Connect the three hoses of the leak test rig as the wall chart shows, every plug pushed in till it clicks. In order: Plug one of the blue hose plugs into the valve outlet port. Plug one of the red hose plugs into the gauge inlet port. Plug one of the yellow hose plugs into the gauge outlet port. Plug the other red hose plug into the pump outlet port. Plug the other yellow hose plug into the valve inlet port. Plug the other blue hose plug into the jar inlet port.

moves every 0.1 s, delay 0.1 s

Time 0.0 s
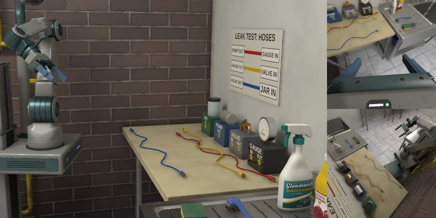C510 R404542636574565480486486402110e370498735

hold
B505500500
B517500500
B534500500
B547500500
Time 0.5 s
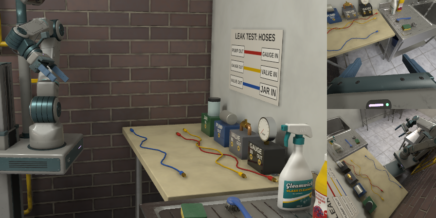C510 R408542636574565480486486402110e373498735

B554500501
B553500501
B546500501
B532500500
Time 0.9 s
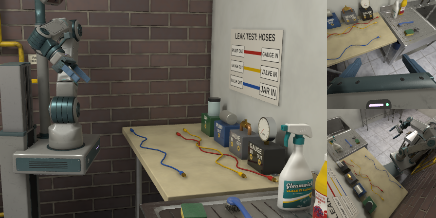C510 R432542636574565481486486402110e398498734

hold
hold
hold
hold
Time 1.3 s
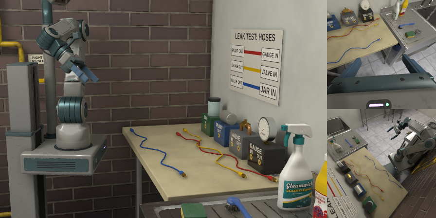C510 R435542636574565480486486402110e401498734

hold
hold
hold
hold
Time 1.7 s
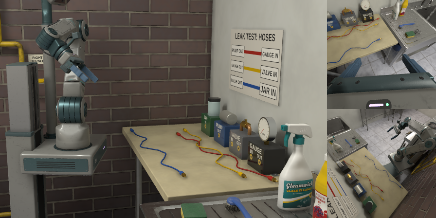C510 R435542636574565480486486402110e401498734

hold
R500502500500499501500
R499505500500497503500
R498511499499494506500
R497517499498491510500e492495489
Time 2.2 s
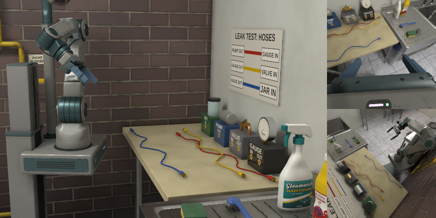C510 R435544635572568483491485402110e401497733

R496523500497487513500e489493486
R495528500497483516500e489491480
R493532498496479519500e490489475
R490535497495474522500e490489471
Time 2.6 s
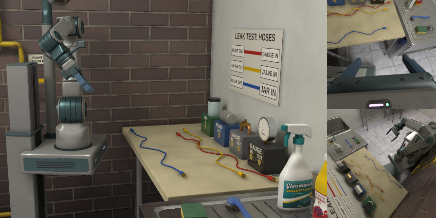C510 R433556635558581495517481403110e396493725

R488536497495469523500e491489467
R486537494494464525500e494489463
R486536490493459526500e497489460
R486534486493454526500e501490458
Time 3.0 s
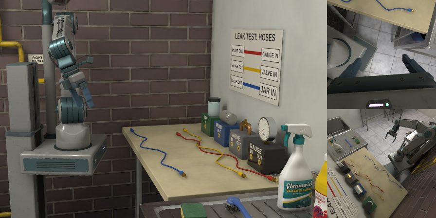C510 R428571633525596508567488427110e394489710

R488531481494450527500e507491456
R491528475494446527500e513493456
R498524469494442527500e519495457
R507520465496439527500e524497459
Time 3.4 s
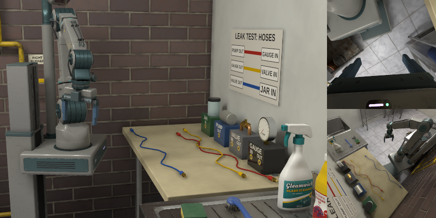C510 R424583623483598502598517493110e399486692

R519516461497436528500
R531514460498435528500
R543513463499434528500
R555513469499434528500e542507478
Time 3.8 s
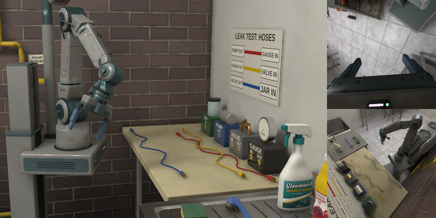C510 R436589608458585469552551568110e413486678

R567514476500435528500e545509485
R575515485500437529500e547511490
R579517495499440529500e545513495
R580519506498442527500e543514501
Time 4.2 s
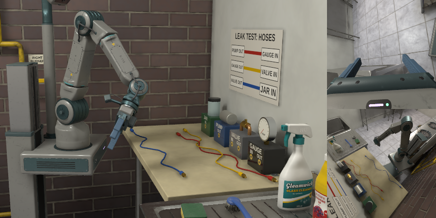C510 R465595601470569434459553574110e432491673

R578520517498446526500e540514506
R573521525497450525500e537514509
R567523530497454523500e533515511
R559523533497459521500e529514512
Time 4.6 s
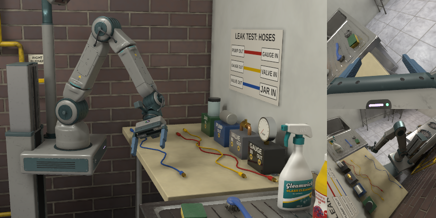C510 R495604610500561420407529521110e447497676

R549521534496464518500e525513512
R540519532496470515500e520511512
R531516529497476512500e516509510
R523512523498482509500e511506508
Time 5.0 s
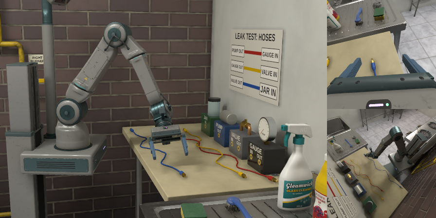C510 R513612624522559422403506477110e456502681

R515508515499487506500e507504506
R507505508499493503500
hold
R500500500
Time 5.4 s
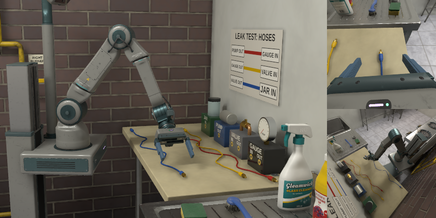C510 R516615628527559424406499466110e459503683

hold
hold
R502504496501500499460
R504508491501500499460
R507515484500500500460
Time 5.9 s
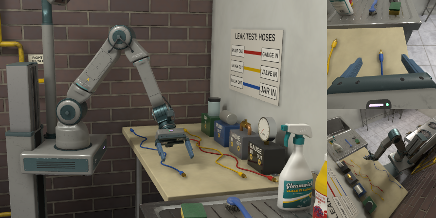C510 R517616627528560425406500465090e459503683

R509519480500501500460
R509523482500501500462
R507522486
R503516492
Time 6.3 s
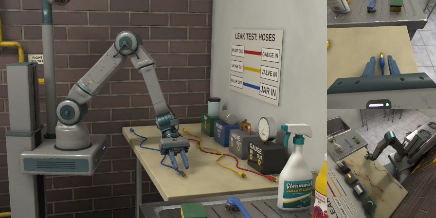C510 R521625619527559424406500467032e468511678

R501508496
R500502499
hold
hold
R500500500500500500476
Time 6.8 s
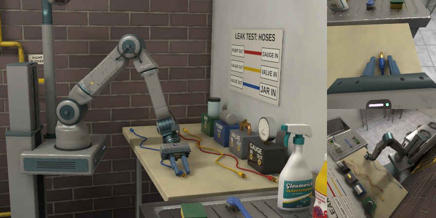C510 R521627618527559424406500466032e470513677

hold
hold
hold
hold
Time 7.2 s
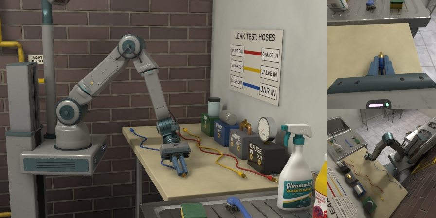C510 R521627618527559424406500466014e470513677

hold
R502494502500498500500
R506487505500495500500
R511478511500490500500
R515474516501486500500
R519476521501483500500
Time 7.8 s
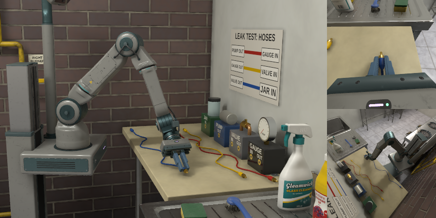C510 R524621621534559427409500457015e464507679

R522481524500481499500
R524486526500479500500
R523489527500479500500
R523489527500479500500
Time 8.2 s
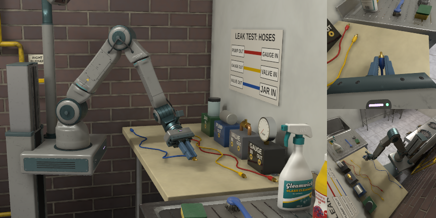C510 R533613631553560439424500435014e458503679

R523490527500479500500
R524491528501479500500
R523493528501479499500
R523497529500479500500
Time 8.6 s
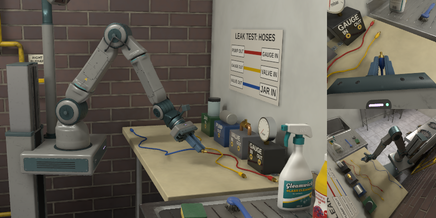C510 R543610642568560457447500415015e455501676

R522501529500479500500e500504475
R522504530500479500500e501508467
R522506528501479500500e501514454
R522507529501478500500e501521443
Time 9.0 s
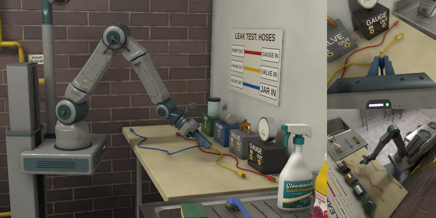C510 R552610655577560479473500404015e455504664

R522506529501479499500e501527438
R522506528501479499500e503533442
R523507527500479499500e505536450
R525509523500481499500e509538459
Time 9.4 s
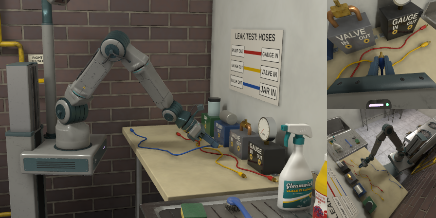C510 R561613666580560502503500400014e457516643

R524511518501483500500e512536469
R520510512501488500500e511528479
R513507506500492500500e508519488
R506504503e504510494
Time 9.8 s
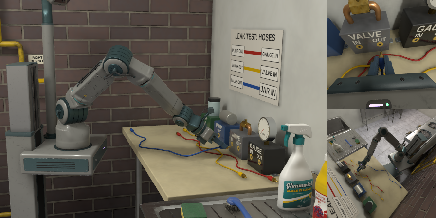C510 R569617673578560519523500403014e461527634

R502501501e501504498
Re500501500
hold
R501500500
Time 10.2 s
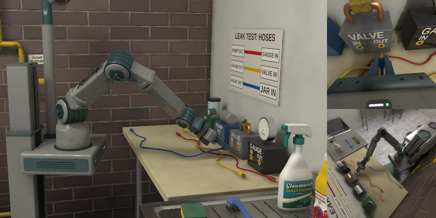C510 R570617673578560520525500403014e462528633

R505501501
R509502502
R511502502
R511501502501499499500
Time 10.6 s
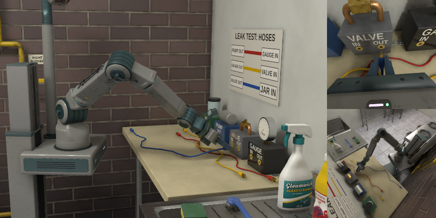C510 R573618674578560520525500403014e464529635

R508501501e504509496
R506500500e503506497
Re502502500
hold
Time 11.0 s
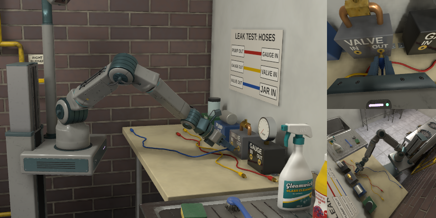C510 R576618674578559522526501403014e465532634

hold
R500500500
hold
R501500500
R503500500e501503498
R505500501e502504499
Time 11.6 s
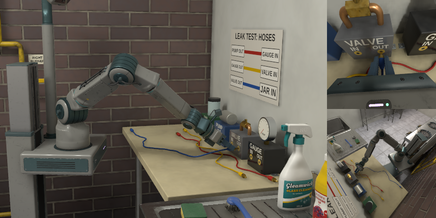C510 R576618674578559522526501403014e465532634

R506500501e503504500
R507500502e504505501
R510500503500500499500
R511500503
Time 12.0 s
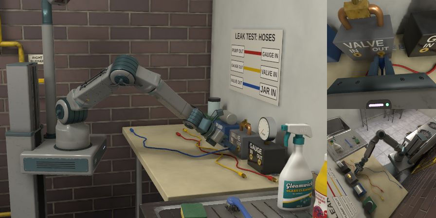C510 R578618675578559522526501403014e467534634

R510500503500500498500
R512500503e505511496
R513500503e506512496
R510500503e505509498
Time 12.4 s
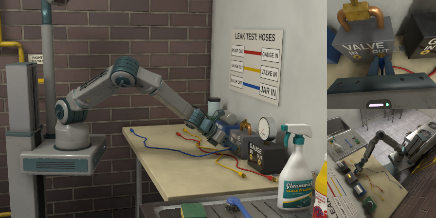C510 R580619676578559522526501403015e468535634

R510500503501500498500e504507499
hold
hold
hold
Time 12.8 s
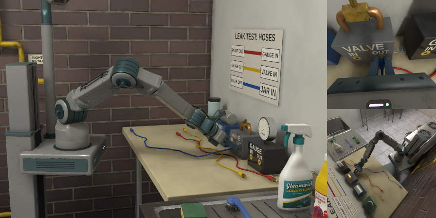C510 R580619676578559522526502403015e468535634

hold
R505500502
R501499501
R500499500e496509489
R499499500e497508490
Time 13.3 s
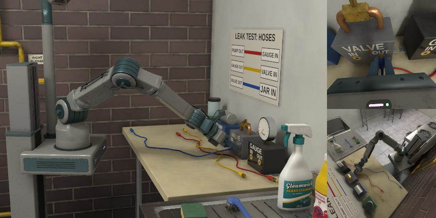C510 R580619676578558522526501403015e467536632

Re498506493
hold
R499499500
hold
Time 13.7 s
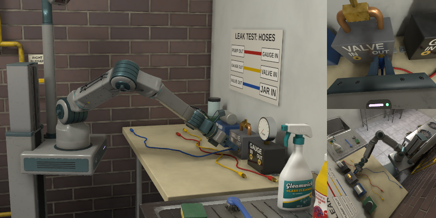C510 R580619676579558522526501403015e467537631

R499499500500500499520
hold
R499500499500500500500
R500500500
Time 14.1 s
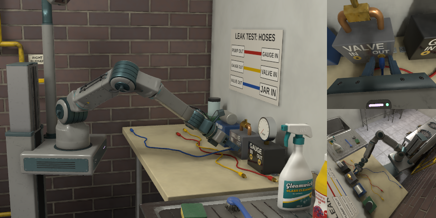C510 R580618675579557522526501403035e466538630

hold
hold
hold
R495496499500501500500
R489490496500504500500
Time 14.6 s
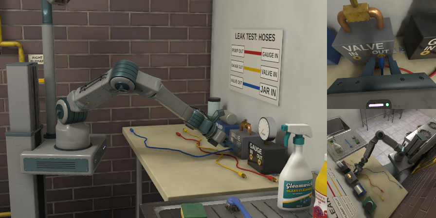C510 R580618675579557522526501403035e466538630

R484482488500507500500
R484479479500510500505
R491480466500513499500
R500483456500515499505
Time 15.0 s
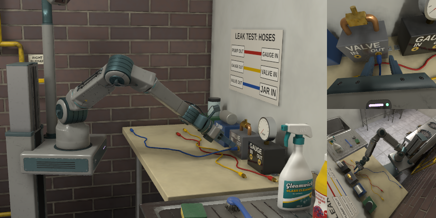C510 R574611669581557513515501401040e459530629

R509489447500516499500
R514495443499516499505
R515503441499516499500
R516508442499517499500
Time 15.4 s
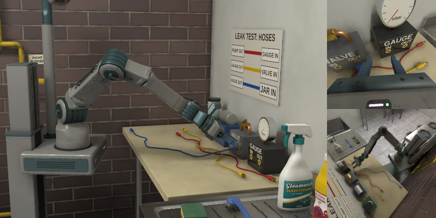C510 R578607647583556494493501400050e458528629

R515511444500516499500e511517496
R514513445500515500500e511519495
R512514448499513500500e512519496
R511513456499512499503e512518498
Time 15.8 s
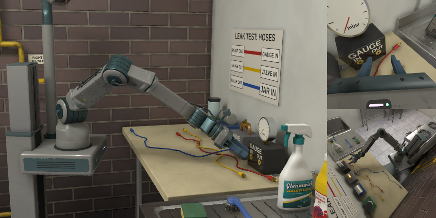C510 R584612624580555477471501404050e463535628

R509510468499509499500e510515499
R505506479500506500500
R502502490
hold
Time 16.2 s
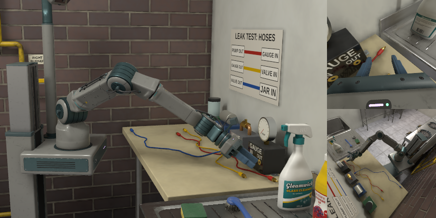C510 R587616613577555468461500408053e465539628

hold
hold
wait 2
R507503498
R516507496500500500505
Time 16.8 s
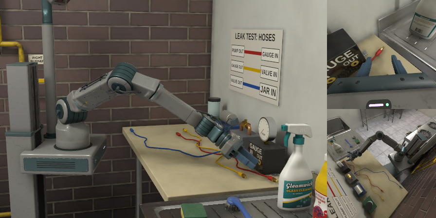C510 R587616612577555467461500408053e466540628

R525511493500500501500
R529513492500501501500
R525514492
R518515493
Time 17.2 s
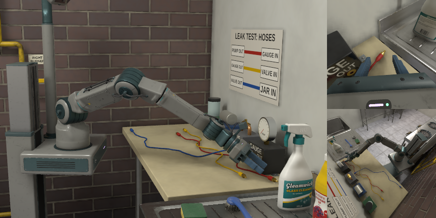C510 R596620610576556467460500408058e473546633

R510513494500500500500
R505512496e505515499
R502509497
R501505497
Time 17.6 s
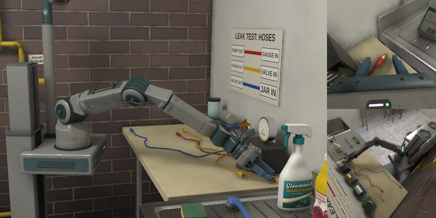C510 R601626607576556467460500408058e478554635

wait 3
R500500500500500500460
R500500500500500500460
R500500500500500500460
hold
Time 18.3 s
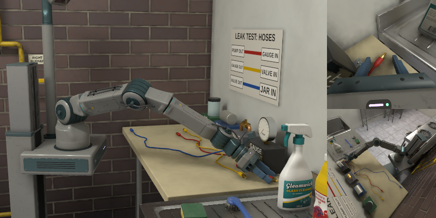C510 R601627607576556467460500408058e478555634

hold
R500500500500500500474
hold
hold
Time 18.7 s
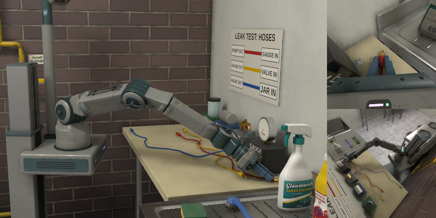C510 R601627607576556467460500408015e478555634

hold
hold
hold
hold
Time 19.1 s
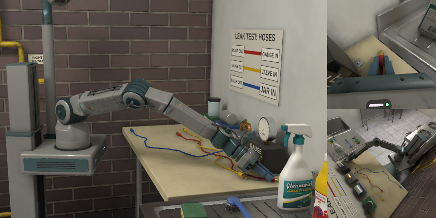C510 R601627607576556467460500408015e478555634

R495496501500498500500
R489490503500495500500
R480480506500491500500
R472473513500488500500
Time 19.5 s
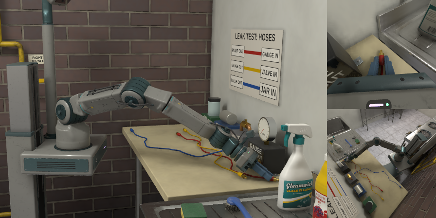C510 R598624608578556470464500407015e474549631

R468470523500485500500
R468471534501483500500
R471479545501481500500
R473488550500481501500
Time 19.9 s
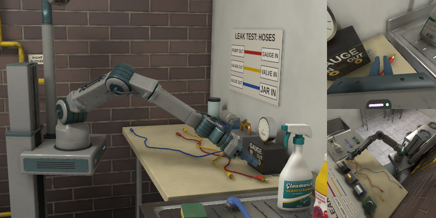C510 R586613618582556487484500401005e459537624

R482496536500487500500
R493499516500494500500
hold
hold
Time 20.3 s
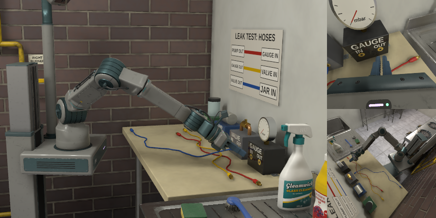C510 R580611629583556499499500400005e455535622

hold
R501501496500503500511
R502503491500506500523
R502504488500510500500
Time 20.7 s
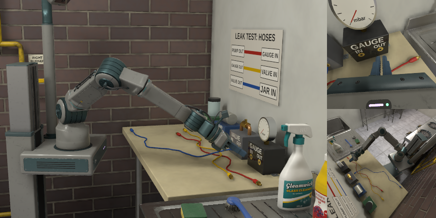C510 R580611628583556497497500400023e456535622

R502504486500514500503
R501503489500518500500
R501502492500520500503
R499501493500521500500
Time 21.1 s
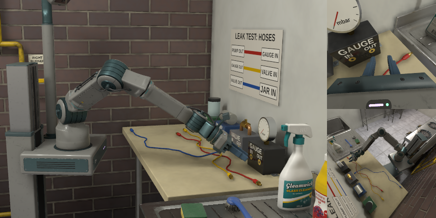C510 R581613623581556480476500403035e459536624

R499501493499521500504
R499500493499521500500e515504512
R499501494499521500500
R498501493500521500500
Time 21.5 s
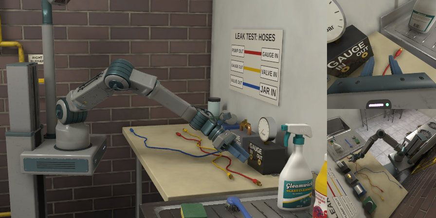C510 R580613621571556458449500414038e465538629

R498500494500521499506
R497500494500520499500
R498502493499520500500
R499503489499519500500e519515512
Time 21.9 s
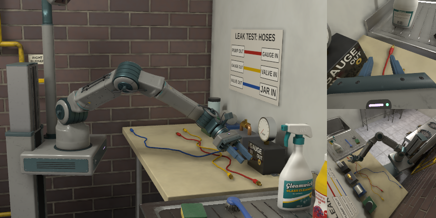C510 R579614618557555439427501432044e472540635

R500505487500518500500e517518509
R500505485500514500500
R501504488500509500500
R501502493
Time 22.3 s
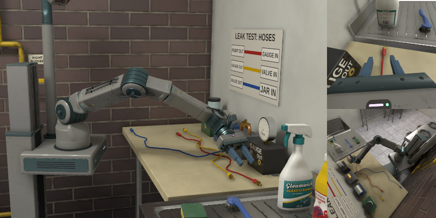C510 R580616613542555428413500450044e478546639

R500500497
hold
hold
R504503493
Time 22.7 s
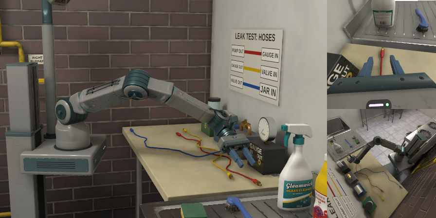C510 R580616612540555427412500452044e478547639

R508508485500500500492
R512515476
R513519473499501500496
R511521476
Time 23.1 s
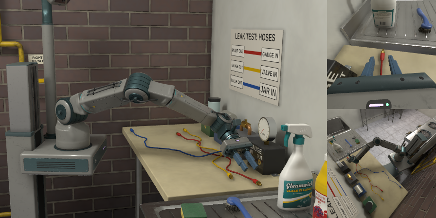C510 R583620605540555427412500452035e480554638

R507519484e505521498
R503512492e502514497
R501506497
R501502500
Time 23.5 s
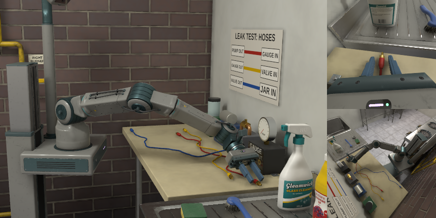C510 R586626599539555426412500453035e482559638

hold
hold
R500500500500500500473
hold
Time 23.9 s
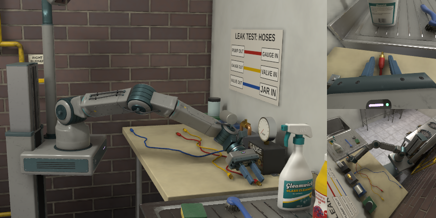C510 R586627599539554426412500453034e482560638

hold
hold
hold
R500500500500500500494
hold
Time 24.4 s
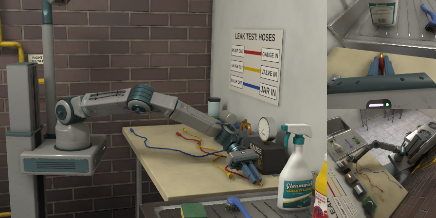C510 R586627599539554426412500453014e482560638

hold
R500494503500498500500
R499487507500495500500
R498477512500490500500
R497473517500486500500
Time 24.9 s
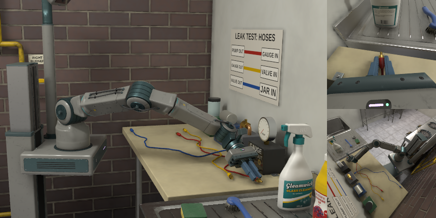C510 R586624601543554428414500449014e481557637

R496475521500483500500e477468487
R495481523500481500500e476472486
R494486524501479500500e475475486
R493488525501479500500e476478487
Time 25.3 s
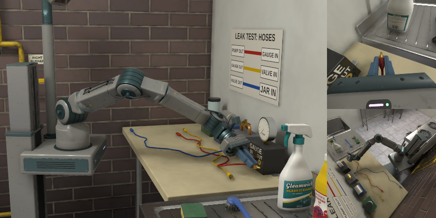C510 R584614611562554443432500427014e470542631

R493489525500479500500e477481488
R493490524500479500500e478484489
R492494525500479501500e479487489
R492497525500479500500
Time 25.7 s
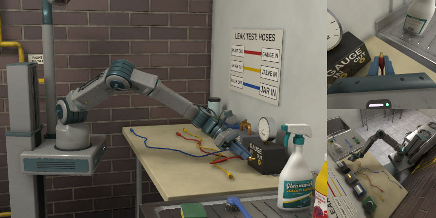C510 R581610621575554463456500410014e461535627

R492501526500479500500
R492505526501479500500
R491506527501479500500
R491508526501479500500
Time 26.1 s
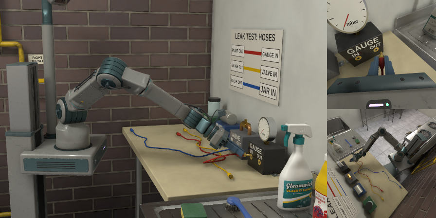C510 R577611632583554487484500401014e455535621

R493509525500479500500
R496510524500480500500e494513488
R503511522500481500500e502515492
R510511517500483500500e510514499
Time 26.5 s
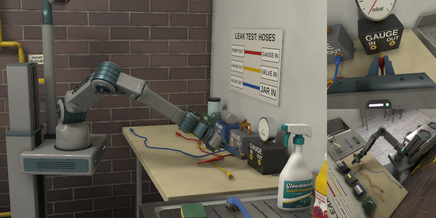C510 R576615641583554511513500401014e453540617

R513510511500488500500e513510504
R512507507500493500500e512506506
R507503502500497500500e507502504
Re503501501
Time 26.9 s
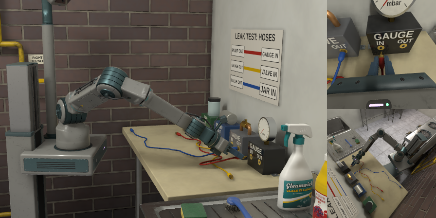C510 R580618645581554521525500403014e457543619

hold
R499499500500500500500
hold
R500500500
R504500500
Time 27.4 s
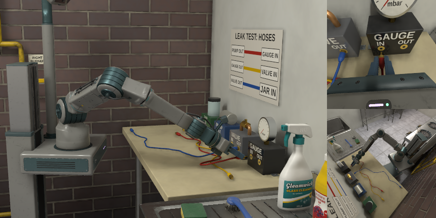C510 R580618645581554521525500403014e457542619

R508501501500501501500
R508500502
R506499503
hold
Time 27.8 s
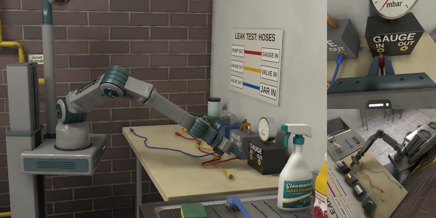C510 R583618645581555521525500403014e460542621

hold
R500500500
hold
hold
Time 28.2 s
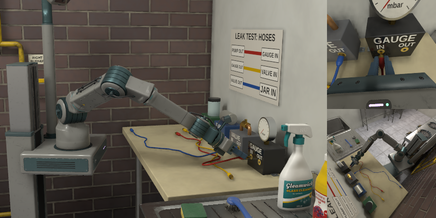C510 R583618645581555520525500403014e460542622

R501500500
R503500501
R505500502
R506500502
R507500502
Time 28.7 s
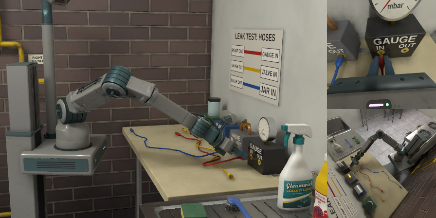C510 R585618646581555521525500403014e462542623

R509500502
R511500503500500499500
R510500503500501498500
R511501503
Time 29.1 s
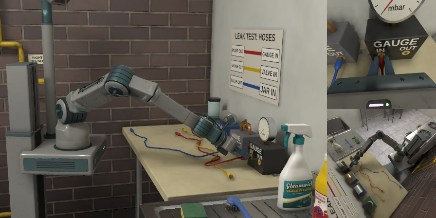C510 R586618646581555521525500403014e464542624

R513501503
R512501504500500498500
hold
hold
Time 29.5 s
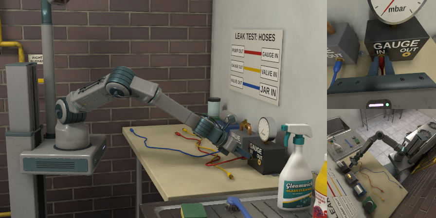C510 R587618646581555520524500403014e464543625

hold
R505500502
R501499500
R499499500
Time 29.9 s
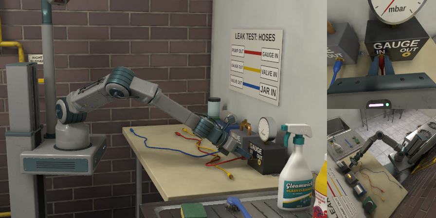C510 R587618646581554520524499403014e464543624

R499499499
R499499500
hold
R499499500
hold
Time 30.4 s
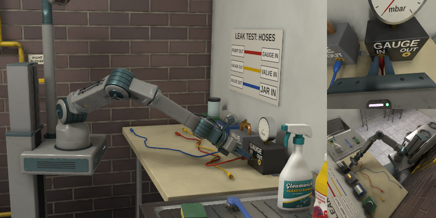C510 R587618646582554520524499403014e463544623

R499499499501500500520
hold
R499499499500500500500
hold
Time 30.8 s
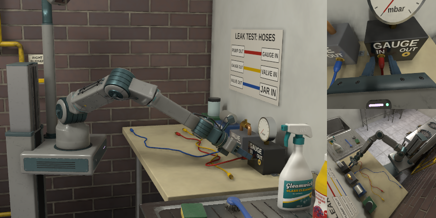C510 R587618646582554521524500403034e463544623

R500500502
hold
hold
hold
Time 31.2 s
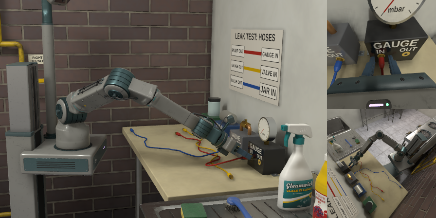C510 R587618646582554520524500403034e463544623

R494495498500502500500
R489490496500504500500
R482484493500509500500e481487492
R479482491500513500500e478487491
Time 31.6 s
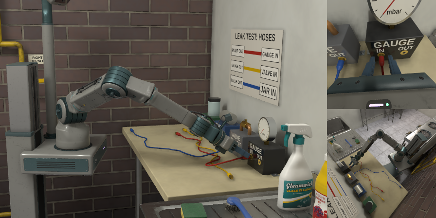C510 R584615645583554517521500402034e461542622

R481486491500517501500e482491492
R487491492500519501503e491496496
R493498493500520501500
R495501493500520500500
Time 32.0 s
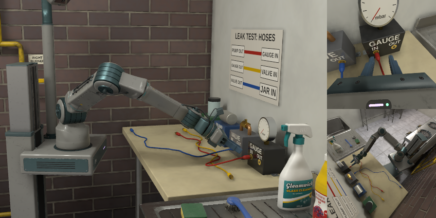C510 R577610642584554497496500400037e454538619

R496501494500520500500
R496501494500521500500
R496502494500521500500
R495502494500521500503
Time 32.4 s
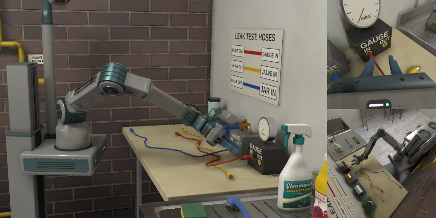C510 R575611639578555470464500407037e459539622

R495502494500520501500
R495501494499520501500e517503514
R494502494500521500500e518505514
R493502494500521500500e518505515
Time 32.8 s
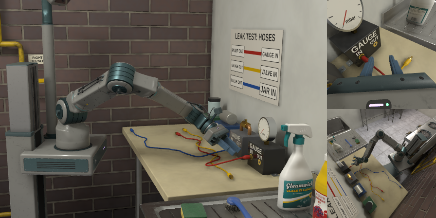C510 R573612636566555449439500420040e466540628

R494501495500521500500e518506516
R494502495500521501504e518508516
R493503495500521501500e518509516
R493502495500520500500e517509515
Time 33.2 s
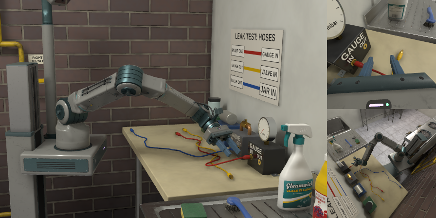C510 R570613634548556432419500442044e473543634

R493501496500520500500e517511515
R492502495500520500500
R488504494500519500500
R485505492500517500500
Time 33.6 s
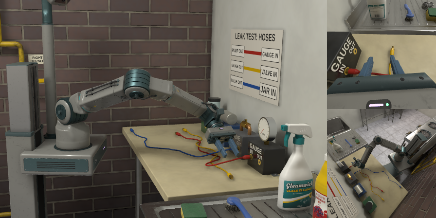C510 R567614632528556422406500466044e479547640

R486506492500512500500
R489505493500508500500
R493503495
hold
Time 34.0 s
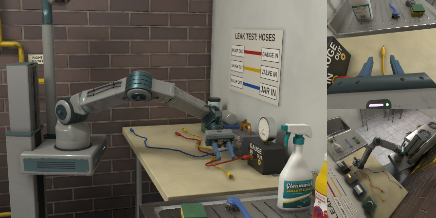C510 R562616629518556419402500479044e480548641

hold
hold
R501503493500500500497
R503507483500500500491e500509493
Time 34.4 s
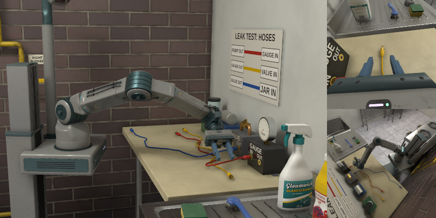C510 R562616628518556419402500479041e479548640

R505514472500501500500e499515489
R506519467
R505520473
R503519482500500500500
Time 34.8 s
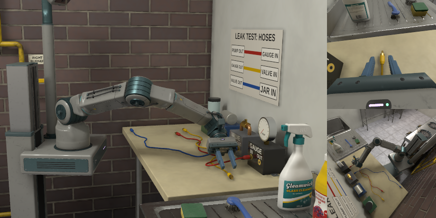C510 R564623617517556419402500480035e479554636

R501513491
R501507496
hold
hold
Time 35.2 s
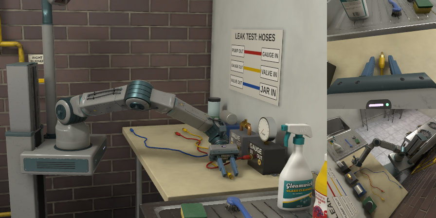C510 R565627614517556419402500480035e480556636

R500500501500500500473
hold
hold
hold
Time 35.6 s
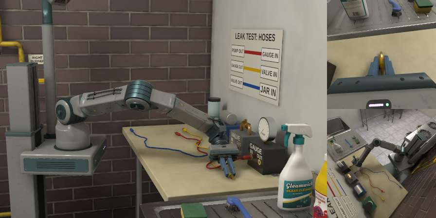C510 R565627614517556419402500480014e480556636

R499500500500500500494
hold
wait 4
R504495501500498500500
R508489502500495500500
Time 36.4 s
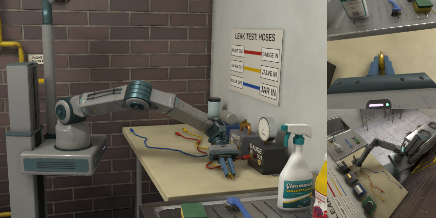C510 R565627614517556419402500480014e480556636

R512483504500490500500e494490496
R513482505500486500500e490488492
R512484504500483500500
R510489504500481500500
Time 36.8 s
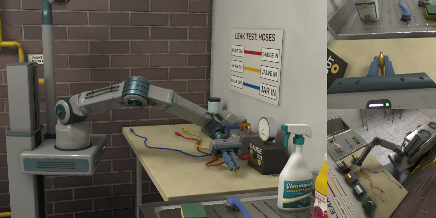C510 R570620616531556423408500462014e476551634

R509493504500479500500
R508495504500479500500e481489484
R507495504500479500500e480491483
R506495504501480500500e480492483
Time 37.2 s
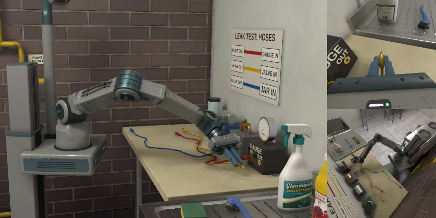C510 R573617618552556436422500437014e469546628

R506495504501480500500e480492485
R506495504500479500500e481493486
R506496505500479500500e481495486
R505496505500479500500
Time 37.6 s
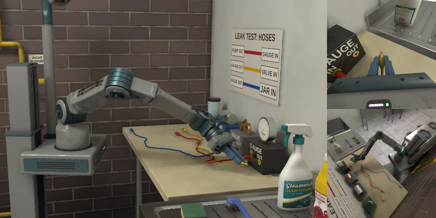C510 R576615620568556453444500417014e461543622

R505497505500479500500
R506498505500479500500
R506500505501479500500
R506502505501480500500
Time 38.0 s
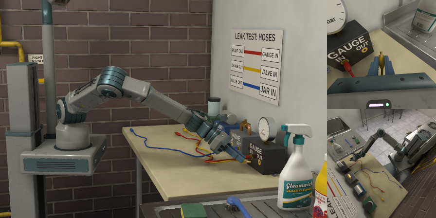C510 R578615622579556475470500405014e456542618

R505502505500480500500
R505503506500479500500
R505503506500479500500
R505504506500480500500
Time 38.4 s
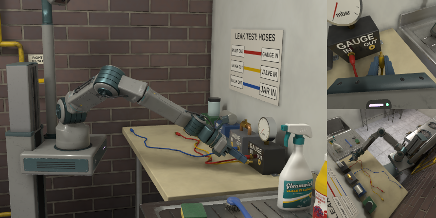C510 R580616624583556499499500400014e455540618

R507504506500481500500
R508505506500483500500
R509505506500488500500
R507504505500492500500
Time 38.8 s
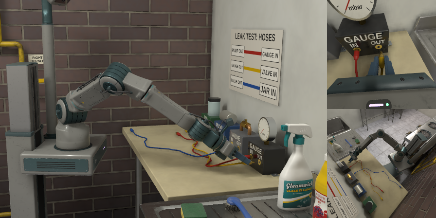C510 R584618627581556518522499402014e461539624

R504502503
hold
R500500500
R500500500500500500494
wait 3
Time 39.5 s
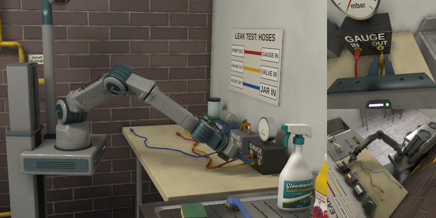C510 R585618627580556520525499403014e462540625

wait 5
R502500501500498501500
R504499502499497502500
R505499502499496503500
R504499502499497503500
R504499501499498502500
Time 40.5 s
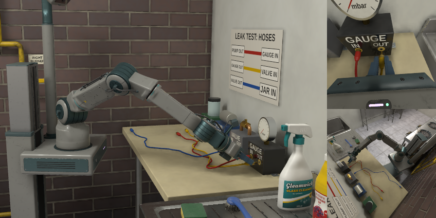C510 R586618628578559523529500404014e466539629

R504499501
R503500501
hold
R500500500
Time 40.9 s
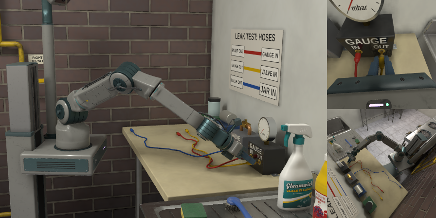C510 R587618629577560524530499405014e468539631

hold
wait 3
R501500500
R503500500
R505500501
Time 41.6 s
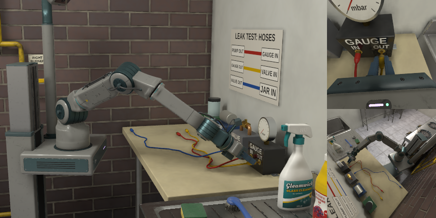C510 R588618629577560524530499405014e468539631

R506500502
R507500503
R510500503500500499500
R511500504
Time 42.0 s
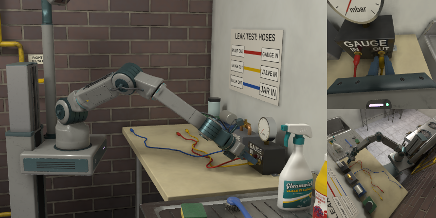C510 R589618629576560524530499405014e470540632

R510500503
R512501504500500498500
R513501505
R513501506
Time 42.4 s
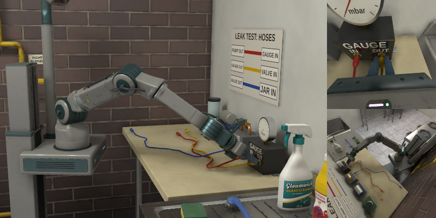C510 R591618629577560524530499405015e471541633

hold
hold
R512501506
hold
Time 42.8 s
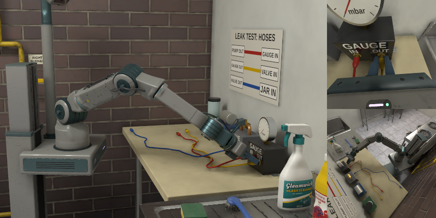C510 R591618629577560523530499405015e471541634

R512500506500501499500
R512500506500503500500
R512500507500503500500
R511500506500502499500
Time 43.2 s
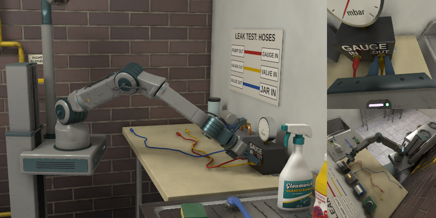C510 R592618630576561520526499404015e473540636

R509500506
R509500505501500499500
hold
hold
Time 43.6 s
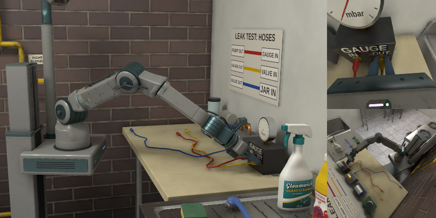C510 R592618630576562519526499403015e473540637

R505500504
R502499502
R500499502
R499499502
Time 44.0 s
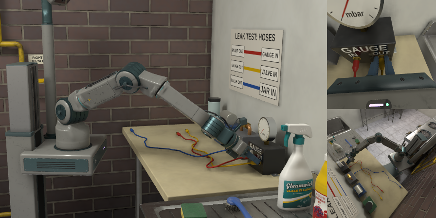C510 R592618630576562519525499403015e473539637

hold
R499499501
hold
hold
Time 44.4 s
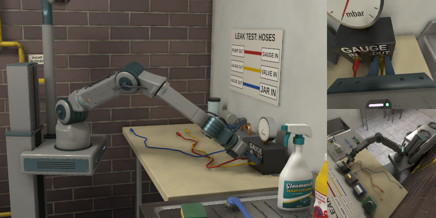C510 R592618630577561520526499403015e472539636

R499499501500500499519
hold
hold
hold
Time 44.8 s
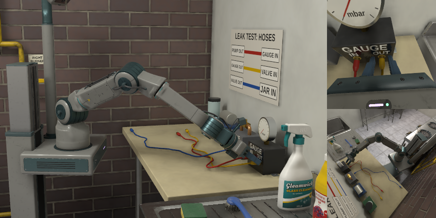C510 R592618630577560519525499403034e472539635

R500500501
R500500502
hold
hold
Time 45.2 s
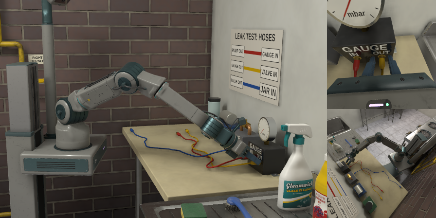C510 R592618630577560519525499403034e471539635

hold
R495495499500498500500
R488490499500496500500
R479484503500491500500
R473481512500487500503
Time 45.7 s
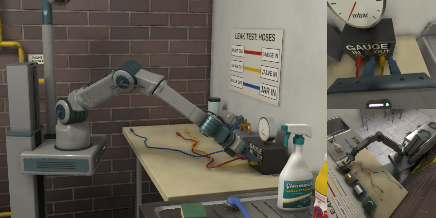C510 R587614630576560524531499405034e468536634

R471483526500484500500
R472487540500482500500
R474493552501480500500
R476495557501479501500
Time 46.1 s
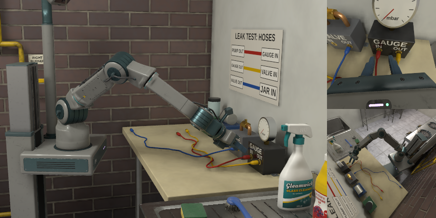C510 R577609642570560539550498413037e462530633

R476496559500479501500e497491505
R476496561500479500503e498492506
R475496559501480500500e500493507
R476496559501480500500e503493511
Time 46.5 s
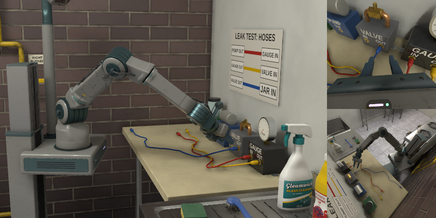C510 R567607666555560557573499431040e460526635

R476498558500480500500e505495512
R475499557500479500500e507497512
R475501557500479501500
R475503557501480501503e513496521
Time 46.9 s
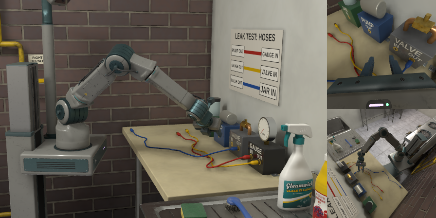C510 R556607692534560572591499458040e463523641

R475504557501480501500
R474504556500480500503
R474504556500480500500e515500525
R474505556500480500500e517500529
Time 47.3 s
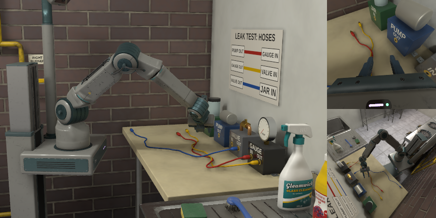C510 R547608712515560578598499481044e467522648

R475504556500480501500e518503529
R475505554500480501500e517505530
R475507552501481500500e517505536
R476509552501482500500e517505539
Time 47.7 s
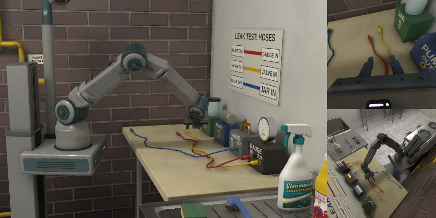C510 R535611738490560580599500513044e476523663

R478511548500484500500
R481512541500486500500e514510531
R486510530500489500500e510507527
R491506520500493500500e506504520
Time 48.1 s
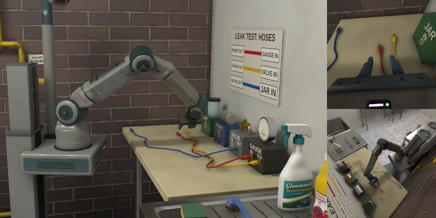C510 R527615753475559576595500531044e480526674

R496503509
hold
hold
R500499500
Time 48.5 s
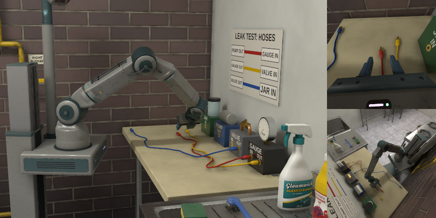C510 R526616757472560575594500535044e482527679

hold
hold
R497503506500500500497
R495508513500500500489
R491514522
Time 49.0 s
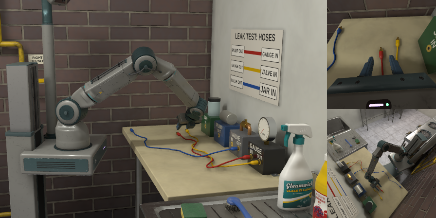C510 R525617759472559575594500535033e482528680

R490519526
R491520521
R494518514
R497512506
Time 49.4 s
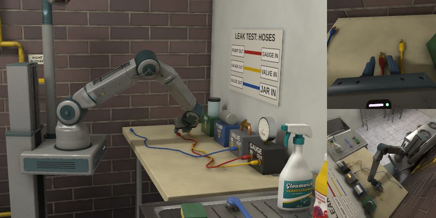C510 R521625768472560575594500535033e485532684

R499506503
hold
hold
R500500500500500500475
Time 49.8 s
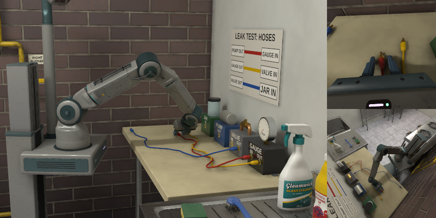C510 R521627769472560575594500535033e486533685

hold
hold
hold
hold
R500500500500500500494
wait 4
R502494498500502500500
R504488496500505500500
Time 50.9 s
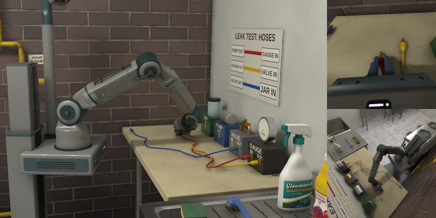C510 R521627769472560575594500535015e485532684

R508480492500509500500
R511476489500512500500
R513477486500516500500
R512482484500518500500
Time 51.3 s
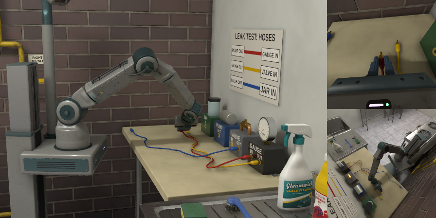C510 R525618765483560578598500522015e480525680

R513488483500519500500
R513491483500519500500
R513492484500520500500
R512493483500520500500
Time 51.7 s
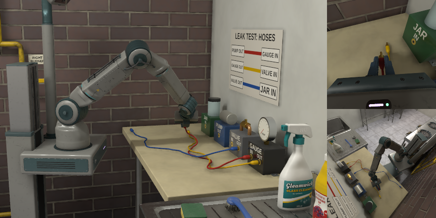C510 R530614759504559580600500495015e474518674

R512492483500520500500e487492480
R513493482500520500500
R513493482500520499500
R512495483500519499500
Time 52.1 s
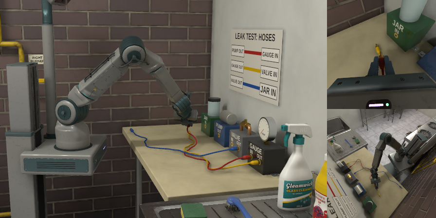C510 R535611753524559577595500470015e470516668

R510498485500516500500
R507500487500512501500e496501489
R506501489500511501500e493485517
R507502489500513500500e489473541
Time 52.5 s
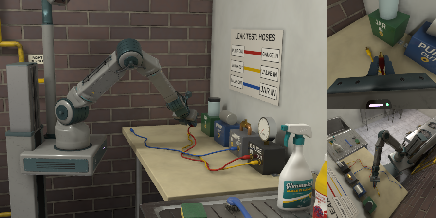C510 R539610745542560569585501448015e467516660

R511504484499517500500e488472552
R513504480499519500500e488476556
R513504480500521499500e489482553
R512504479500521499500e490488549
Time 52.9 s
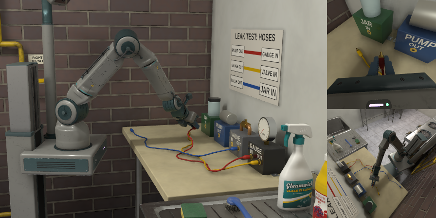C510 R543612739556560557571500430015e463507680

R512505478500521500500e492493546
R513506480500520500500e494497543
R515507483499520500500e498502541
R517509487499519500500e501506540
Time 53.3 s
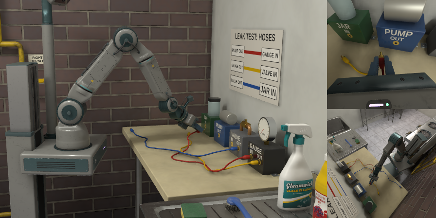C510 R549614731570559539548500413015e461505697

R519510492500517500500e503510540
R518510497500514500500e504512536
R515508500500510500500e504511528
R509505501e503508519
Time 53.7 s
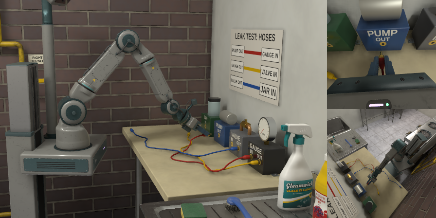C510 R556617728577559523528500404015e462509711

R504503501500502500500e501504509
hold
hold
R500500500
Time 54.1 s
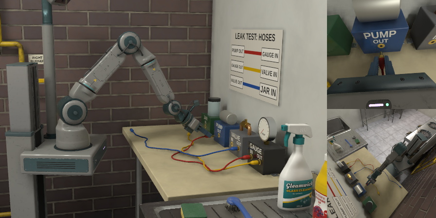C510 R558618728578559520525500403015e462511713

R502500500
R505499501500501500500
R508499501e502504507
R509499502e502505509
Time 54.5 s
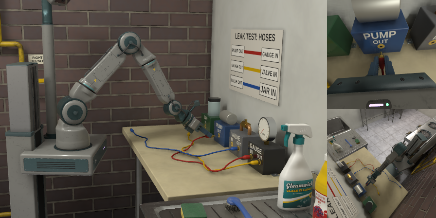C510 R559618729578559520525500403015e463511714

R508500501e502505508
R508500501e502504507
R507500501
R507500501
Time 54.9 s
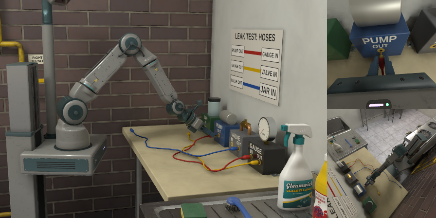C510 R562618729578559520525500403015e464513717

R508500501500501499500e502505506
R510500502e502507509
R511501503500500499500e503507510
R511501503500500499500e504507508
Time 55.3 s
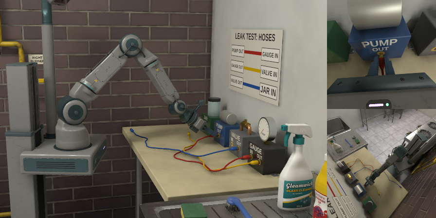C510 R565618730578559519524500403015e464515719

R511501503501500498500e504507507
R513501503e504508507
R513501503e504508506
hold
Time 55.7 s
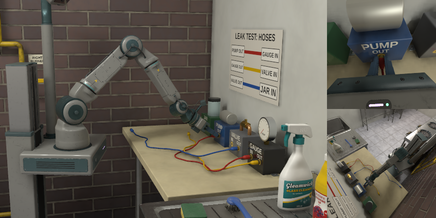C510 R566618730578559520524500403015e465516721

hold
hold
R505500501
R501499500
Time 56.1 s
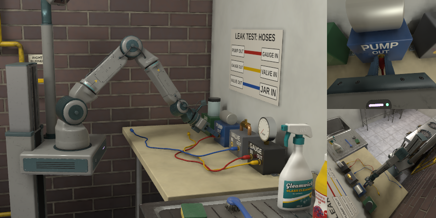C510 R566618730578559520524500403015e464516721

R499499499
R499499499
R499499499e498501506
Re498501506
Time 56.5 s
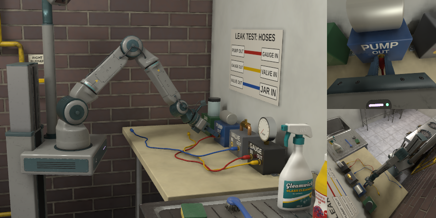C510 R566618730579558520524500403015e464516722

hold
hold
R499499499500500499519
hold
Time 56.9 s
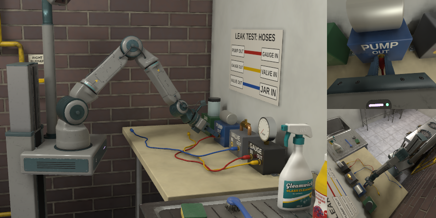C510 R566618730579558520524500403015e464516723

hold
R499500500
hold
hold
hold
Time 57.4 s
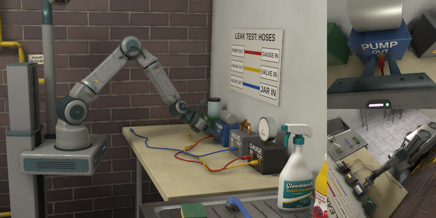C510 R566618730580557520524500403034e463516723

R494495499500498500500
R488490498500495500500
R480483498500491500500
R477482500500487501503
R478485505500483501500
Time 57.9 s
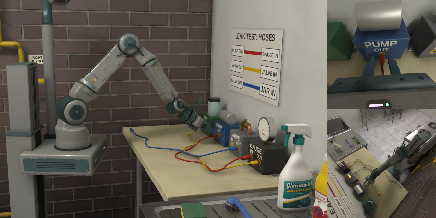C510 R560613730577557527533500406034e460509716

R483491508500481501504
R487496512500479500500
R490498514500479500500
R490500514500479501500
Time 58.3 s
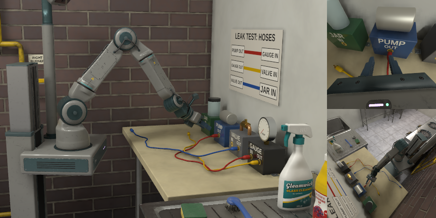C510 R554610733569558543554499416038e459506708

R491500514500479501503
R491501513501478500500
R490501513501478500500
R490502512500479501500
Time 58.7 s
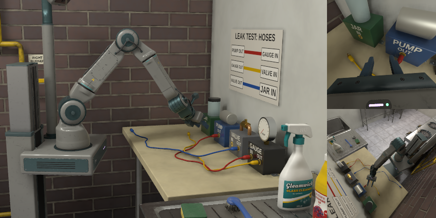C510 R549610739551558564579500438041e464509702

R490503513500479501504
R490503513500479500500
R490503512500479500500
R488503513500480500500
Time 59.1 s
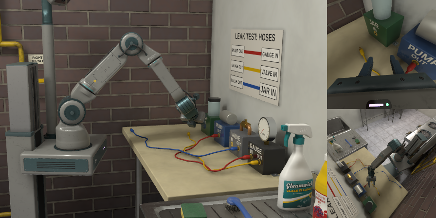C510 R545611744529558576593500464045e469513701

R486506517500481500500
R483508523500482500500
R480509526500484500500
R483508523500488500500
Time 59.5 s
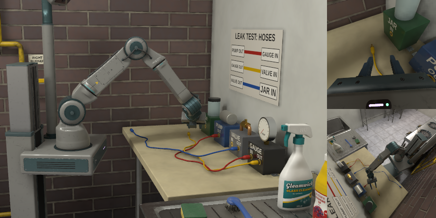C510 R540613750511559580599500487045e472516702

R487506517500493500500
R494503509500497500500
hold
R500500500
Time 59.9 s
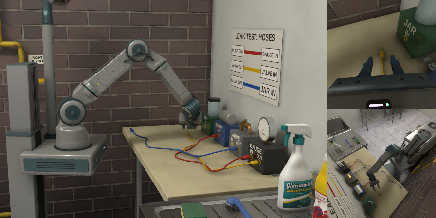C510 R534616758501559581600500499045e473518705

hold
R500501501500500500497
R500503506
R501507514500500500491
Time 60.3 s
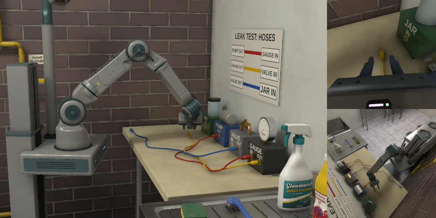C510 R535616758501559581600500499042e473518706

R501513523
R501519527
R500520522
R500518514
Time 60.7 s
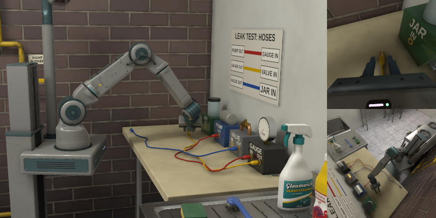C510 R535623768501559581600500499033e476523710

R500511507
R500506503
hold
hold
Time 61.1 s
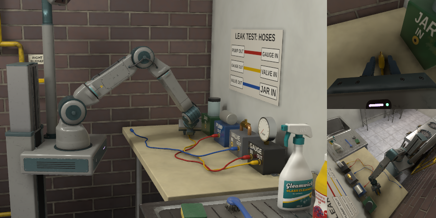C510 R535626770501559581600500499033e477526711

R500500500500500500475
hold
hold
hold
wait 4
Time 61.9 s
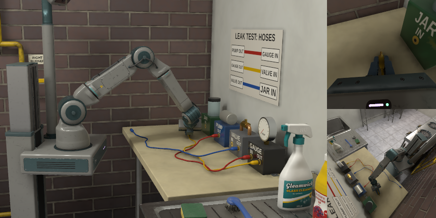C510 R535627770501559581600500499014e477526711

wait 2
R501494497500502500500
R503487493500505500500
R506478485500509500500
R509475477500513500500
R513476467500517500500
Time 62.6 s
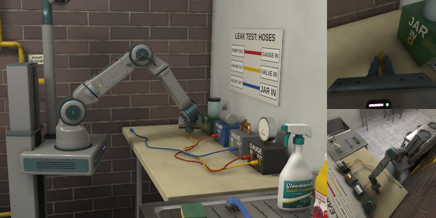C510 R537620766508559580599500490014e473519708

R515481459500519500500
R516486453500520500500
R516489451500520500500
R516490450500520500500
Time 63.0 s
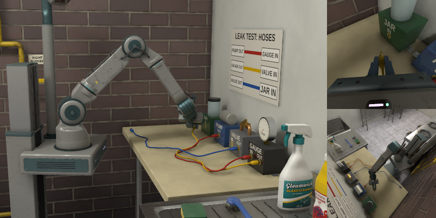C510 R543613749529559576593500464014e467511701

R516491450499520500500
R516494449499521500500e491491491
R516497449500521500500e494494493
R516502449500520500500
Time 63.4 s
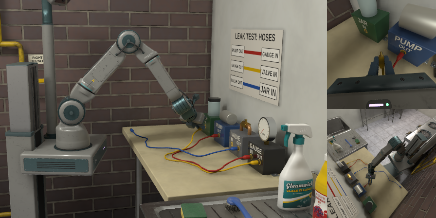C510 R549610731547559565581500441014e464508697

R516505448500520500500
R515507448500521500500
R515508449500521500500
R516508451499520500500
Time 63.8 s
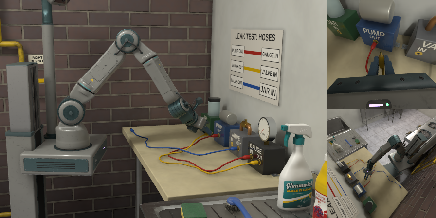C510 R556612707566559547558500418014e465508693

R518509456499520500500
R520510468500518500500
R521511482500516500500
R519510493499512500500
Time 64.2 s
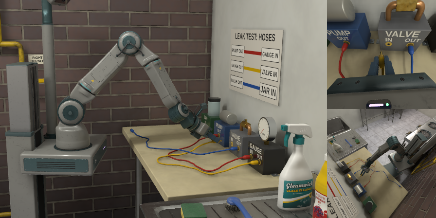C510 R563615692575559530537500407014e468511693

R514506500499508500500
R507503501
hold
hold
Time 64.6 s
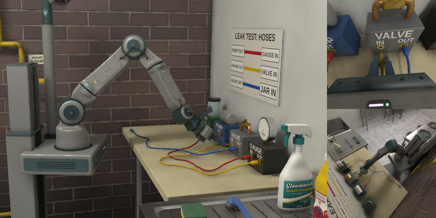C510 R569618691578559520525500403014e471514697

hold
R504499502500500499500
R508499503
R509499503
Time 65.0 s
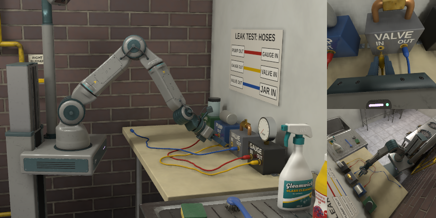C510 R570618691578559520525500403014e471515697

R508500502
R507499501
R507500502
R509500502
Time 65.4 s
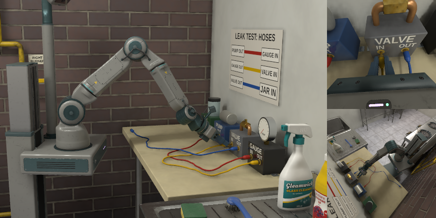C510 R573618692578559521526500403014e473516697

R511501503500501499500
R511501503
R511501503
R513501503501500498500
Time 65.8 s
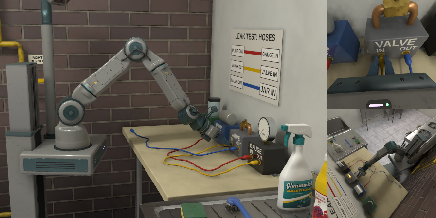C510 R574618692579559520525499403014e473517697

R514501503
R510501502
hold
hold
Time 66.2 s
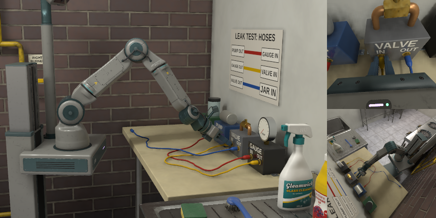C510 R576618693579558520525500403014e474518697

R505500501
R501500500
R499500499
R499500499
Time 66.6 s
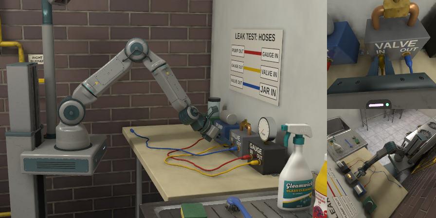C510 R576618693579557520525500403014e474518698

hold
hold
hold
R499500500500500500520
hold
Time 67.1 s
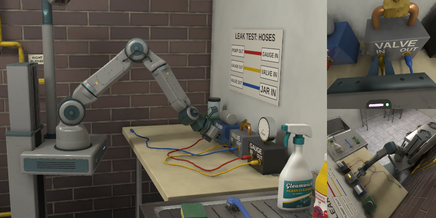C510 R576618693580557520525500403023e474518698

hold
R500499500
hold
hold
R494495499500498500500
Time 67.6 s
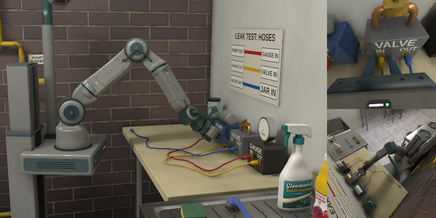C510 R575618692580557520525500403034e474518698

R488490499500496500500
R477484501500491500500
R468482506500487501500
R461483516500484501500
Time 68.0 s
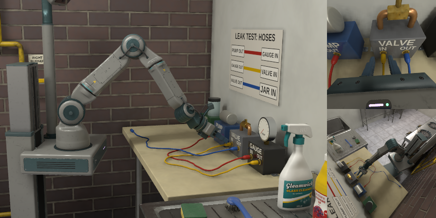C510 R567613693577557529535500407034e468511694

R458487525500482501503
R457492534500480501500
R457495538500479501500
R457496539500479501500
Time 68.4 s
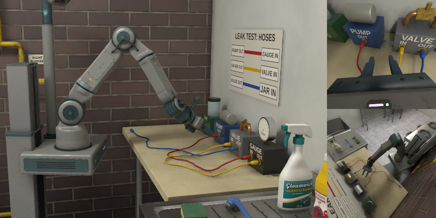C510 R550608705566558548558500419037e460504692

R456496539500479501500
R455496539500479501500
R455496539500479500503
R456498538500479500500
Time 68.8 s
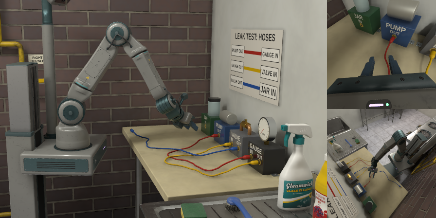C510 R534607719552559562577500436037e455501692

R456499538500479501503
R455501538500479501500
R455503537499479501500
R455504536499479501500
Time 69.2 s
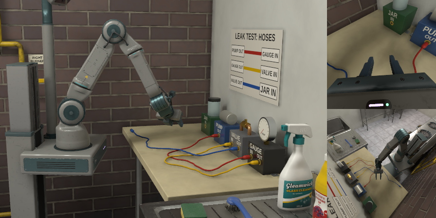C510 R514607736529559575593500464042e449498695

R456504536500479500500
R455505536500479500500
R455505535500479500503
R455505535499480501500
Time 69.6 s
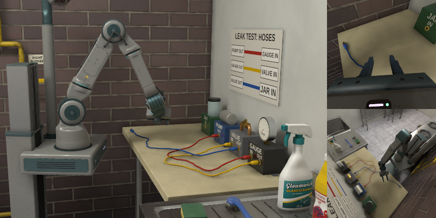C510 R498609749509560580599500489042e448497697

R455505534499480501500
R456507534500480500500
R457509533500481500500
R460511531500484500500
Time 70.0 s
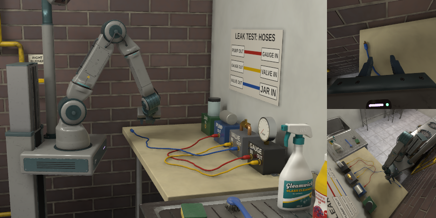C510 R479611763487560579599500517045e448498703

R464512528500486500500
R473510521500490500500
R483506513500493500500
R491503506
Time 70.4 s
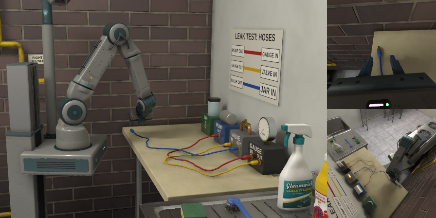C510 R465616774472561574594500535045e450500710

hold
hold
hold
R498503505500500500496
R495508513500500500488e503505512
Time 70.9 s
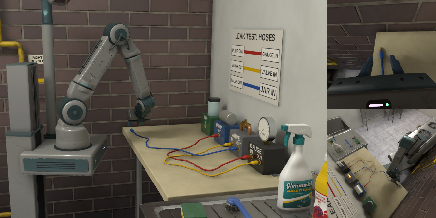C510 R464616774472561574593500536045e450501710

R491515521
R490520524
R492520519
R495517512
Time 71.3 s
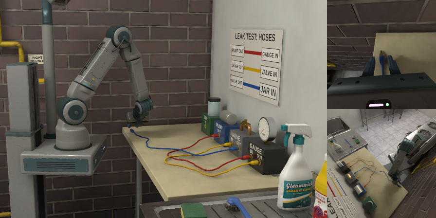C510 R461622781472561574593500536033e453504716

R498511506
R499506502
R500502501500499500500
hold
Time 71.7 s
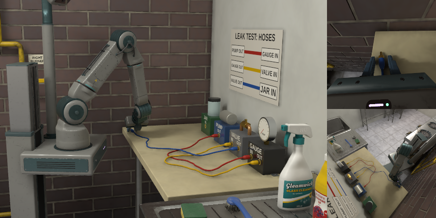C510 R460627785472561574593500536033e456508720

hold
R500500499500500500475
hold
hold
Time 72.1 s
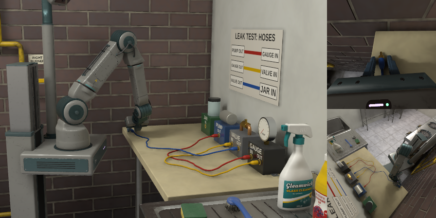C510 R460627785471561574593500537015e456508720

hold
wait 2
R503494500500502500500
R507488499500505500500
R514480498500509500500
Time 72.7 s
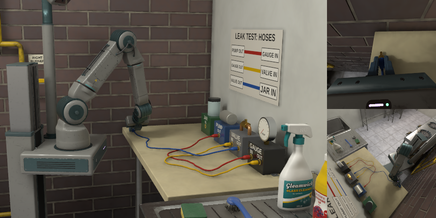C510 R461626785472561574594500535015e456508720

R520476498500513500500
R527477498500516500500
R531482497500518500500
R535487496500520500500
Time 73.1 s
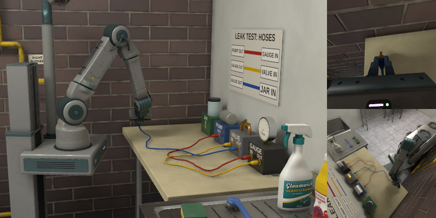C510 R472616784489561579599500513015e448501713

R536490495500520500500
R536492495500520499500
R536493495500520499500
R535492495500520500500
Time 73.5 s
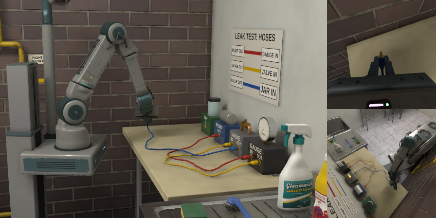C510 R486613782512561579599500485015e446499712

R535492494500520500500
R535493494500520500500
R536495494500520499500
R536498493500520499500
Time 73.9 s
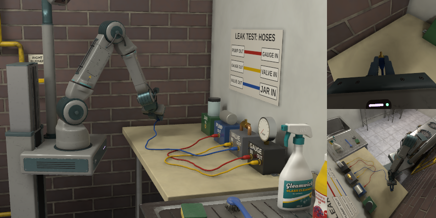C510 R499610780530561574592501461014e445498712

R535501493500520500500
R535503493500520500500e497506522
R535505493499520500500e493508530
R535505493499520499500e491510535
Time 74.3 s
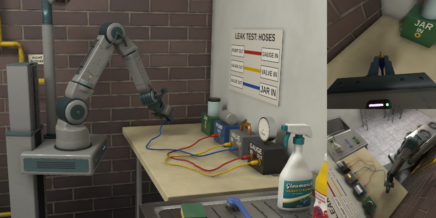C510 R515611777552561560576501435014e443501720

R535505492500521499500e491513537
R535505491500521500500e491515539
R535506492500520500500e490519541
R535506493500520499500e491522540
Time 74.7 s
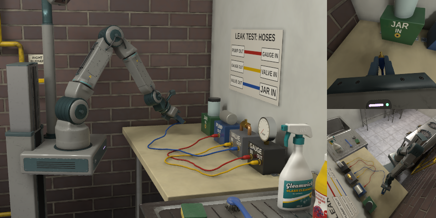C510 R530613774566561543554501416014e440506735

R534507494499520499500e494524537
R533508496499518499500e498525534
R530510499500516500500
R522509501500511500500
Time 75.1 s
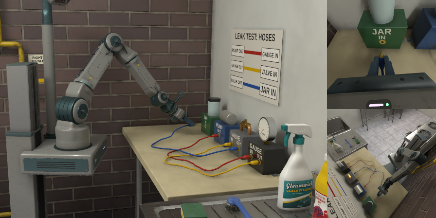C510 R543617772575561525531500405014e439516748

R513506502500507499500
R506503500
R502501500500501500500
hold
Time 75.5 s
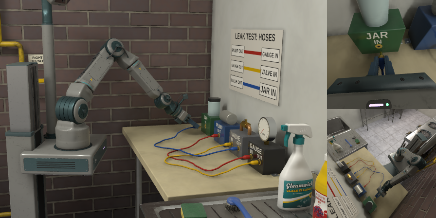C510 R546618773577560520525500403014e439520752

hold
hold
R503500503
R506500505
R507500506
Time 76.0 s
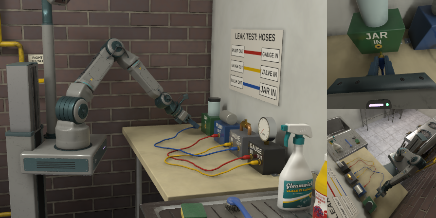C510 R547618773577561520525500403014e440521752

R507499506
R506499504
R507500503
R507500501
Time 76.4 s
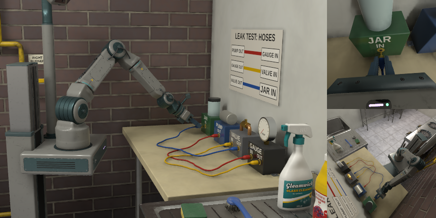C510 R550618776577561520526500403014e442522753

R508500501
R509500502
R510500502501500499500
R511501502501500498500
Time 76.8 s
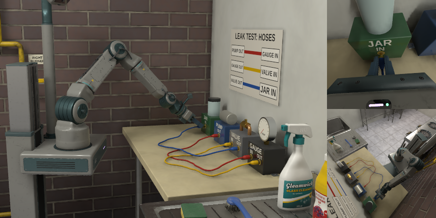C510 R553618776577561520525500403014e444523752

R511501502
R512501503
R514501503
R510501502500500498500
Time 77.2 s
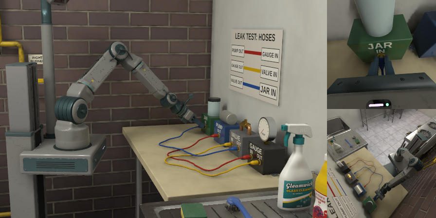C510 R554618777577560520525500403015e445524752

hold
hold
R505500501
R501500500
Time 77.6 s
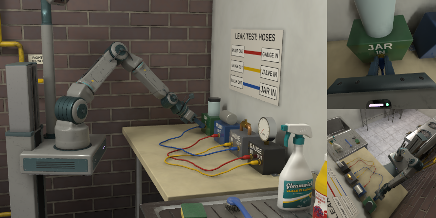C510 R554618777577560520525500403014e444525753

R499499500
R499499499
hold
hold
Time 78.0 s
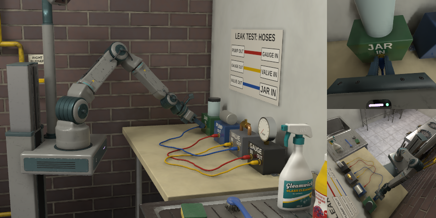C510 R554618777578559521525500403014e444525753

R499499499500500500520
hold
hold
hold
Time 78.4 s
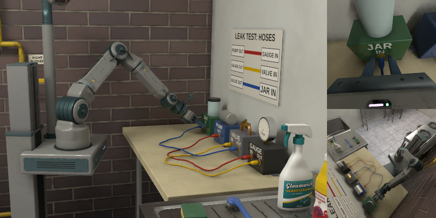C510 R554618776578559521525500403034e444524753

hold
hold
R495496498
R489491497500500500503
R480481495
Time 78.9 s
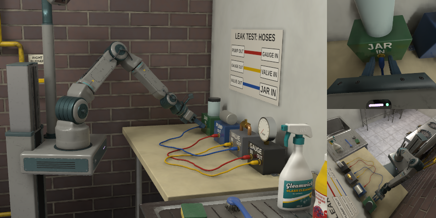C510 R553617776578559521525500403034e441523753

R473473493500500500508
R466466491
R463462490500500500511
R465462491
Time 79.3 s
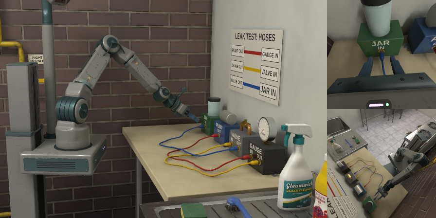C510 R541606773578559521526500403057e428511748

R469466492500501500504
R477475494
R485483496
R494492498500500500500
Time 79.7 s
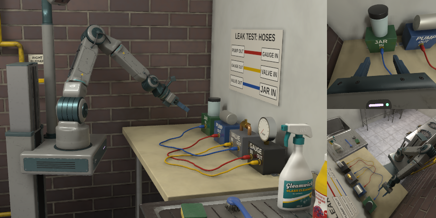C510 R529593770578559521525500403061e416503742

hold
hold
hold
hold
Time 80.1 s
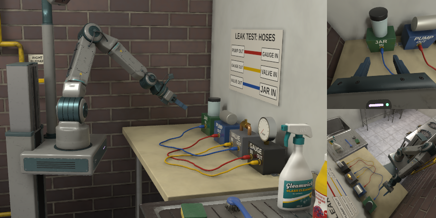C510 R529592770578559521525500403061e415503742

hold
hold
hold
hold
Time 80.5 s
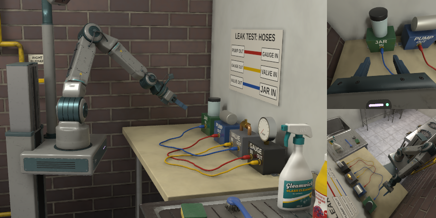C510 R529592770578559521525500403061e415503742

hold
hold
hold
hold
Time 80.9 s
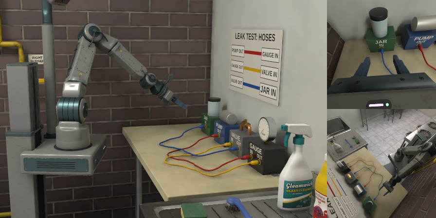C510 R529592770578559521525500403061e415503742

done
